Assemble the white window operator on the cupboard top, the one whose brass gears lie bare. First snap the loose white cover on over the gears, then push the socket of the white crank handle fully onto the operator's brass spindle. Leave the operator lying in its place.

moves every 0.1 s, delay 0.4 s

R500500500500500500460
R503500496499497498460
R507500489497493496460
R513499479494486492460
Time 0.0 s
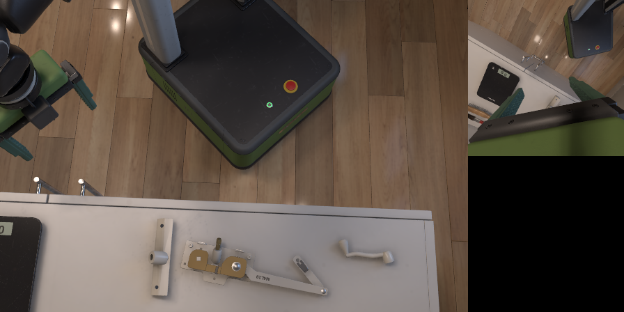C574 R429680319500600500575500566110e442613340

R520497469490480489469
R526495460486473487500
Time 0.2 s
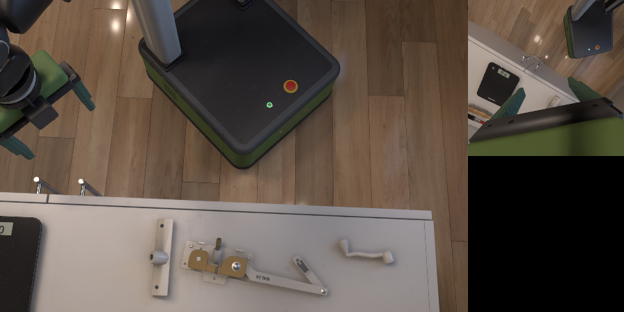C574 R429680319500600500575500566098e442613340

R531491452482468485500
R534486447479465484500
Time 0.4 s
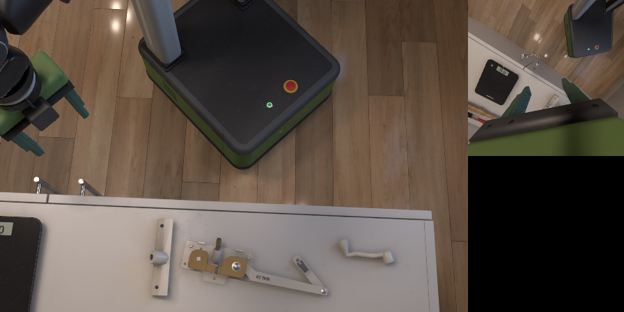C574 R430680317502600499573499569069e442613340

R536482444476463485500
R537477443473463486500
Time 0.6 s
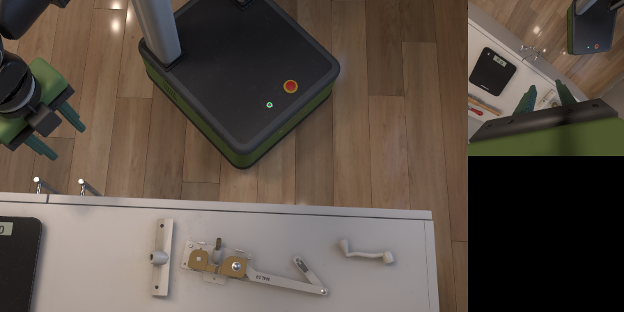C574 R432679313508600494565499576045e441613338

R537473443471464487500
R535470446471468488500
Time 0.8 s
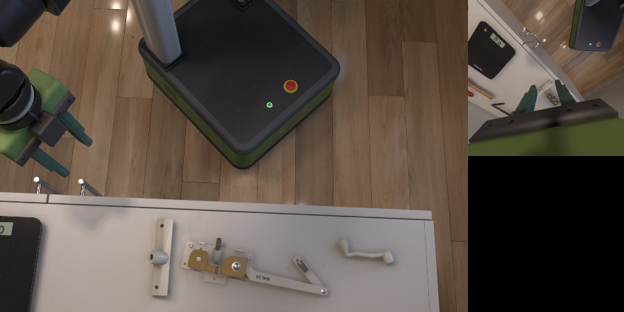C574 R437678305517598487551502586045e439613336

R531470451472472490500
R526473459475477492500
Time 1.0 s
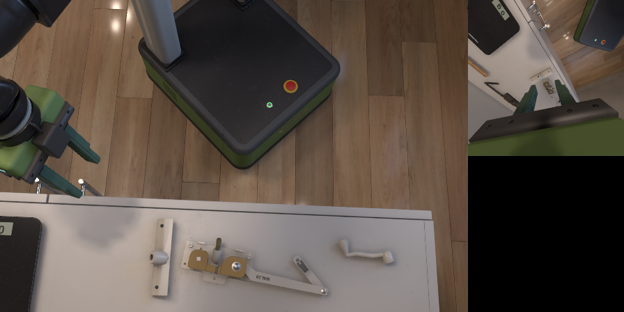C574 R442676297528594480534510594045e437613332

R521477468479482494500
R514483478485488496500
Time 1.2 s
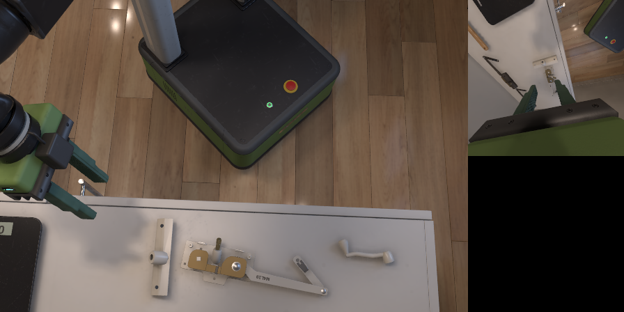C574 R447672288538588473517522596045e435613328

R508490487
R504495494
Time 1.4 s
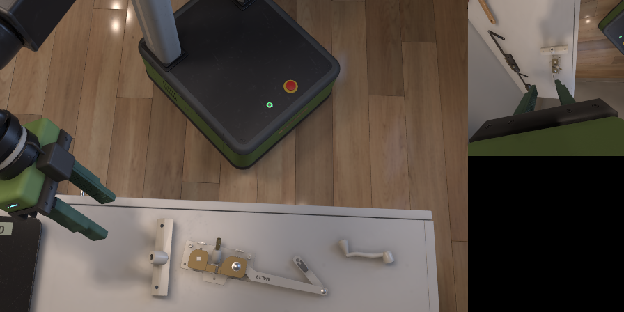C574 R452668280547582467504535593045e434613325

hold
hold
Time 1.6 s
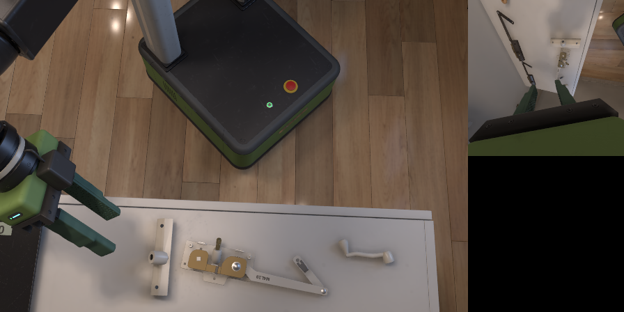C574 R455664275552577463496545589045e433613322

hold
hold
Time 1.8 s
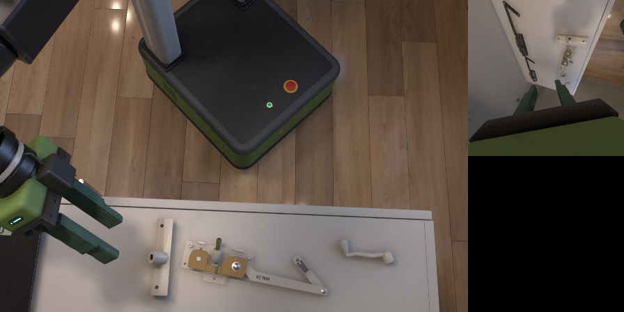C574 R456663273554575461494549587045e433613321

R500501500
R500505500e500505500
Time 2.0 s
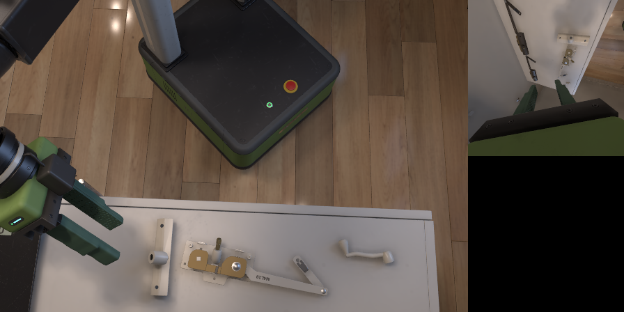C574 R456663273554574461493550586045e433613321

R500511500e500511500
R500518500e500517500
R500524500e500524500
R500531500e501528499
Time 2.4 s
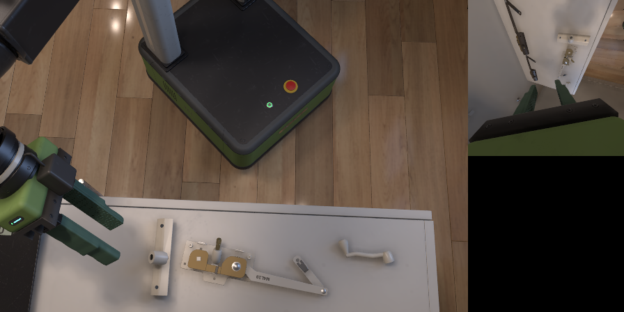C574 R456663273554574461494550586045e433613321

R500536500e503530498
R500539500e503532497
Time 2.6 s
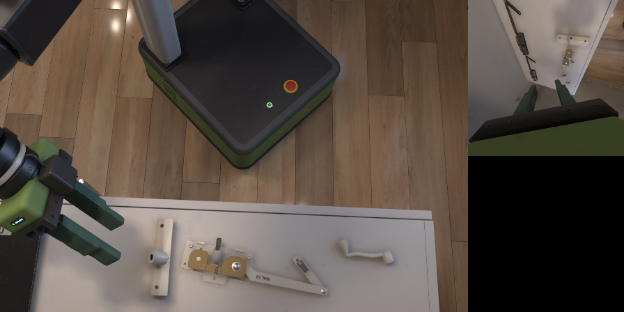C574 R456664273554574461494550586045e433614321

R500539499e503532498
R500537499e502532498
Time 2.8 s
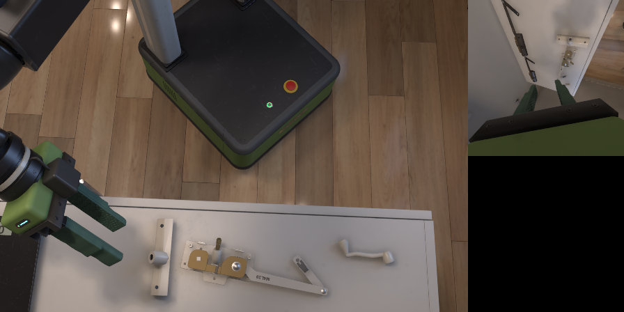C574 R456668273554574461494550586045e433617321

R500535500e501532499
R500536500e501532500
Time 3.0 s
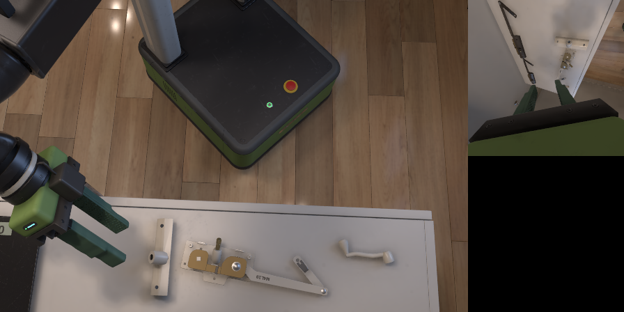C574 R456672273554575461493550586045e433622321

R500536500e501532500
R500536500e501532499
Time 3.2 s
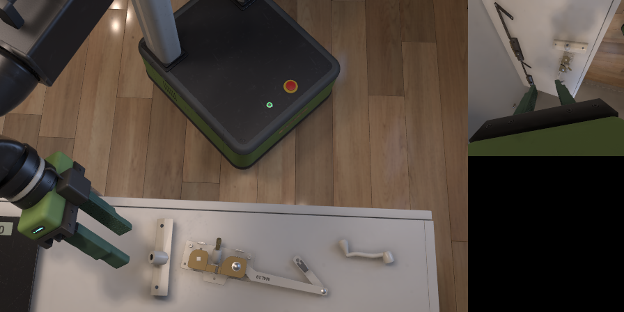C574 R456677273553575462493549587045e433627320

R500535500e501532500
R500535500e500532500
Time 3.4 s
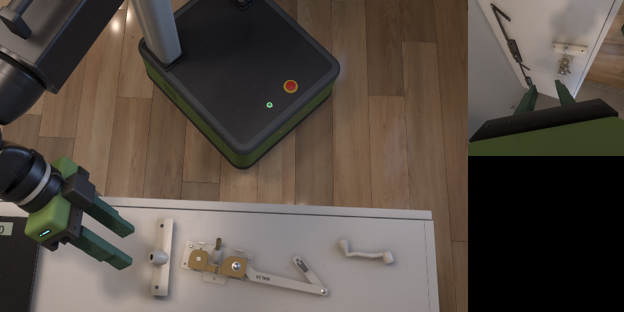C574 R456683273553575462493549587045e433632320

R500536500e501532500
R500535500e501532500
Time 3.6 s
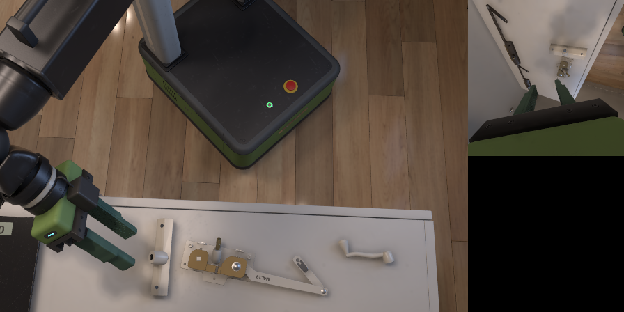C574 R456689273553576462493549587045e433637320

R500535500e501532500
R500536500e501532499
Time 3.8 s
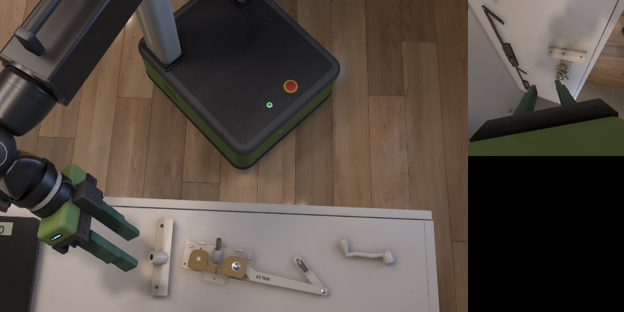C574 R456693273553576462493549587045e433642320

R500535500e501532500
R500535500e501532499
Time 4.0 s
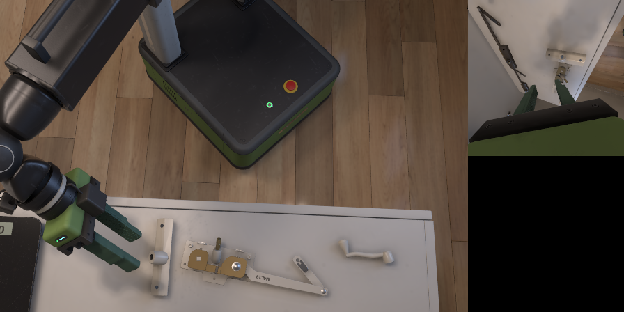C574 R456697273553575462493549587045e433647320

R501535500e501532500
R500533500e499532500
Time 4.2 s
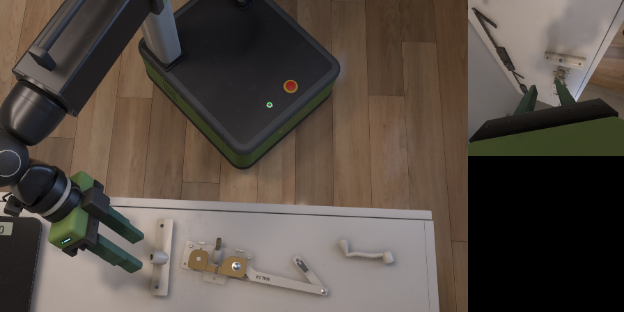C574 R456703273553575462493549587045e433652320

R500528500e498531501
R500522500e498525501
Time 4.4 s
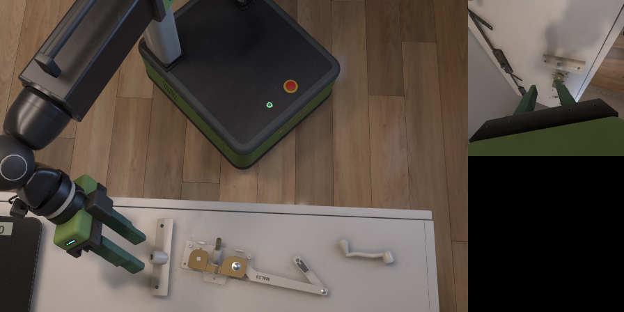C574 R456708273553575462493549587045e433657320

R500514500e499516501
hold
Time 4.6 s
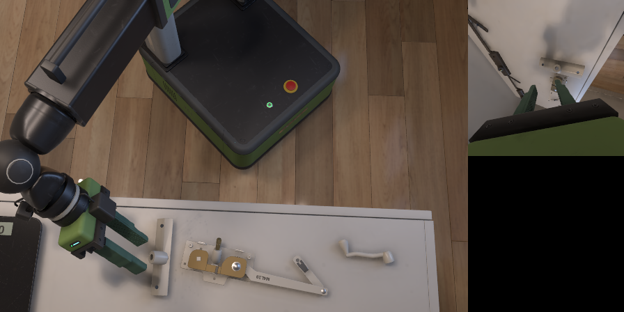C574 R456713273553575462493549587045e433662320

hold
hold
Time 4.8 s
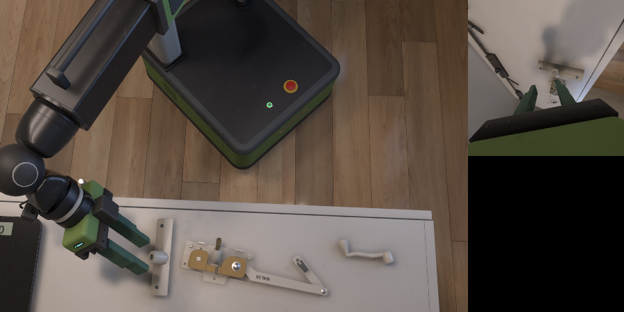C574 R456718273554575461493550586045e433667321

hold
R501510501504499505500
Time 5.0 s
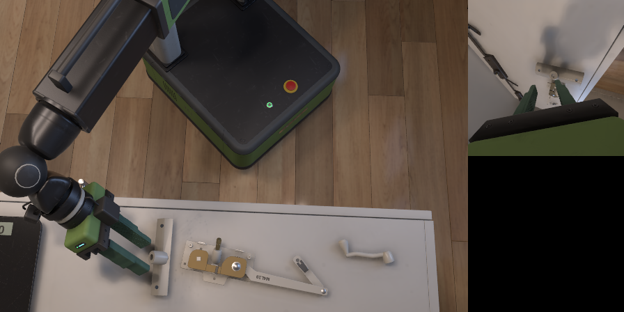C574 R456720273554574461494550586045e433670321

R503519503508499510500
R505526503511499515500
R505528502512499517500
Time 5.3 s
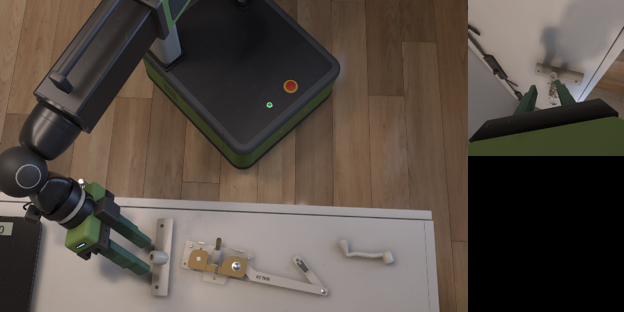C574 R456720273554574461494550586045e432671321

R504524501511499516500
R503519500509499513500
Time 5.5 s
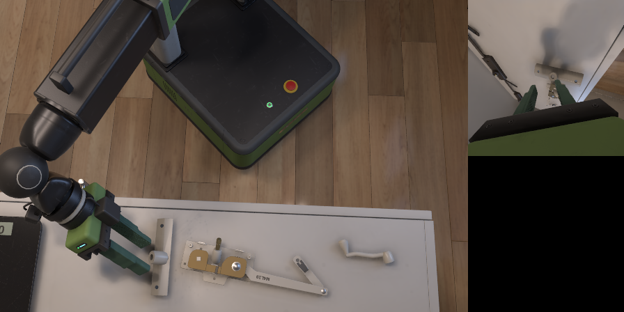C574 R456721273553576462492549587045e433671321

R503513499507500510500
R502509499505500507500
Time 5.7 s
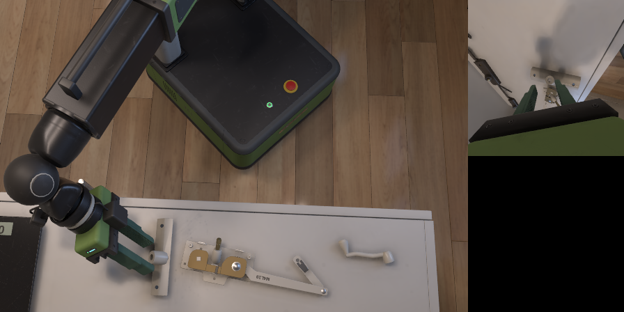C574 R457725274547582467488543590045e436671318

hold
hold
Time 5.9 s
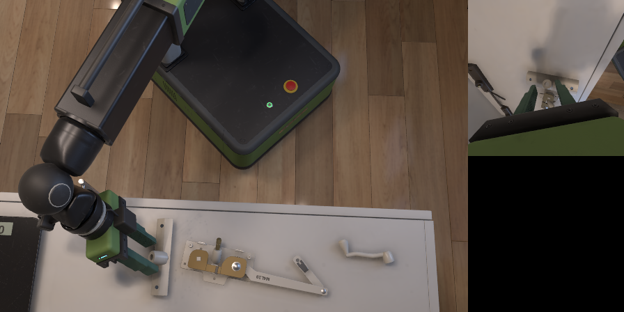C574 R458729274541587473485536592045e441671315

hold
hold
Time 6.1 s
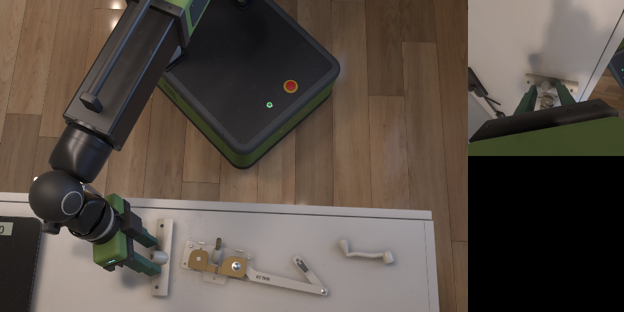C574 R458731274536590476483531593045e444671313

R501500500500500500460
R501500500500500500460
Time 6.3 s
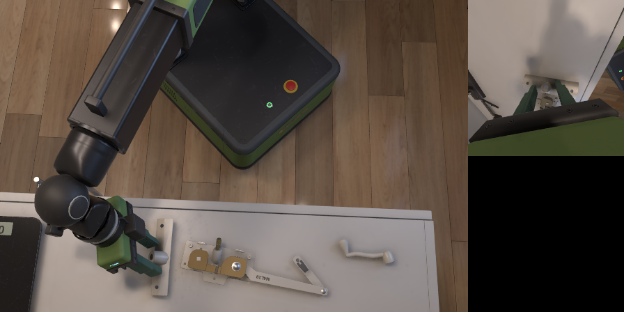C574 R458732274534591478482529594045e446671311

R500500500500500500462
R500500500
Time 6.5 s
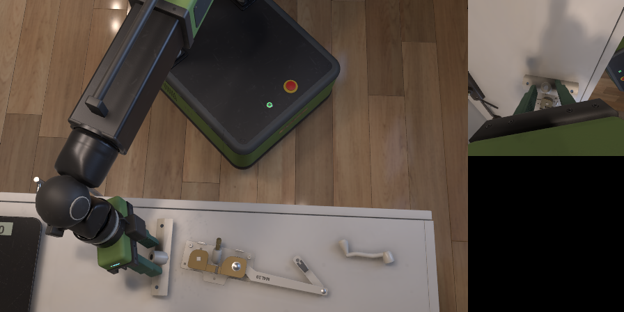C574 R458732274534592478482529594045e446671311

hold
hold
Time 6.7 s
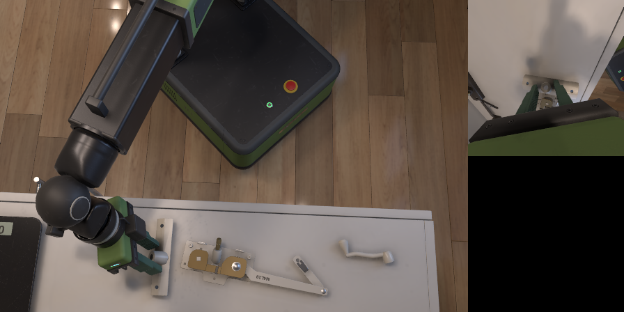C574 R458732274534592478482529594031e446671311

R501495500497501496500
R501489500494502492500
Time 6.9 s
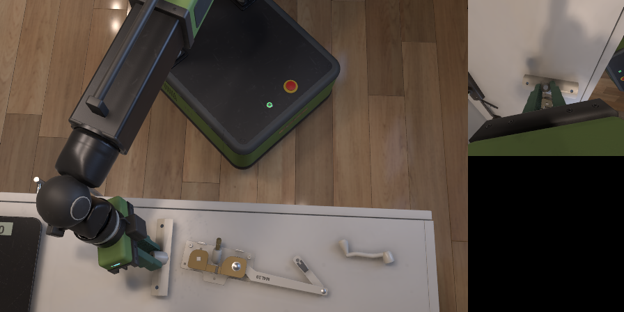C574 R458732274534592478482529594022e446671311

R504479501489505485500
R508469503485510480500
R516461507481521479500
R522457510479531480500
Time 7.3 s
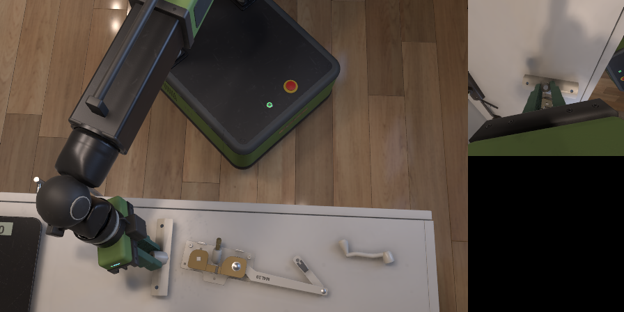C574 R458732274534592478482529594022e446671311

R527461513480540486500
R527468510483544491500
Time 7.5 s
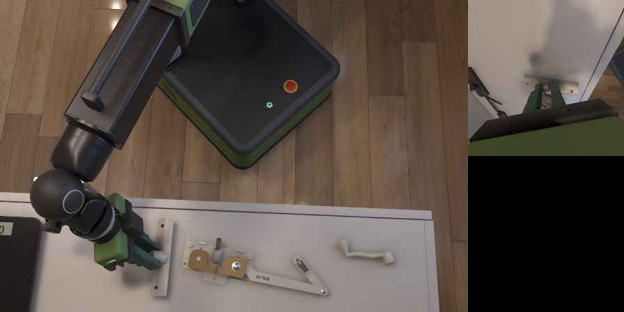C574 R459730274539588473486535593022e444671314

R522477493487548497500
R515484475490550501500
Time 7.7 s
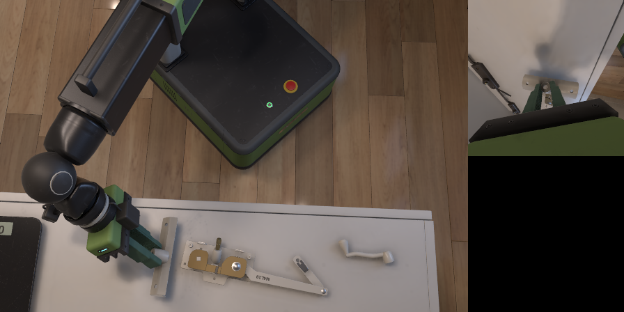C574 R460725274546580462497544590022e442671322

R516490466494549503500
R521493467496546504500
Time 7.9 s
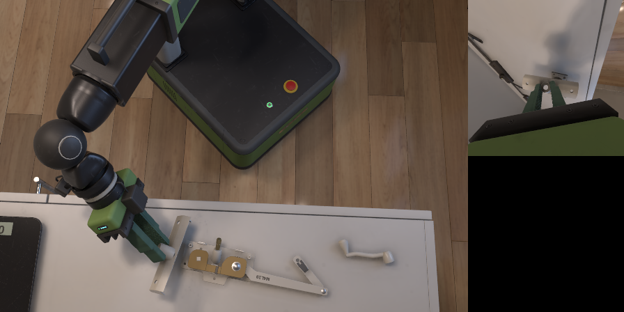C574 R464718276543571445518553583022e447671335

R531496480498543504500
R538499495500542504500
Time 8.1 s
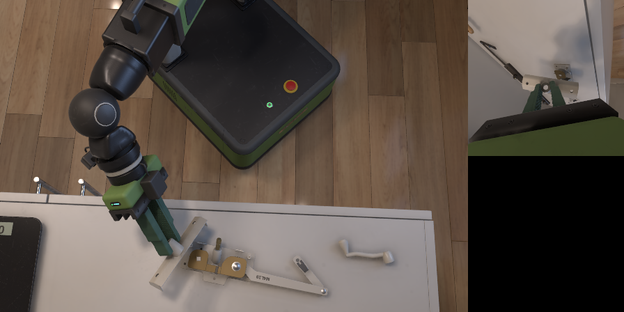C574 R468715276530566431538558572022e459671345

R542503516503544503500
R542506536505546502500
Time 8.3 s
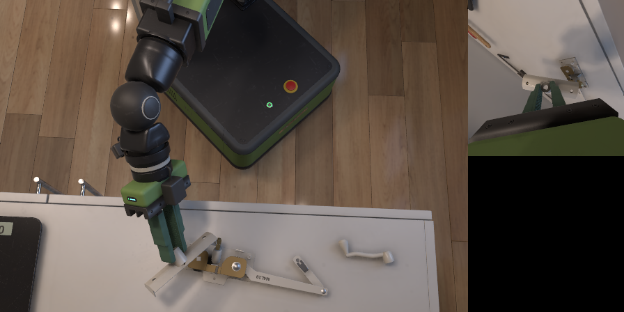C574 R470714272509564424555560558022e472671346

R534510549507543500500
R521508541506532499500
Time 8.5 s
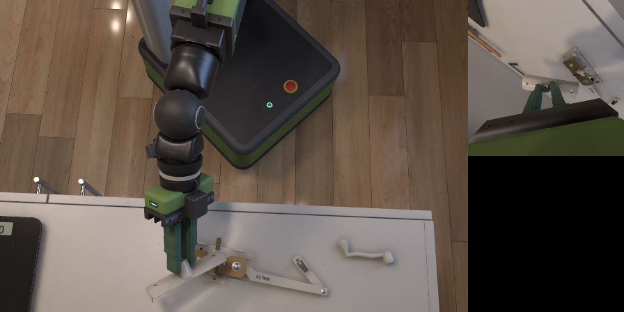C574 R472713268495564423563562547022e486671343

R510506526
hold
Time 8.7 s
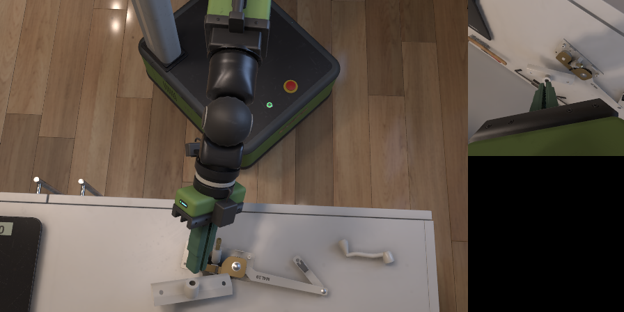C574 R478714267477564427571563533004e500671341

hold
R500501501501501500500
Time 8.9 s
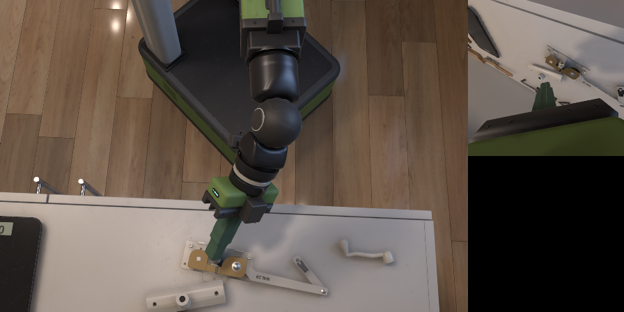C574 R487715275458567439577562514000e514671341

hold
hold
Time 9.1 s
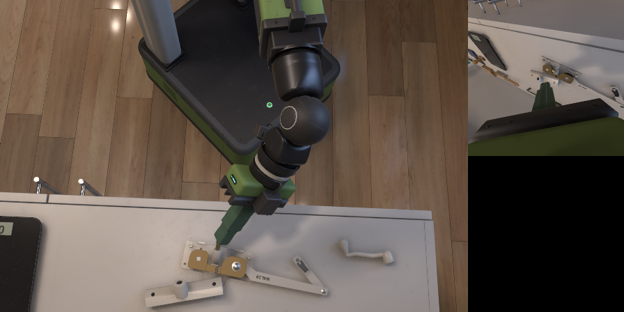C574 R489716279451568445579562506000e520671341

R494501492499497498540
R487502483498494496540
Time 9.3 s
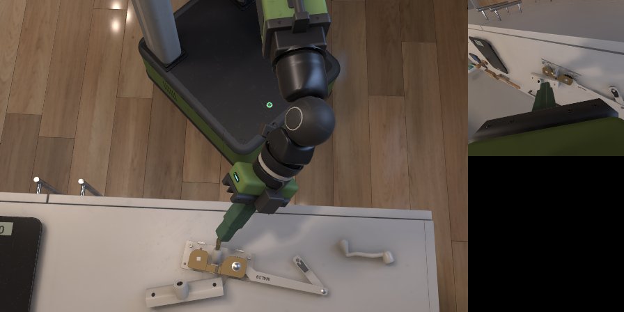C574 R490717281449569448579561503000e521671340

R476504475497489492539
R469506470497485490500
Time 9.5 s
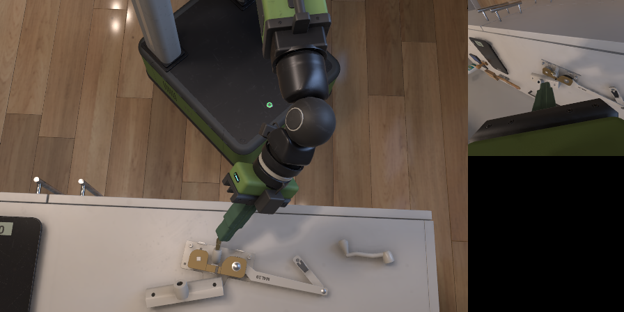C574 R489717281449569449579561503000e521671340

R464505468497483488500
R464505467497483489500
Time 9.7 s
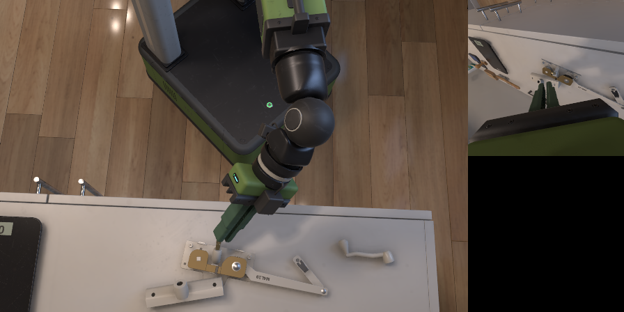C574 R489717280450569448579561504013e521671340

R469503471498486490500
R475502477498489492500
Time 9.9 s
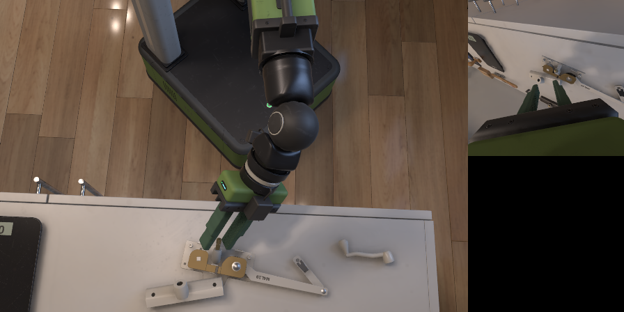C574 R485718276456570444582557508042e516671339

R483501484499492494500
R489501489
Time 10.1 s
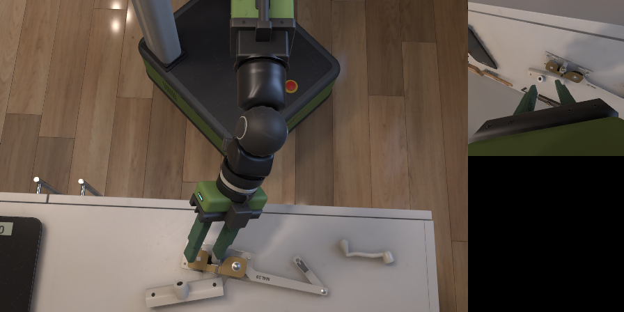C574 R480719272466572440584552515045e507671337

R494500494500497498500
R497500497
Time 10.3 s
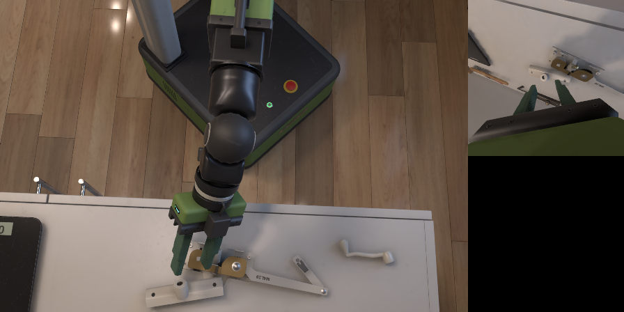C574 R476719268472573437585549519045e497671335

hold
hold
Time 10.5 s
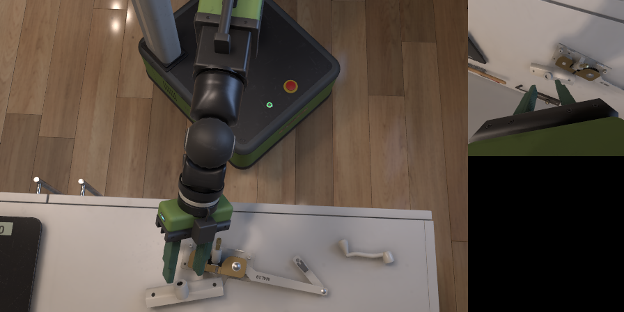C574 R472720265479573435586545524045e491671333

hold
R500504499503501501500
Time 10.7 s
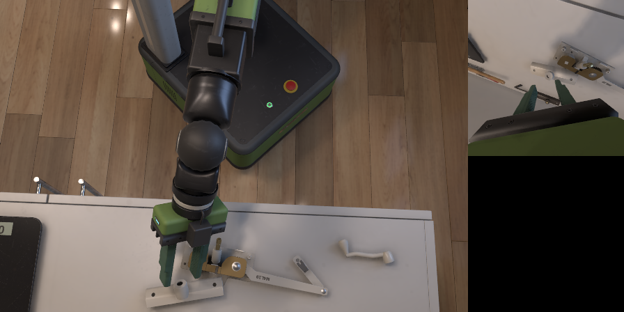C574 R471720264481574435586545525045e489671332

R500510498508501502500
R500520495515502503500
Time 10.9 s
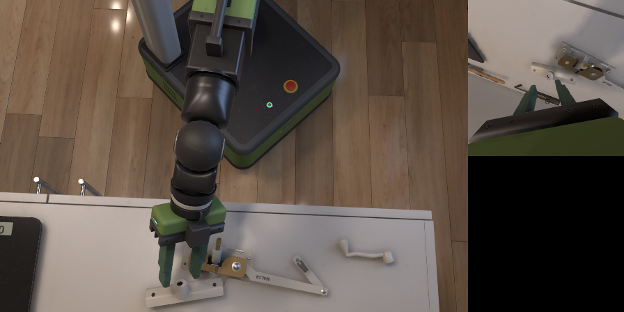C574 R471720264481574435586544525045e488671332

R499527493521503502500
R499526493521503501500
R499521494518502499500
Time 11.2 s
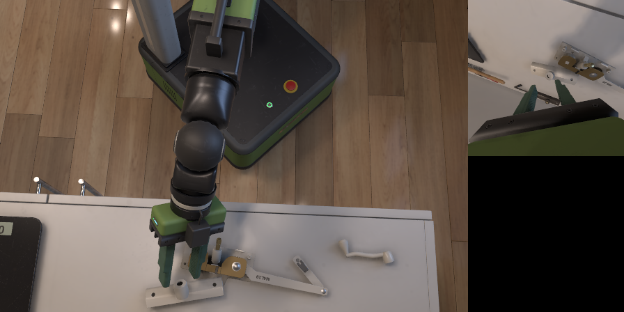C574 R471720264481574435586544525045e488671332

R499515496513501498500
R499510497509500498500
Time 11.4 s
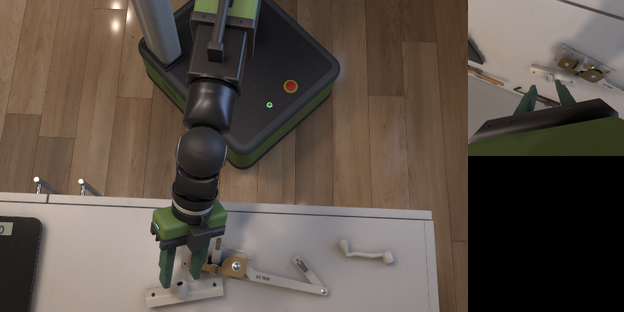C574 R471722263480577440586544527045e489671328

R499507498507500498500
R500505498
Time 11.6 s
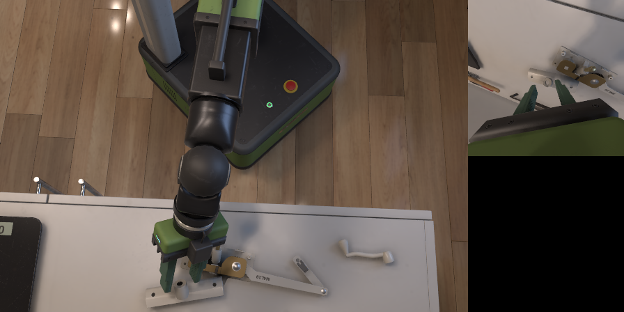C574 R471726262479582447586542530045e489671321

R500503499503500499500
hold
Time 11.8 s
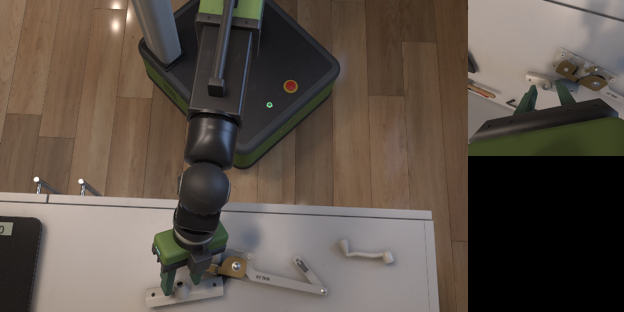C574 R470729261479587456587538533045e488671315

hold
hold
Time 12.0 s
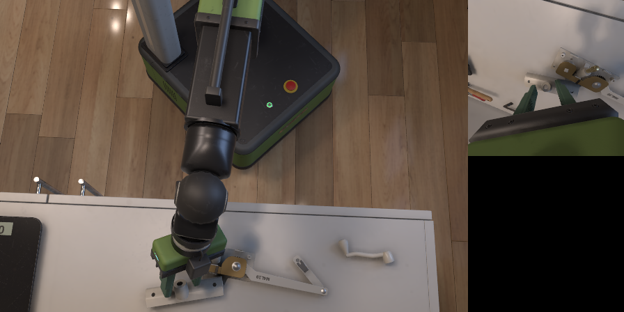C574 R470730261480589460587535535045e488671313

R500500500500500500460
R500500500500500500460
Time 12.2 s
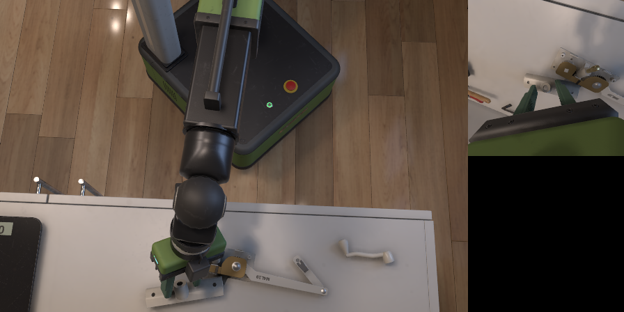C574 R470731261480590462587534535045e487671311

R500500500500500500460
R500500500500500500470
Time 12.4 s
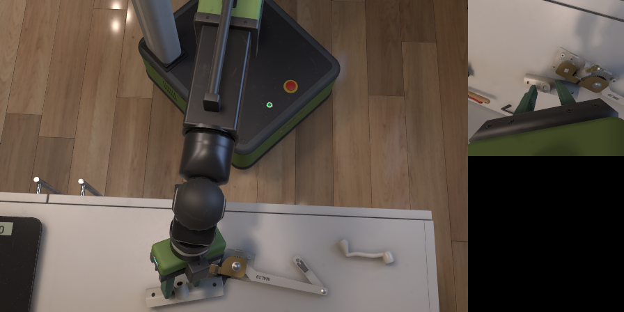C574 R470731261481590462587534536045e487671311

hold
hold
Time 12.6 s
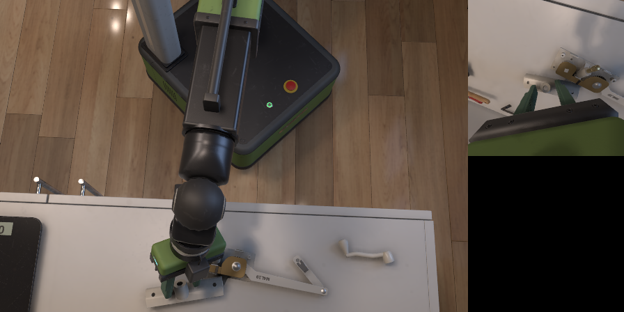C574 R470731261481591462587533536037e487671311

hold
hold
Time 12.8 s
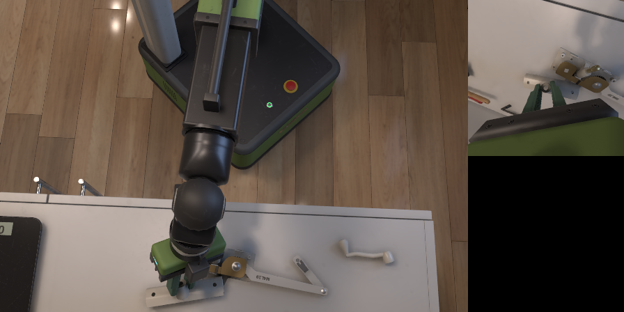C574 R470731261481591462587533536022e487671311

R500498500
R500491499e501491500
R500482499e501483500
R500476500e500476500
R500476500e500476500
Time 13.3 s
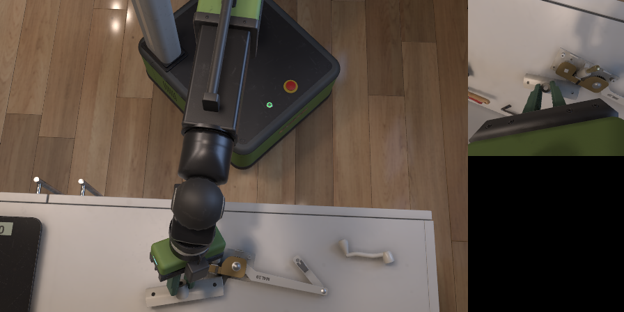C574 R470731261481591462587533536022e487671311

R500482500e500483501
R500490500
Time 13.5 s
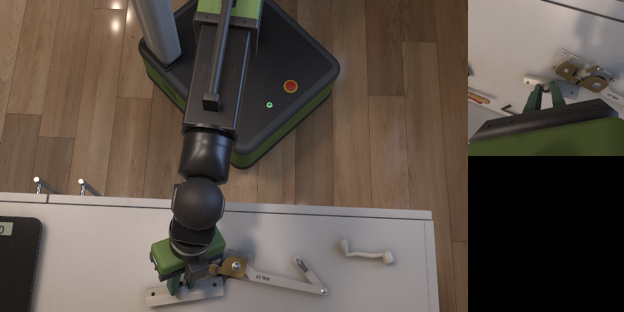C574 R470731261481591462587533536022e487670311

hold
hold
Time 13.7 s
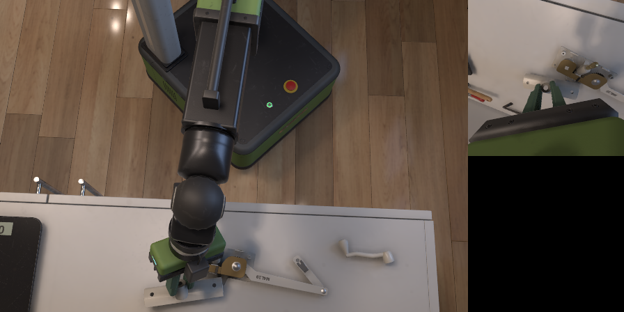C574 R470727261481591462587533536022e487667311

hold
R502497503497501501500
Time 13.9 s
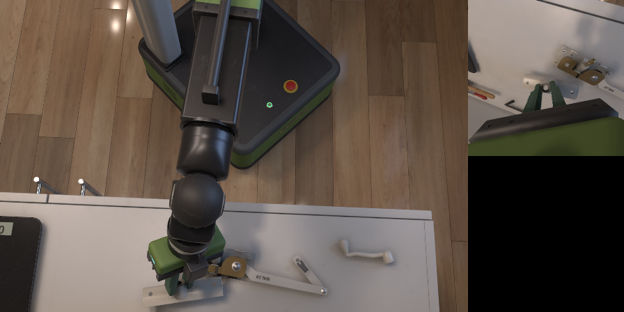C574 R470724261481591462587533536022e487663311

R504493506494502503500
R508487512490504506500
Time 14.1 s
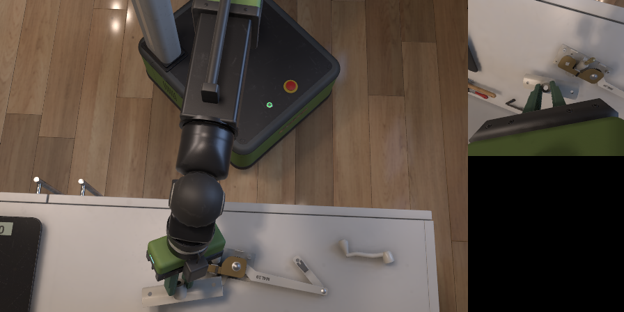C574 R470723261481591462587533536022e487662311

R512481518487506509500
R518477527486509512500
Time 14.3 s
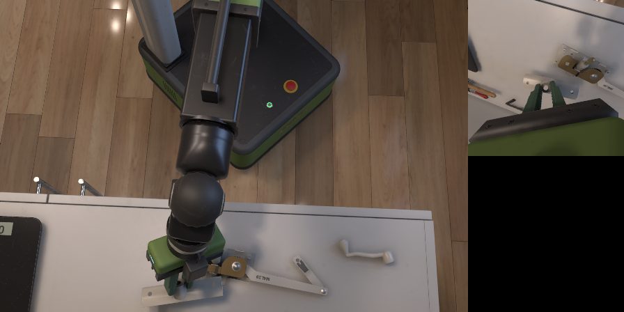C574 R470723261481591462587533536022e487662311

R523475536486512513500
R527479543490514512500
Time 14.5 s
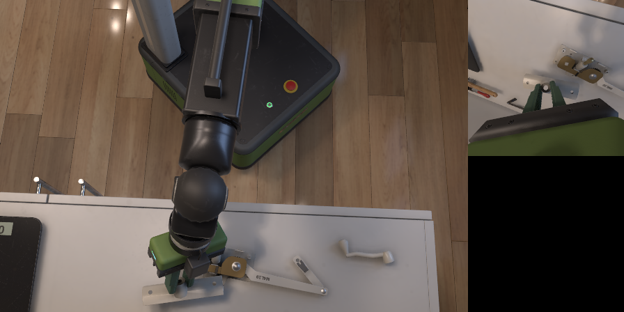C574 R471722262479589460587536534022e488662312

R529484547494515510500
R528492546499515507500
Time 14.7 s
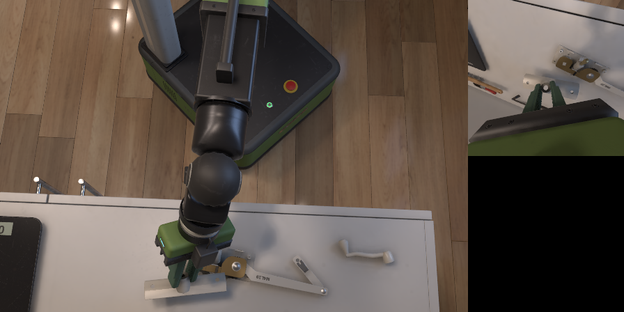C574 R472720263475586456587540530022e492662318

R526498542503514505500
R522503535504512502500
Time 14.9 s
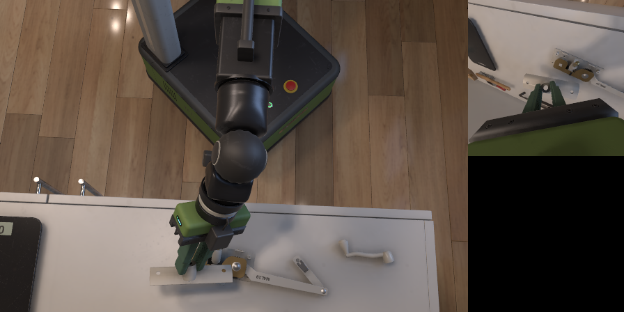C574 R476716270464579451584550519022e499662325

R518505528505510500500
R514505520504507499500
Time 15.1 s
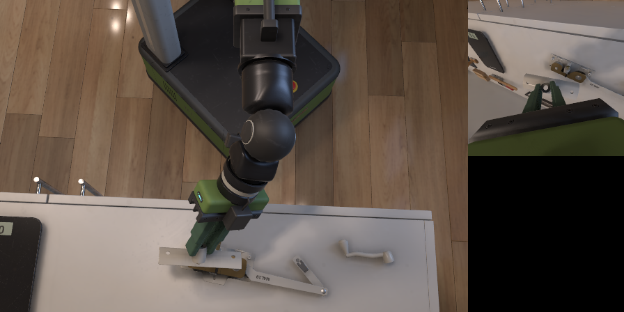C574 R481713277456576452583555511022e508662333

R510505513504505499500
R506503508
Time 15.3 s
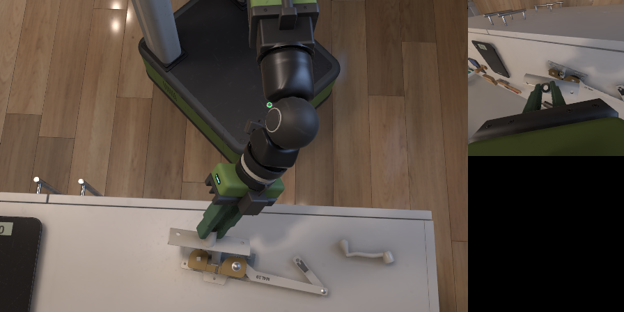C574 R485713283451575456582557506022e515662337

hold
hold
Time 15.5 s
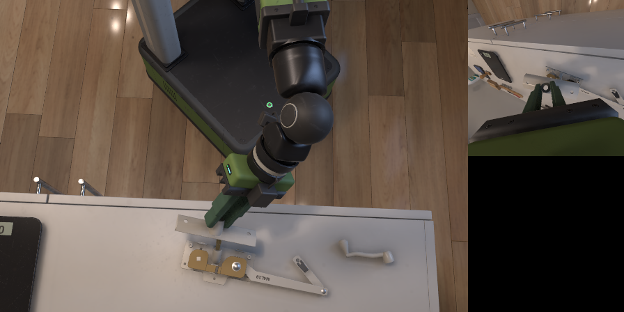C574 R487713286449576459582557503022e519662339

hold
hold
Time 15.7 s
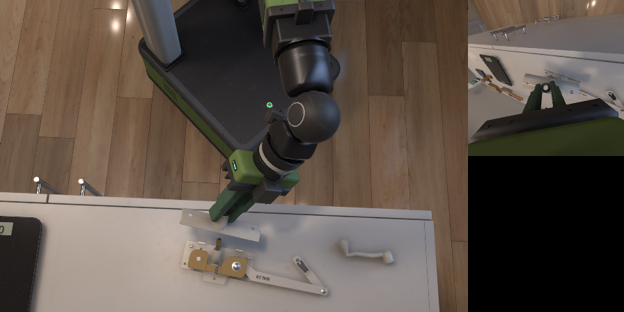C574 R489714289448577462583556502022e521662339

R500501500
R500505500e500506500
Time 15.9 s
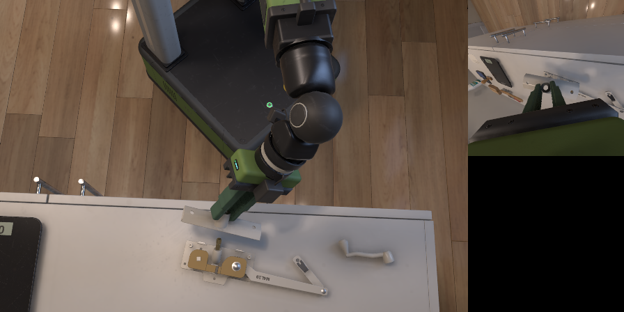C574 R490714290448578464583556502022e522662339

R500513500e500514500
R500522500e500522500
R500528499e500528500
R500527499e500528500
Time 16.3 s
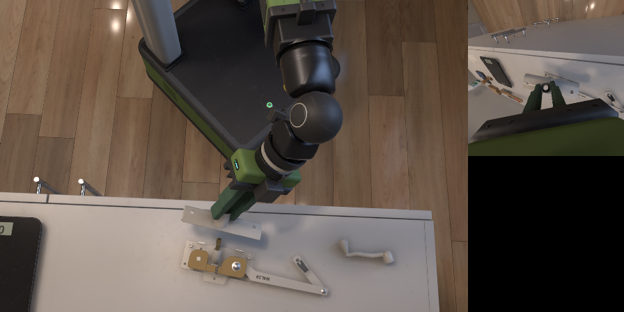C574 R490714290448578464583556502022e522662339

R500520500e500521500
R500511500
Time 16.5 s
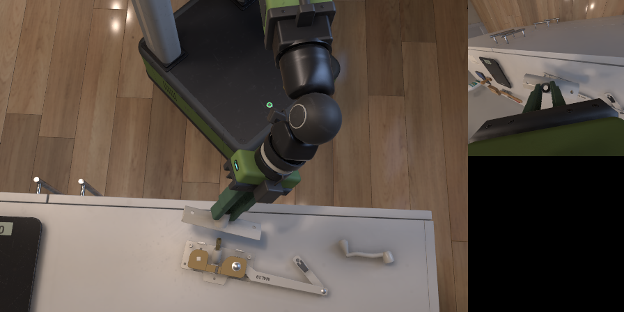C574 R490716290448578464583556502022e522663339

hold
hold
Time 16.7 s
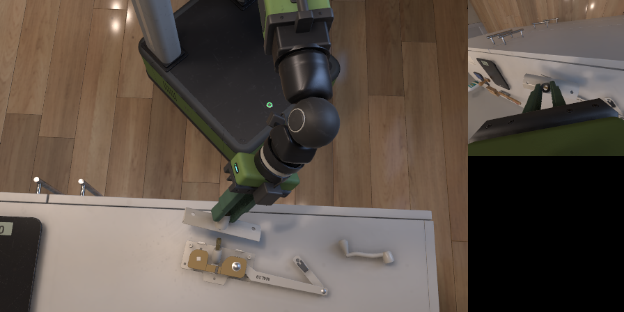C574 R490721290448578464583556502022e522667339

hold
R499501496498500498500
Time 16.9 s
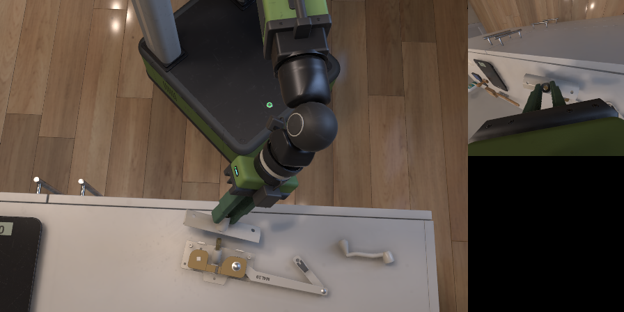C574 R490724290448578464583556502022e522671339

R498502493496500495500
R497504489494500492500
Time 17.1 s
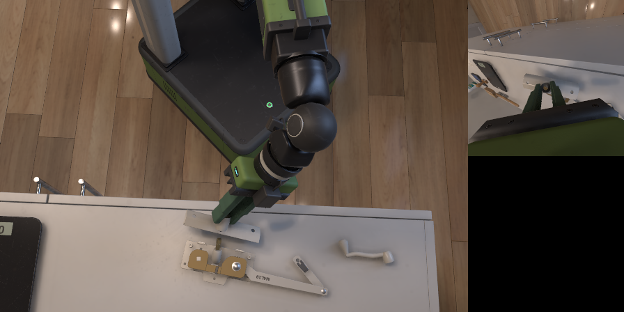C574 R490725290448578464583556502022e522672339

R497505487494499490500
R497505487495499490500
R498506487497499491500
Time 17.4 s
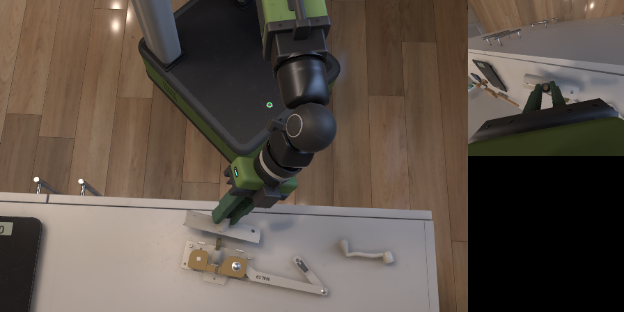C574 R490725289449578463583555501022e521672339

R498507489500499493500
R498507489501500494500
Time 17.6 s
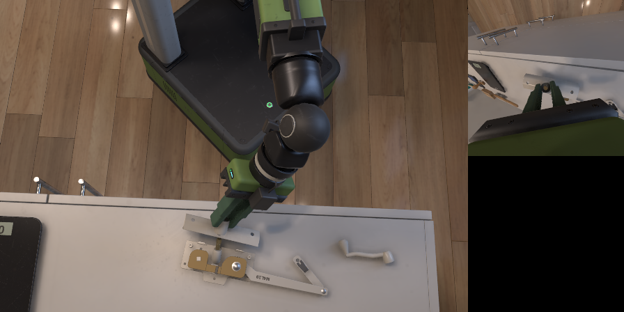C574 R489725288451579462585553500022e520672339

R498508490502500494500
R498508490503500495500
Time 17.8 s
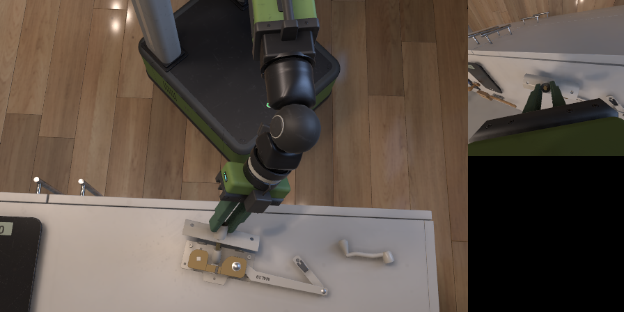C574 R489726286457580459588547499022e517672339

R498508490504500495500
R498508490505500496500
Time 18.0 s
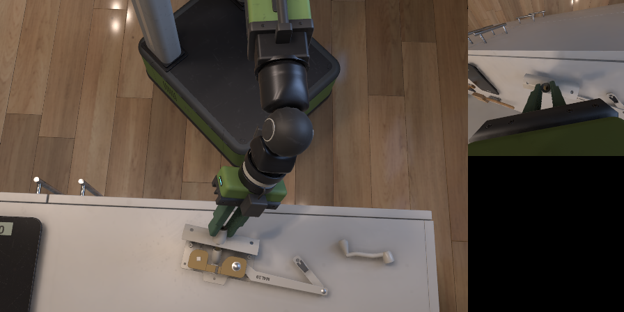C574 R488727284460582458590544499022e514672337

R498507491505500497500
R498505493505500497500
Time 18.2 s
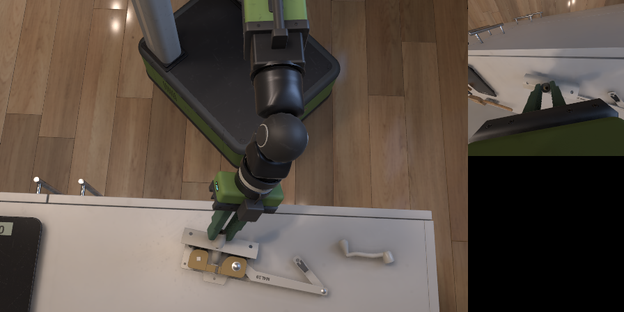C574 R488728283463583459591541499022e513672335

R499504495
hold
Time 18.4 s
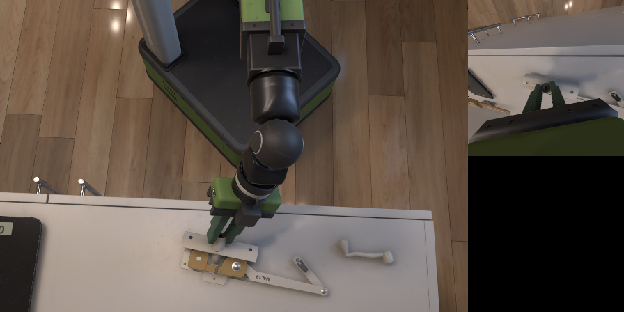C574 R488730281465585461592538500022e511673333

R500502498501500499500
R500501499
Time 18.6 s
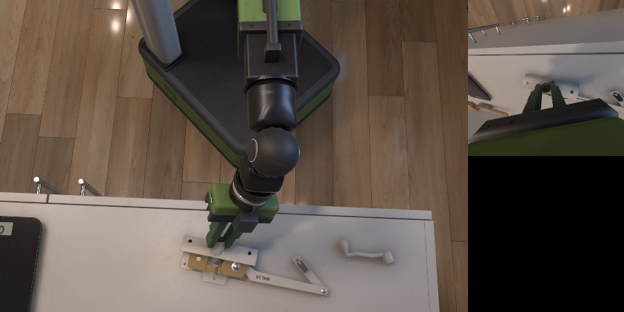C574 R487731280466586463593537501022e510673330

hold
hold
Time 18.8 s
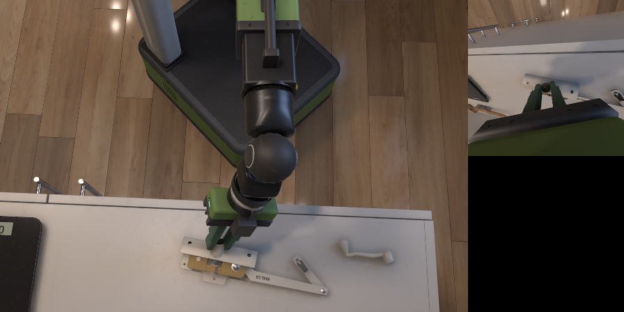C574 R487731279467588465593536502022e509672328

hold
R500503499
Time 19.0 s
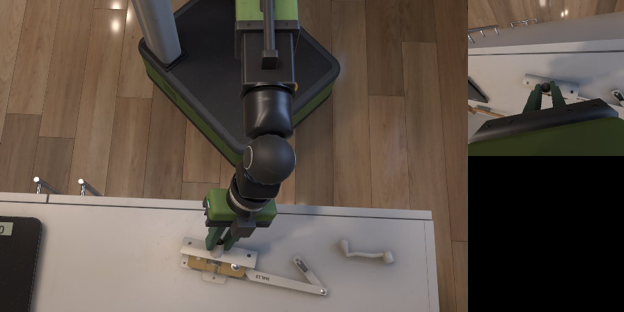C574 R487731279468588465594535502022e509673327

R500505499
R500506499
hold
R500505499
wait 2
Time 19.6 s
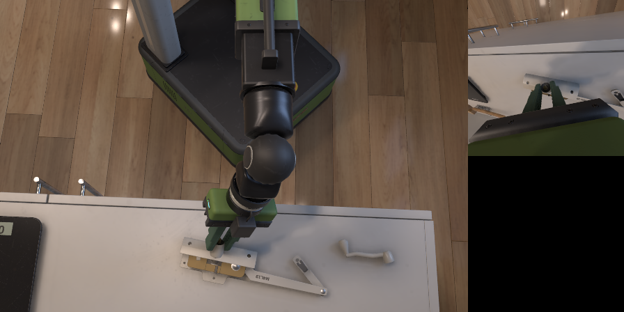C574 R487732279468588465594535502022e509673327

hold
R500502499e499497496
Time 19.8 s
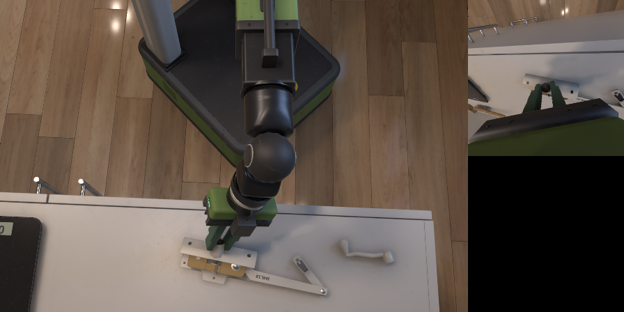C574 R487732279468587464593535502022e509674328

R500499499e499494495
R500497499e499493495
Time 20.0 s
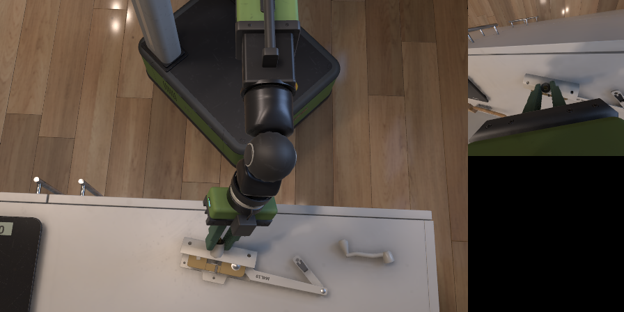C574 R487732279467587463593536502022e509674328

hold
hold
hold
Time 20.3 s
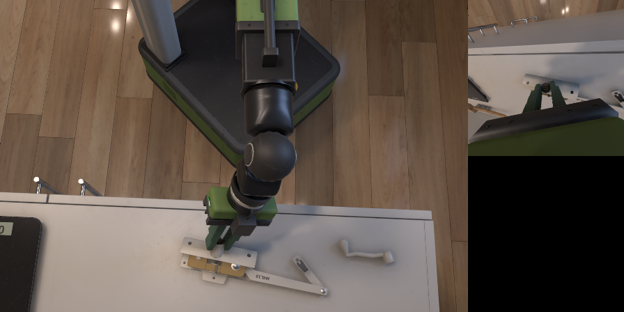C574 R487732279467587463593536502022e509674328

hold
R501499500
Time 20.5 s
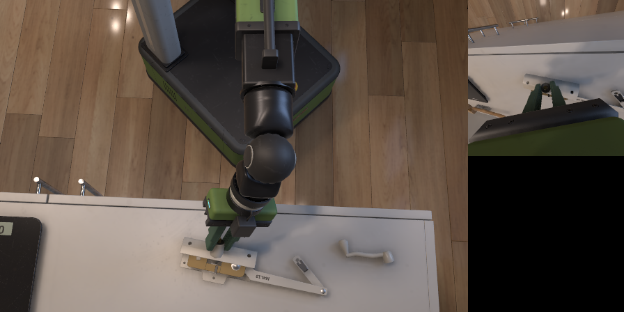C574 R487732279468588465594535502022e509673327

hold
hold
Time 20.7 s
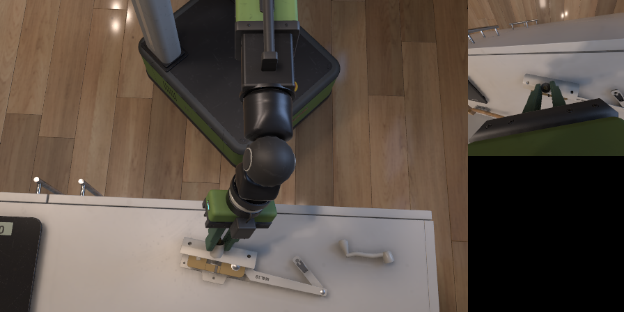C574 R487732279468589466594535503022e508672326

R500500500499500500518
hold
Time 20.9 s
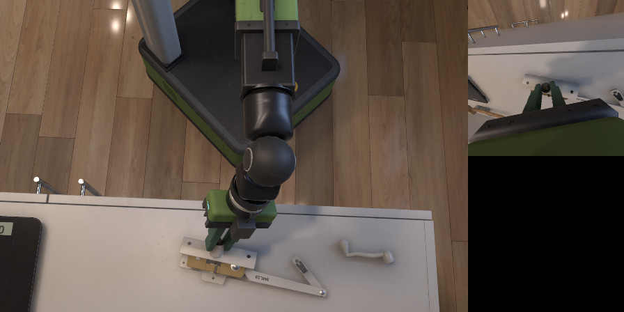C574 R487731279468588466594535502022e508672326

hold
R500500500
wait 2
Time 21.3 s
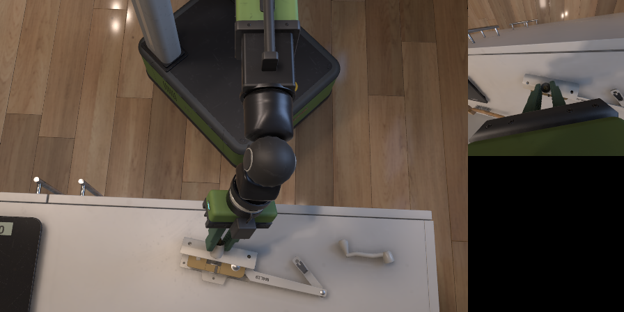C574 R487731279468588466594535502027e509672326

R502496501498500502496
R503492503495500504500
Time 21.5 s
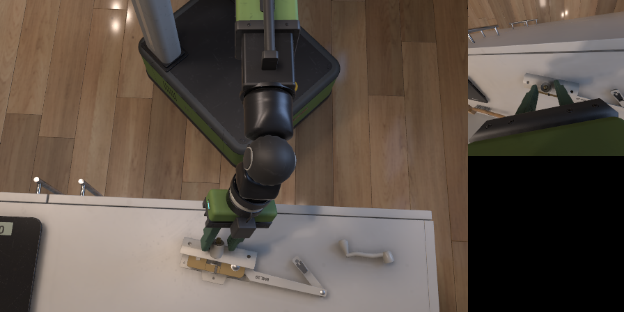C574 R487731279468588465594535502040e509672327

R507485506491501507500
R511479506486502508500
R520474499479505503500
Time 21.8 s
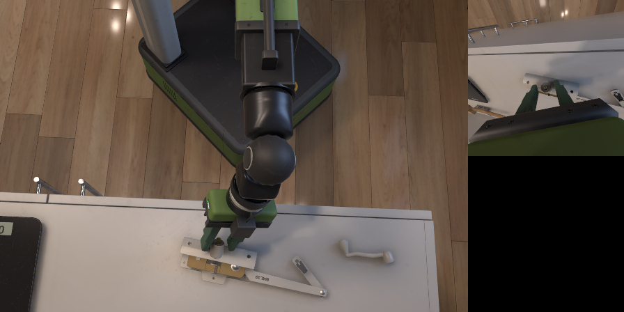C574 R487731279468588465594535502040e509672327

R530472488473507495500
R538475476469510483500
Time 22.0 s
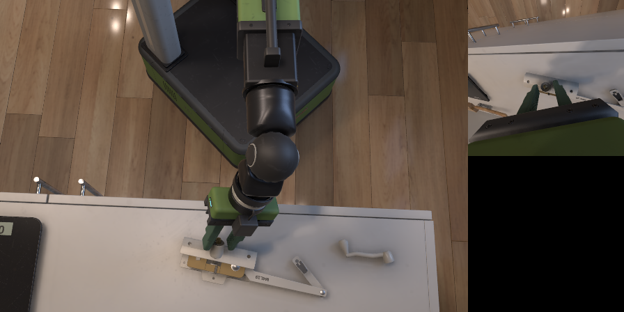C574 R487730279466586463593537501036e510672328

R544479468470512471500
R545485467473512462500
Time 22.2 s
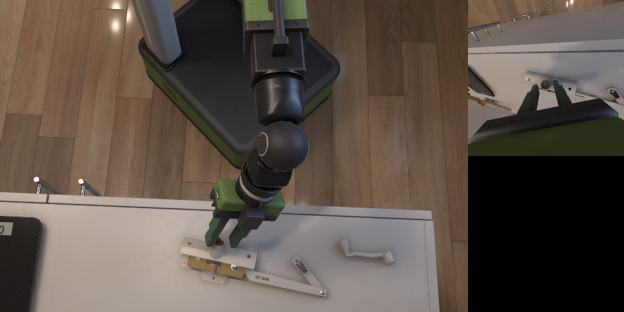C574 R489727280462582458591541497036e513672332

R545488470478511457500
R543490476483510453500
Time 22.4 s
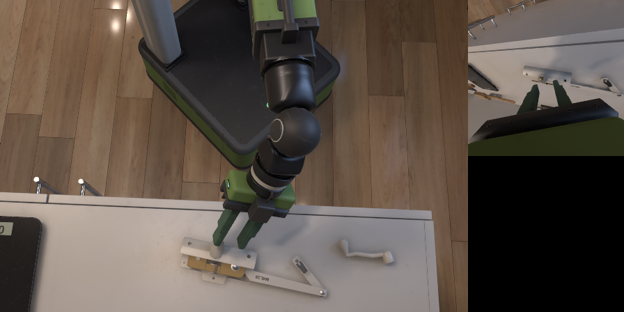C574 R493723278461576448592538488036e517672337

R541491483488510451500
R540493490494510448500
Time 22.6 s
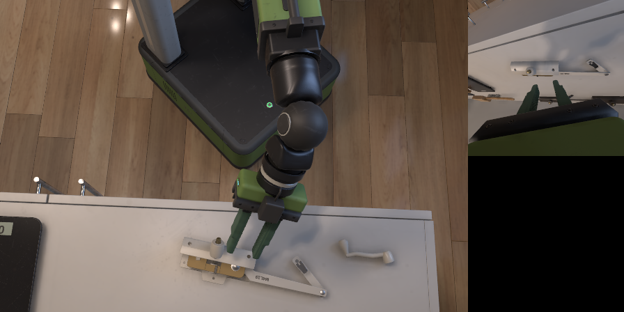C574 R500720273468572438595522477036e519672339

R540493497500509447500
R540494505505508447500
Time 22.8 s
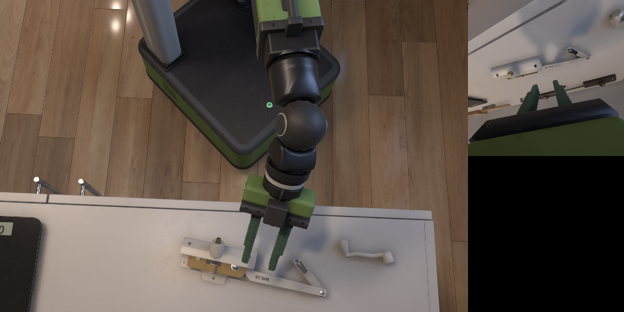C574 R507719268480569431595498470036e518672340

R539493512510508448500
R540494519516508449500
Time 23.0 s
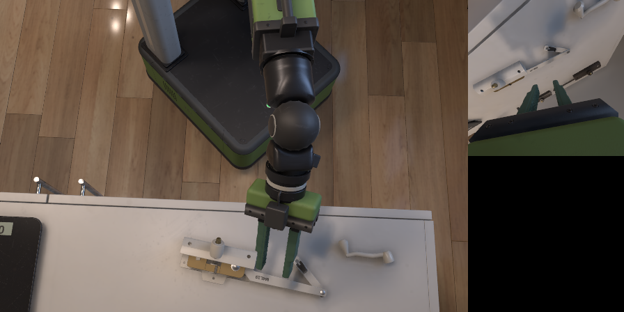C574 R513717266494568427590472466036e516672340

R540494523521507451500
R540495522525506454500
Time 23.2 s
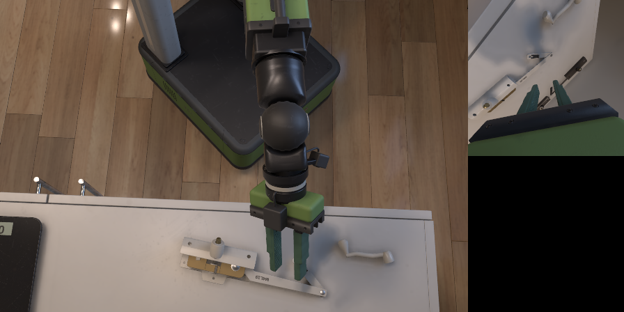C574 R519717265508567426577449462036e513672340

R538494517528506458500
R537495510532505461500
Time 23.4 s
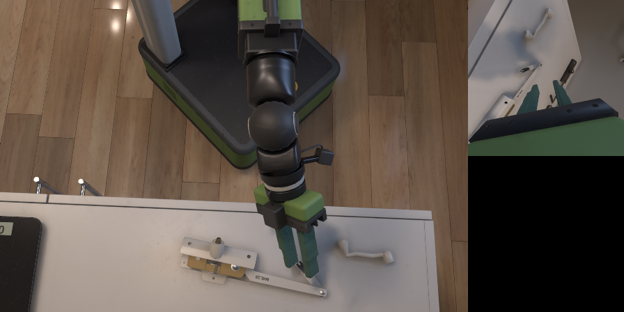C574 R525716267523566428559432457036e510672340

R537495504537505463500
R536496501541505467500
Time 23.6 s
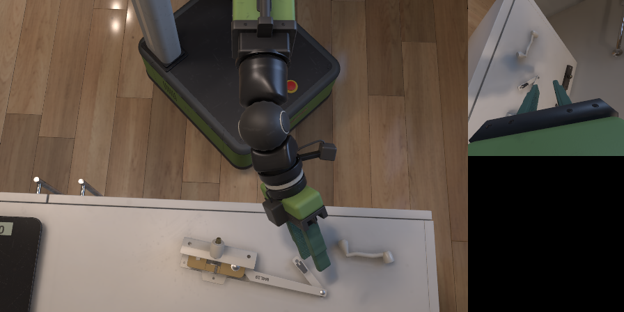C574 R531715270537565433538424448036e507672340

R535495500544505470500
R531496500542504477500
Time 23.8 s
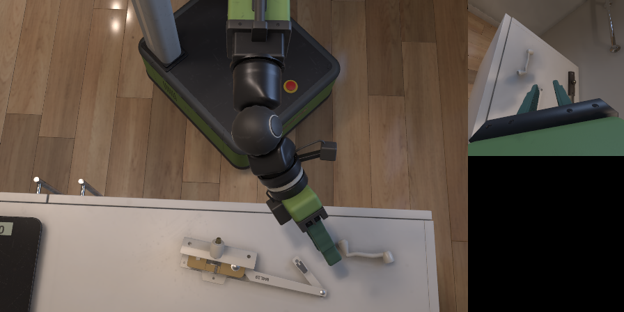C574 R537715273549564441520426436036e505672338

R526496500539503482500
R519497500532503488500
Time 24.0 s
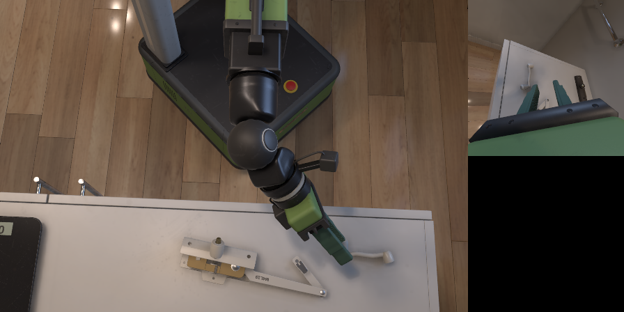C574 R542714273560563451504436423036e504672333

R514497500526502491500
R508498501520501495500
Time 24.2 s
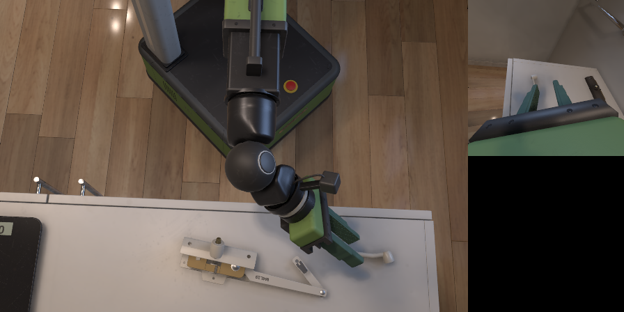C574 R547714273569562463493455411036e503672325

R505498501515501496500
hold
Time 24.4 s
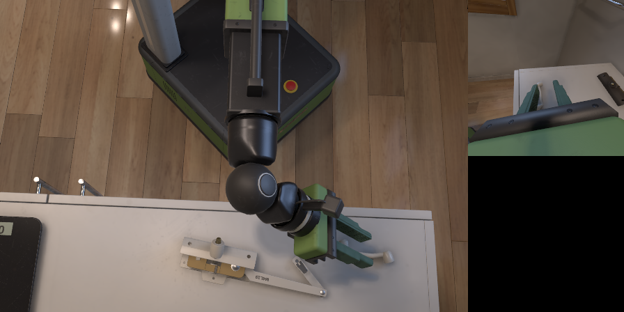C574 R551713273575561474488475404036e503672316

hold
R500500500
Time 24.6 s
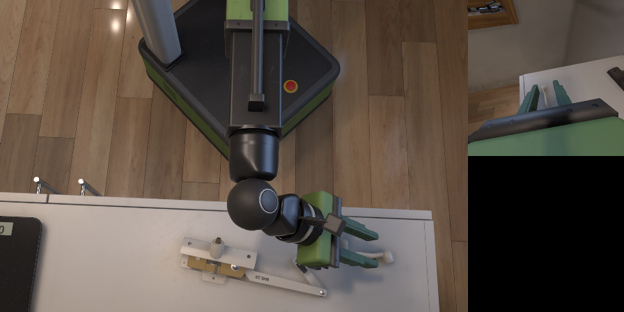C574 R554713273577561482485489402036e503672311

hold
hold
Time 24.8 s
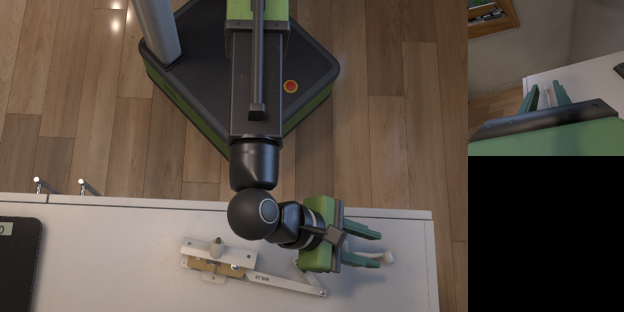C574 R554713273578561486485497401036e503672307

R500503500
R500509500e500509499
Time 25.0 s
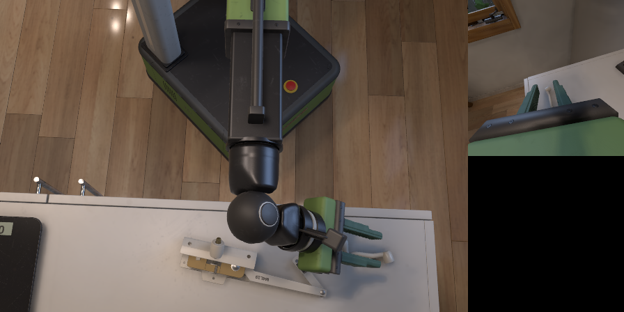C574 R554712273579560487484499401036e503672306

R500518500e500518499
R500527499e501525499
R500532499e501530499
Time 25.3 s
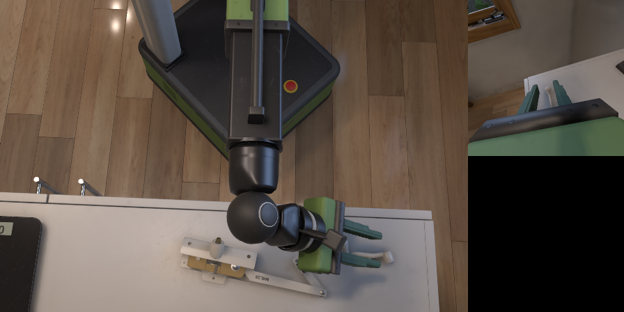C574 R554713273579560487484500401036e503672306

R500531500e500531499
R500525500e500525499
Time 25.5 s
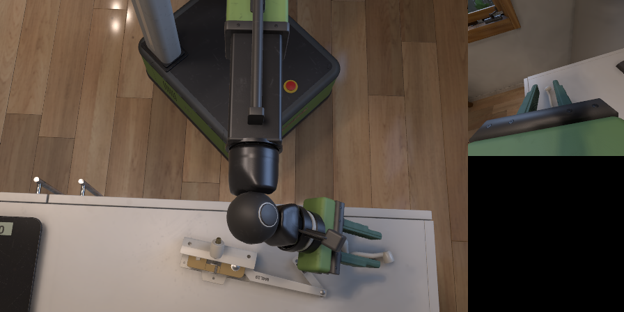C574 R554714273579560487484500401036e503673306

hold
hold
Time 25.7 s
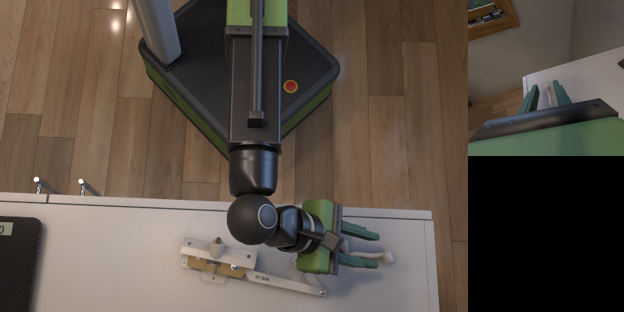C574 R554718273579560487484500401036e503676306

hold
hold
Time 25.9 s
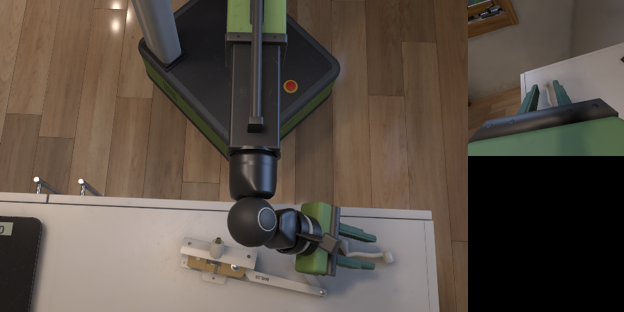C574 R554723273579560487484500401036e503681306

R504508500501500504500
R508516500502500509500
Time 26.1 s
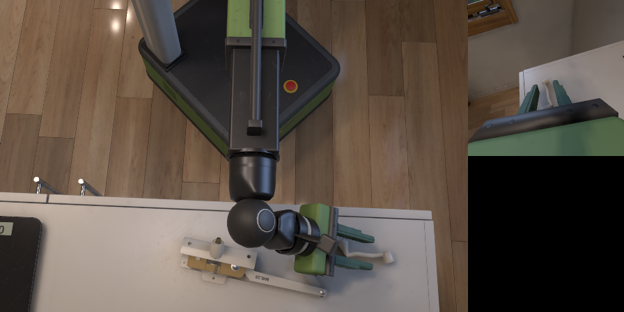C574 R554725273579560487484500401036e503684306

R511523500502500513500
R511526500502500515500
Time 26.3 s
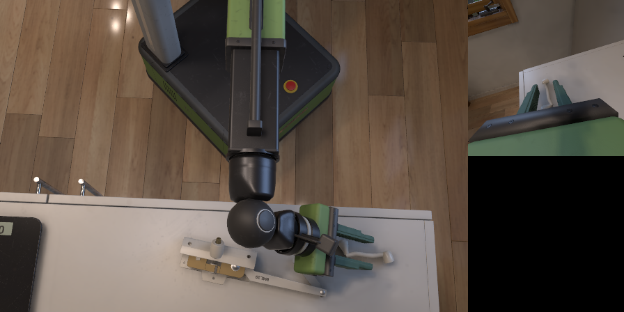C574 R554725273579560487484500401036e503685306

R507524500502500514500
R505520501502500512500
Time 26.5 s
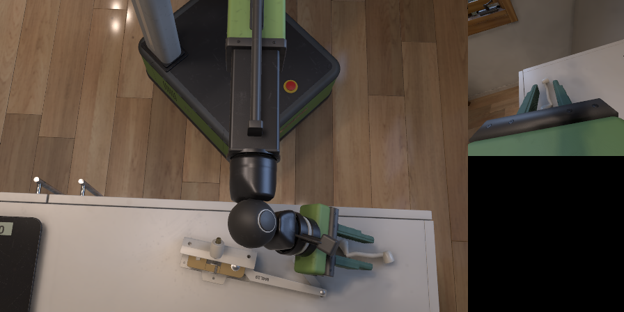C574 R555726273578562488484500401036e503685306

R502515500501500509500
R501511500501500507500
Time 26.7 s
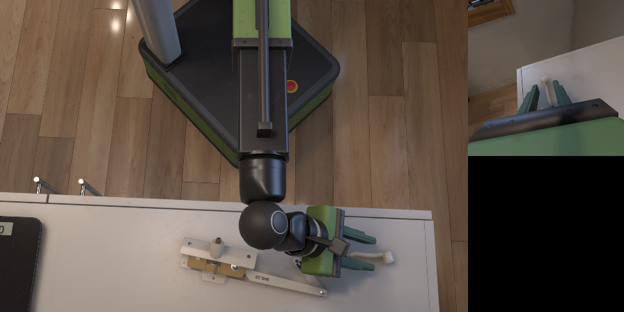C574 R556730273574567488484500401036e506685305

hold
hold
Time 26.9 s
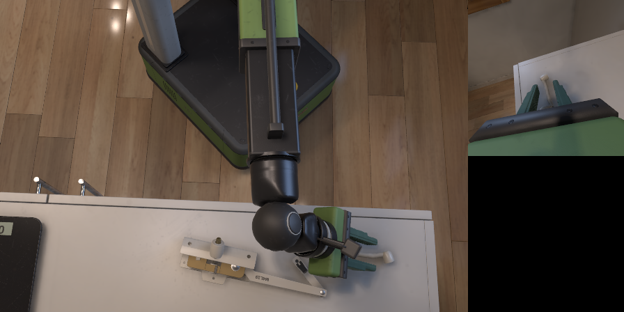C574 R558733273568572489485500401036e511685305

hold
hold
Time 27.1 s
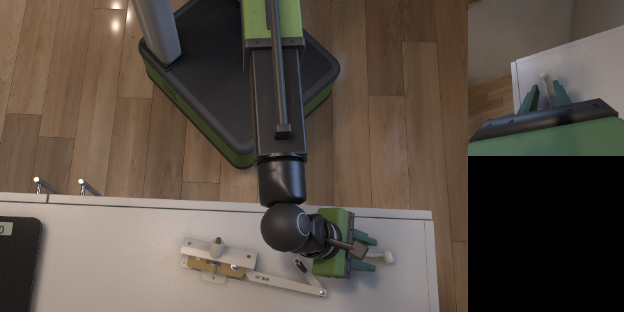C574 R558735273565575490484500401036e513685304

R500500500500500500464
hold
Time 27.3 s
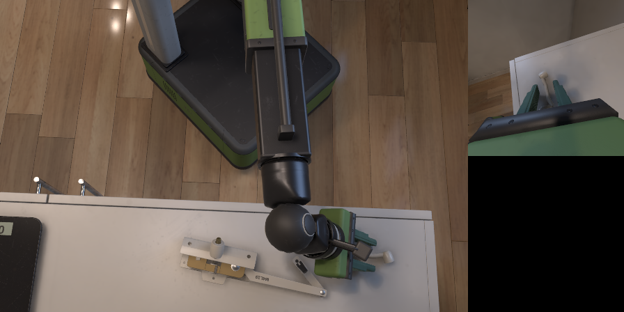C574 R558737273563577490485500401036e515685304

hold
hold
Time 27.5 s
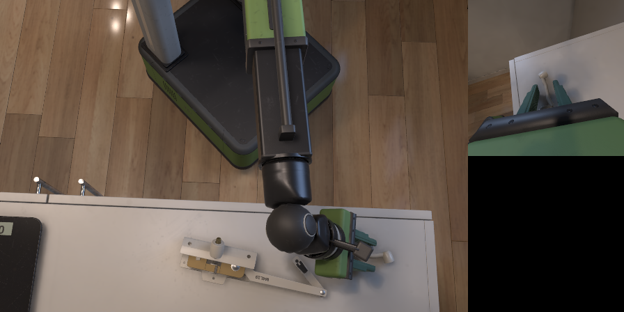C574 R558737273563577490484500401036e515685304

hold
hold
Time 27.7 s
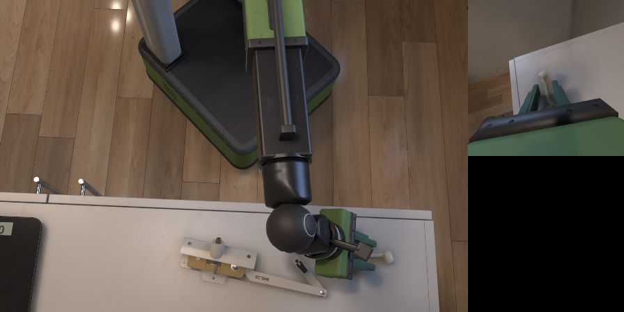C574 R558737273563577490484500401032e515685304

hold
hold
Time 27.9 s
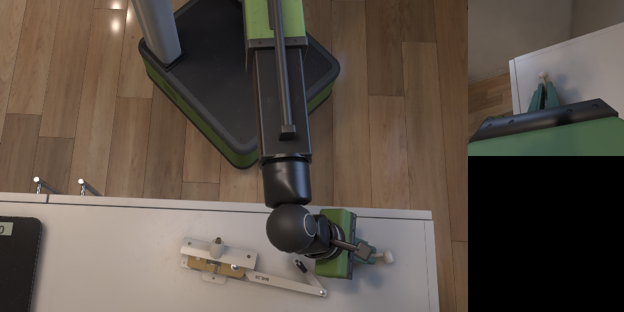C574 R558737273563577490484500401008e515685304

R497494501500502496500
R493487502501504492500
R482480506504508487500
R470475510508513484500
R453473515514520482500
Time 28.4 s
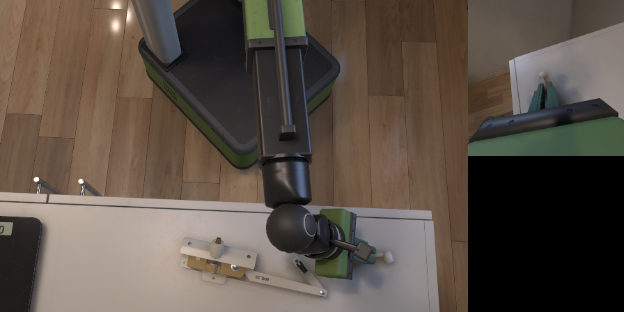C574 R558737273563577490484500401008e515685304

R439472519520525481500
R428475521524528482500
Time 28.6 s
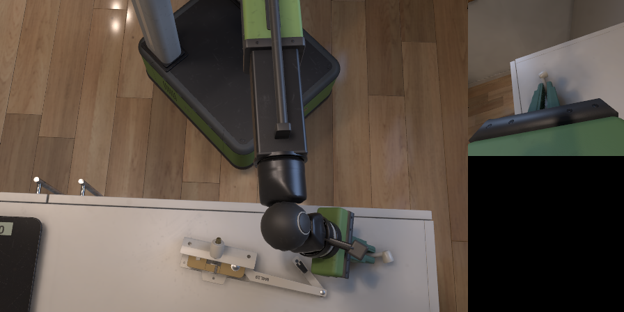C574 R557735273566575489482501402008e513685305

R422478522527529483500
R420482523529529485500
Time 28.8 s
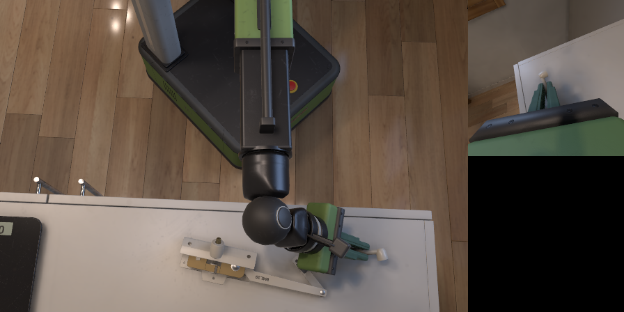C574 R554732274570571488478505403008e507685307

R418486523530528486500
R417489522531527487500
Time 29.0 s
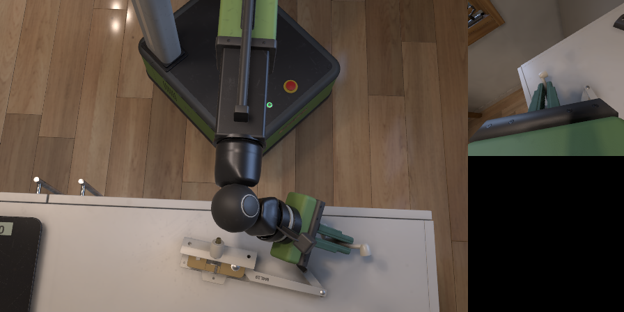C574 R543727278576563484464520409008e498685312

R418493521531525488500
R423496518529522490500
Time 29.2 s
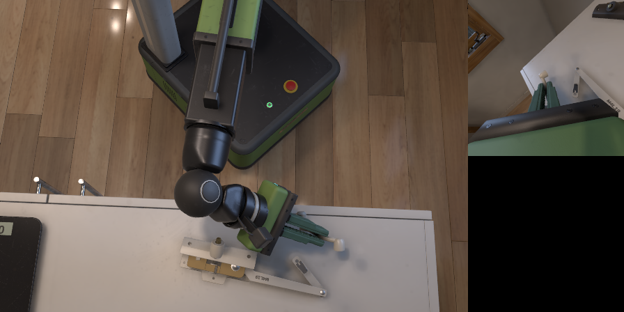C574 R531724281579558480454535419008e486685318

R432500515526518492500
R444503510522513495500
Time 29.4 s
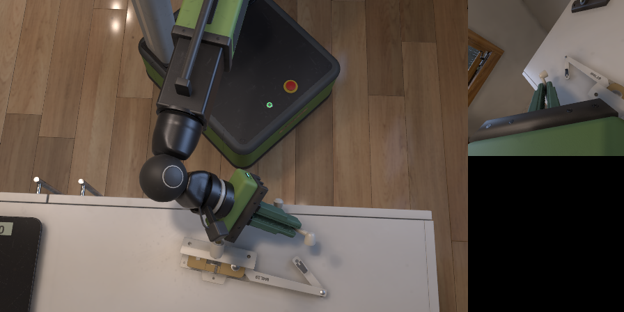C574 R519721285580555477446551433008e475685323

R456505505518508497500
R469506501512503499500
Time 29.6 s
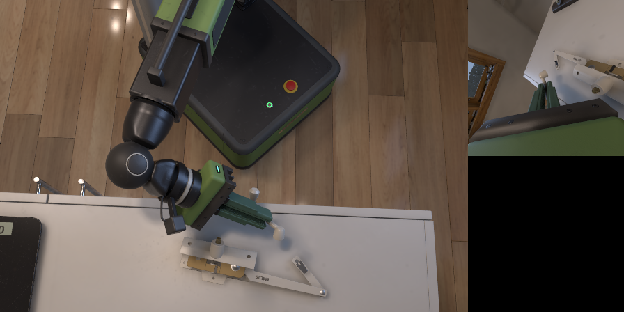C574 R507720289581553475442564450008e464684328

R481506499508500500500
R490505498504499501500
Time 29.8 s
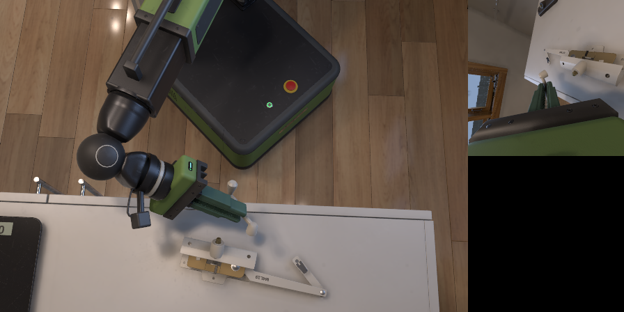C574 R499720291581553474441571461008e455684331

hold
hold
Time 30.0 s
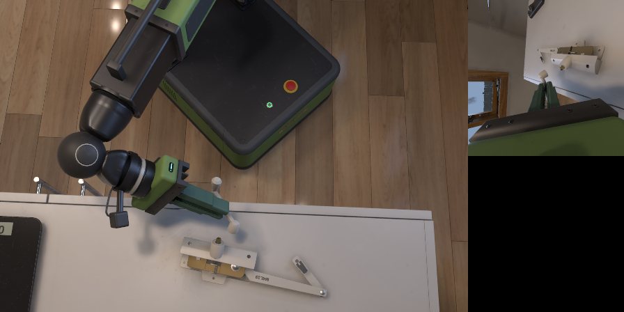C574 R490720293581554476441577474008e448684331

R500500500
hold
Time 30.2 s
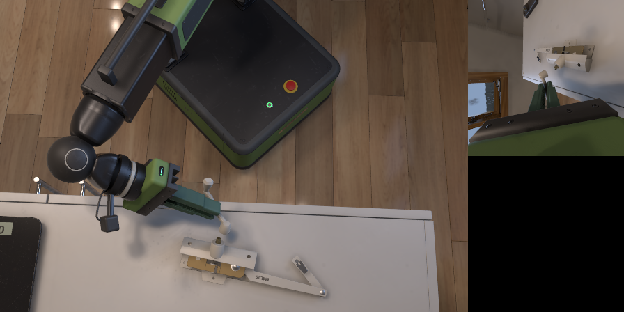C574 R487721293581554478441578477008e445685330

hold
hold
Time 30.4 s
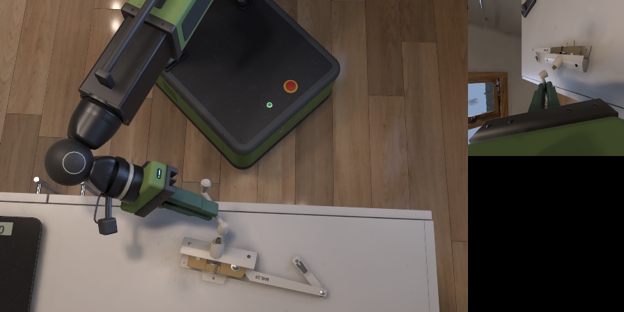C574 R486722292581555479441578478008e444685329

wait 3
R498503496501498501500
R496506492502496503500
R496508489503494504500
R496508489503494504500
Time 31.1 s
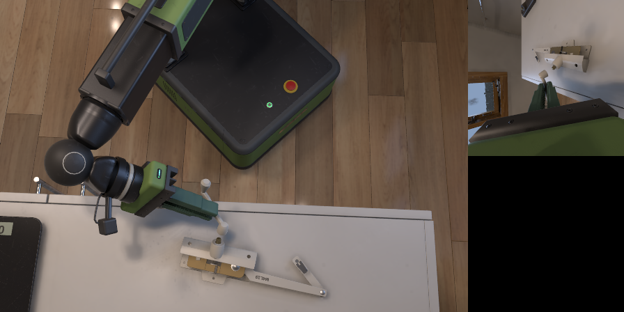C574 R486722292581555479441578478008e444685328

R496507491502494504500
R497506495502495503500
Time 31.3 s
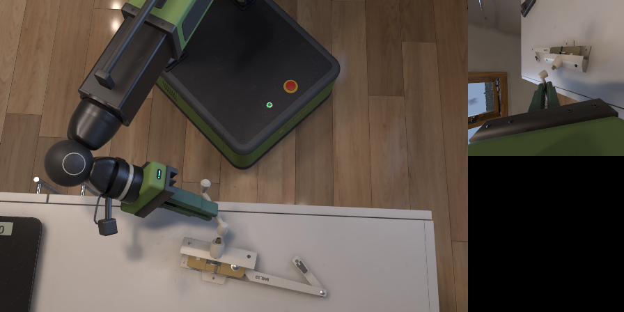C574 R486722292581556480441577478008e444685328

R497505498501496503500
R498503500501497502500
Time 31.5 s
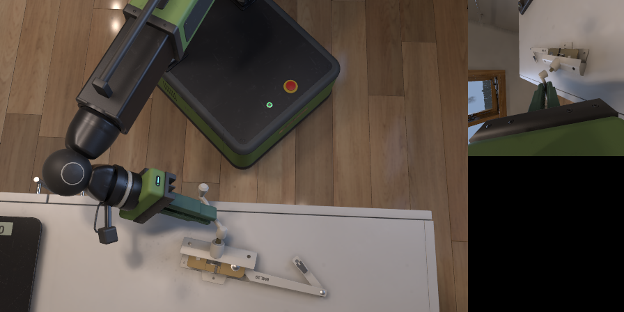C574 R485724290580558483440577477008e443685325

R498503501500497502500
R498502501499496502500
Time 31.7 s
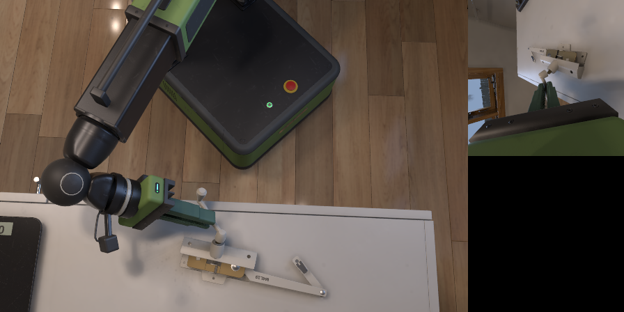C574 R484725289579559486439576476008e443685321

R498503500494493503500
R498503500490490503500
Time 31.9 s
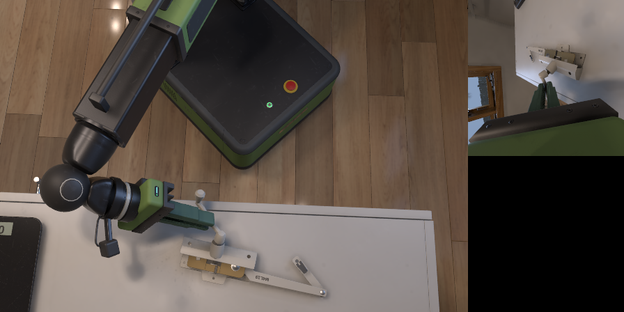C574 R484725289579560488439575475008e442685319

R497504499486488504500
R497504499485487504500
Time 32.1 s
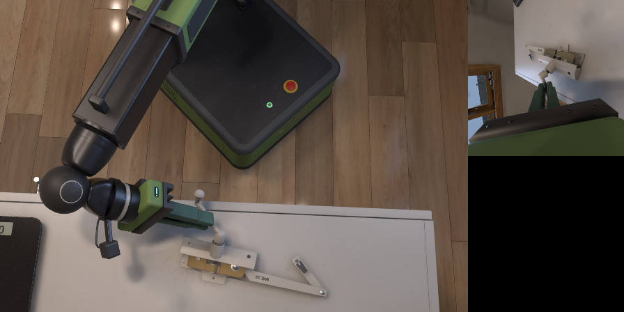C574 R484726289579561490439575474008e442685318

R497504498484488504500
R498504498485489504500
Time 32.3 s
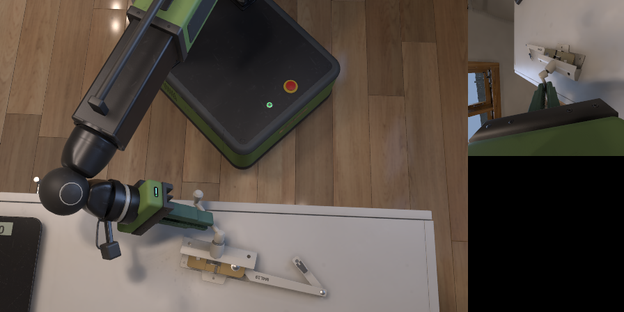C574 R483726289579561490439574472008e442685317

R498504497488492504500
R499503497491494503500
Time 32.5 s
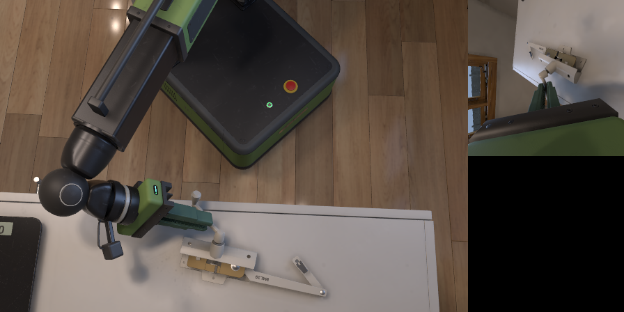C574 R483727289578562491440570461008e442685317

R499503497493495503500
R499502497494496502500
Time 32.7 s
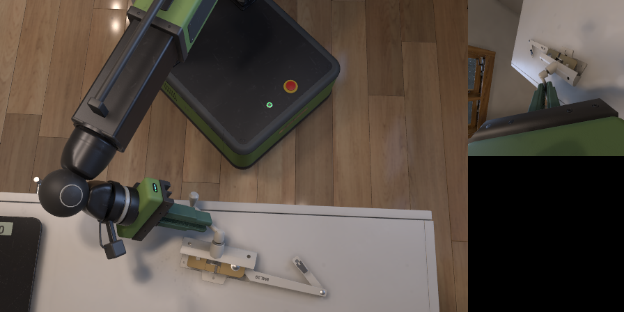C574 R483727288577563491441565451008e442685317

R499502497496496502500
R499502497497497502500
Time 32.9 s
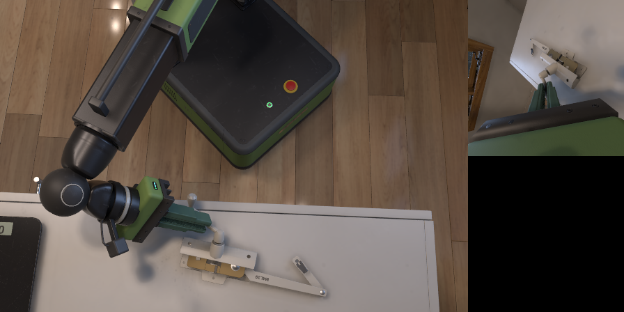C574 R482728288576564490442560444008e442685317

R499501498499499501500
R500501498501500501500
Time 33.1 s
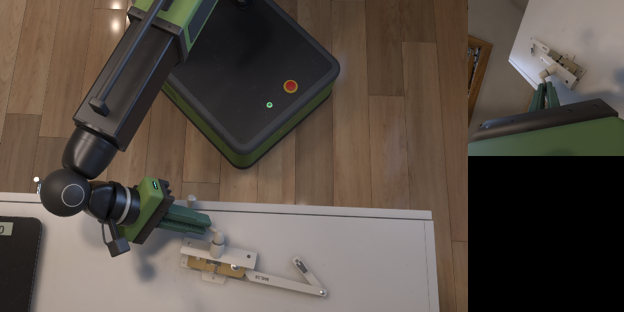C574 R482728288576565490443557441008e443685317

hold
hold
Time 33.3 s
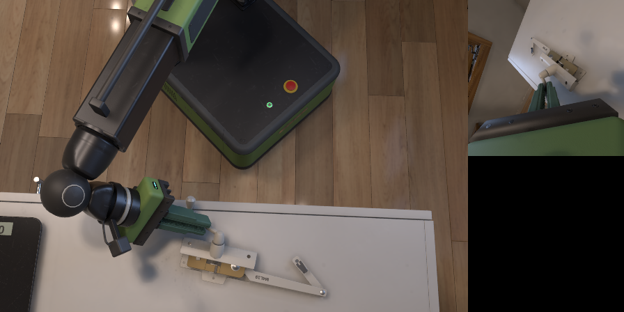C574 R482728287575565490444555439008e443685317

hold
R500500500500500500500
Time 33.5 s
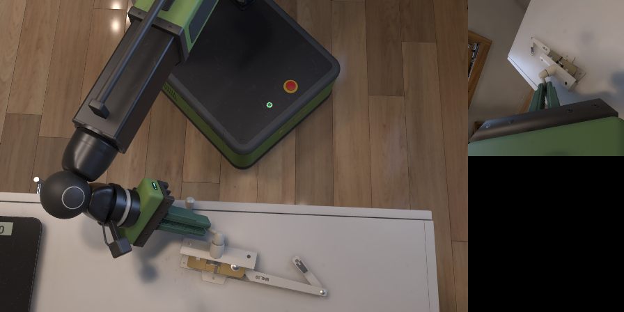C574 R482729287575565490444555438008e443685316

hold
hold
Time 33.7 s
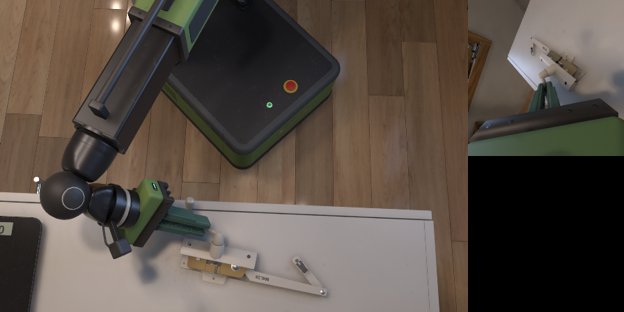C574 R482729287575565490444555438008e443685316

hold
hold
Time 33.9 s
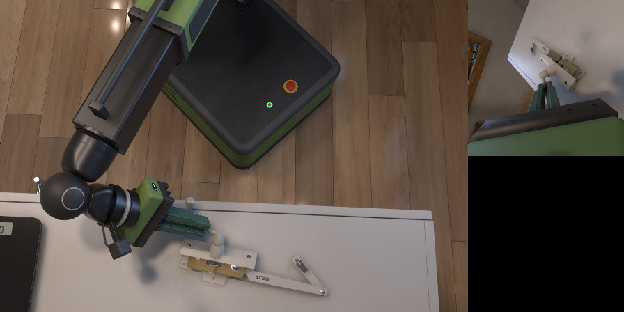C574 R482729287575565490444555439008e443685316

hold
hold
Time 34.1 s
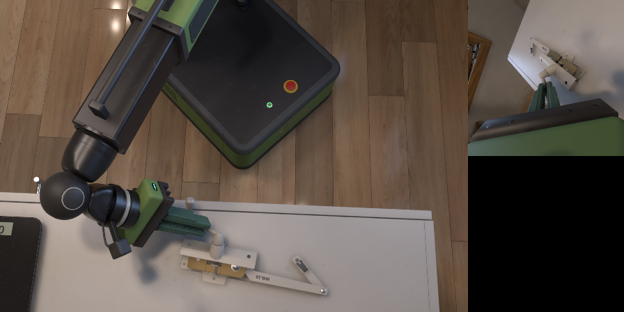C574 R482729287575565490444555438008e443685316

hold
R500500500500500500522
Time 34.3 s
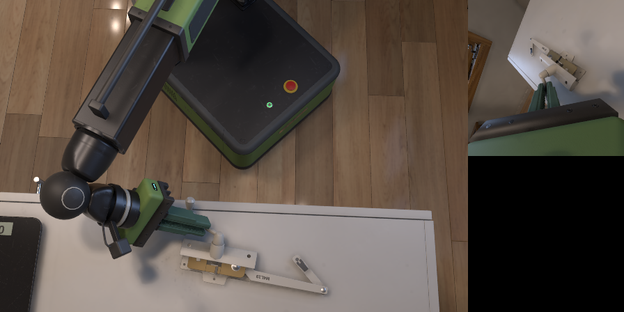C574 R482729287575565490444555438008e443685316

hold
hold
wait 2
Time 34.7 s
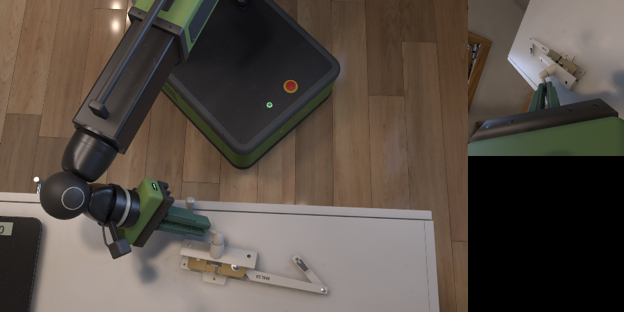C574 R482729287575565490444555438010e443685316

hold
hold
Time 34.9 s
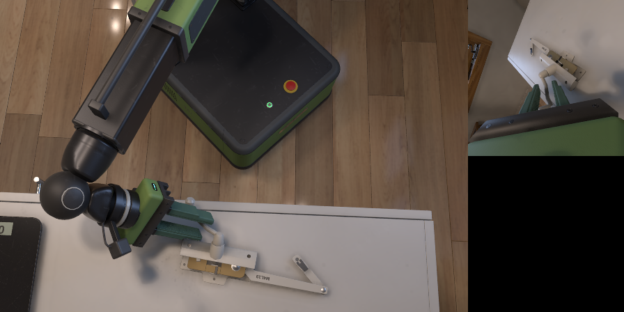C574 R482729287575565490444555438030e442685316

hold
R500501499
R500501500500500501500
hold
R500501500
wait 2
R497497500500500498500
R492493501500500496500
R485486503500500493500
R479481505499500490500
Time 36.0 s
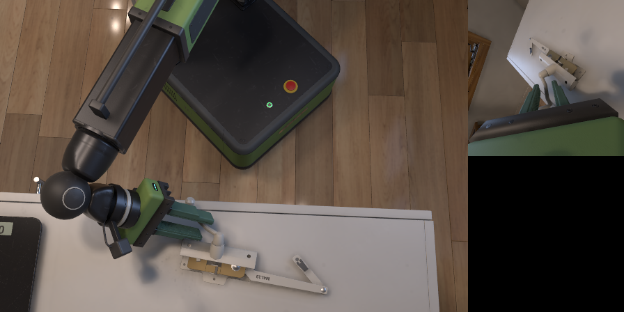C574 R482729287575566490443555438030e443685316

R474475509499500487500
R472473513498500486500
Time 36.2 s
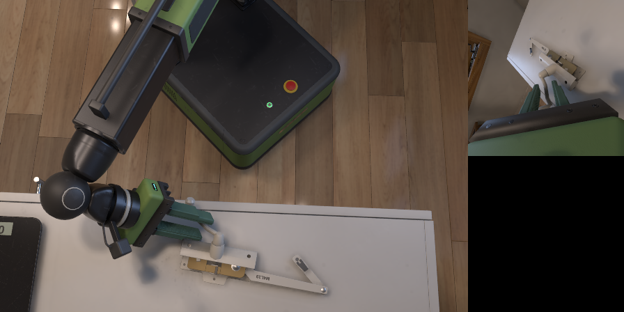C574 R481729287575565490444555438030e443685316

R475474515499500487500
R480479515499500490500
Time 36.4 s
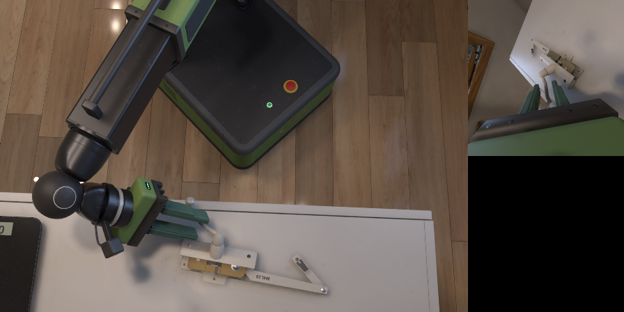C574 R480727287577563490445557438030e440685316

R487486511500500493500
hold
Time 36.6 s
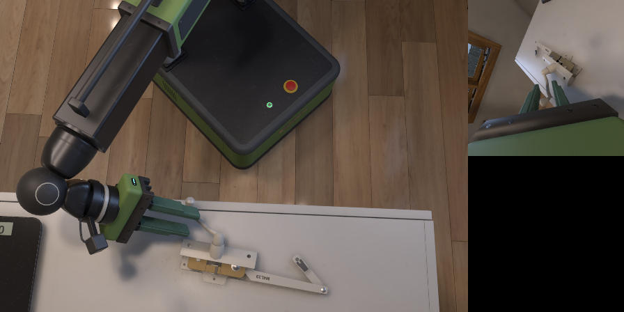C574 R476724288580559489449559438030e435685317

hold
hold
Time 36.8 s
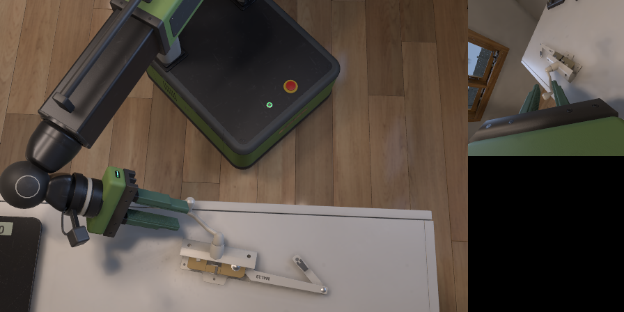C574 R471719291585551489454563437030e429685319

hold
hold
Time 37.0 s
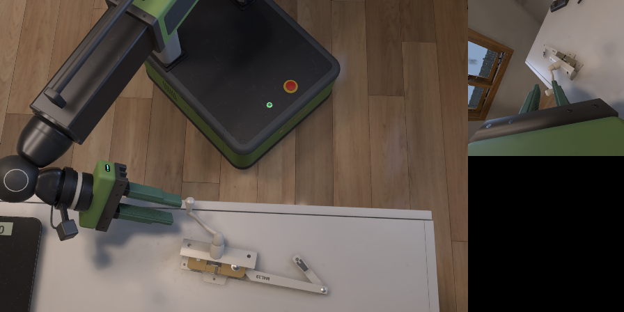C574 R469717293587548488456564437030e425685321

hold
hold
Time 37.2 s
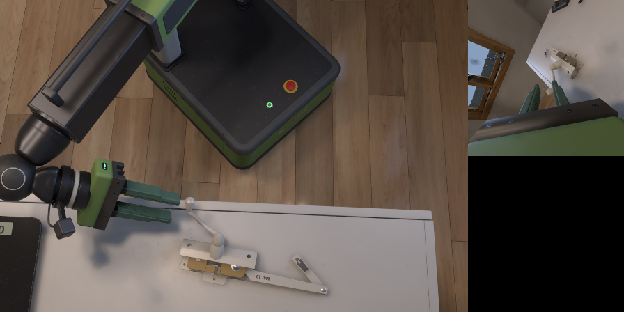C574 R469717294587547489457565437030e424685322

hold
hold
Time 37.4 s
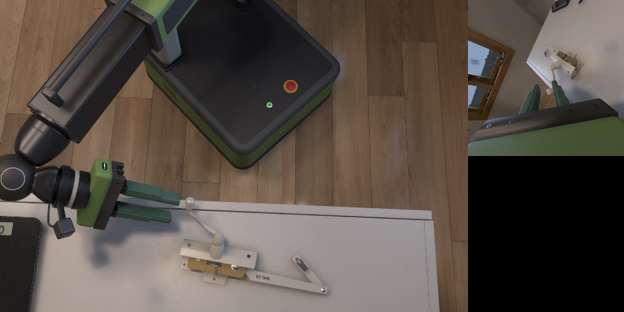C574 R469717294587547489457565437030e424685322

hold
hold
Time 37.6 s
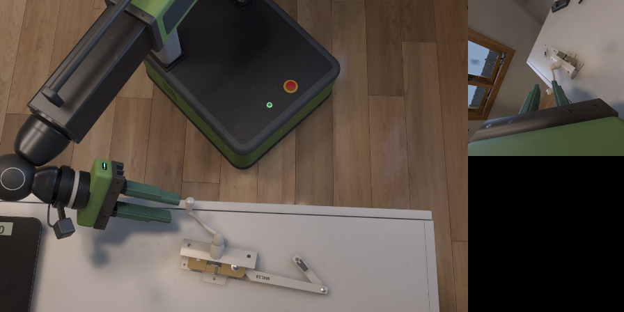C574 R469717294587547489457565437030e424685322

hold
hold
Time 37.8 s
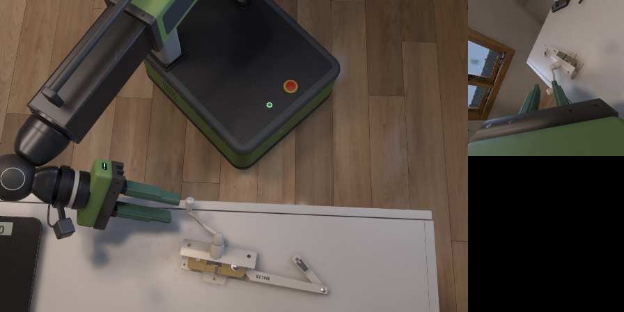C574 R469717294587547489457565437030e424685322

hold
hold
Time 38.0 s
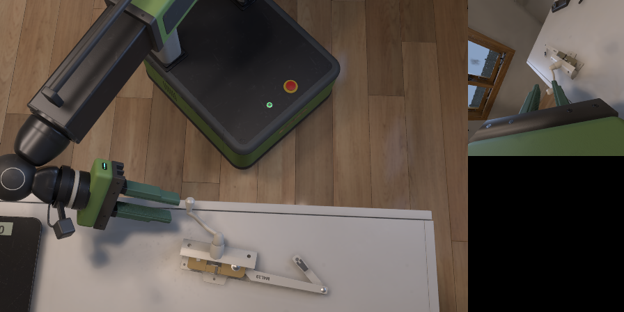C574 R469717294587547489457565437030e424685322

done
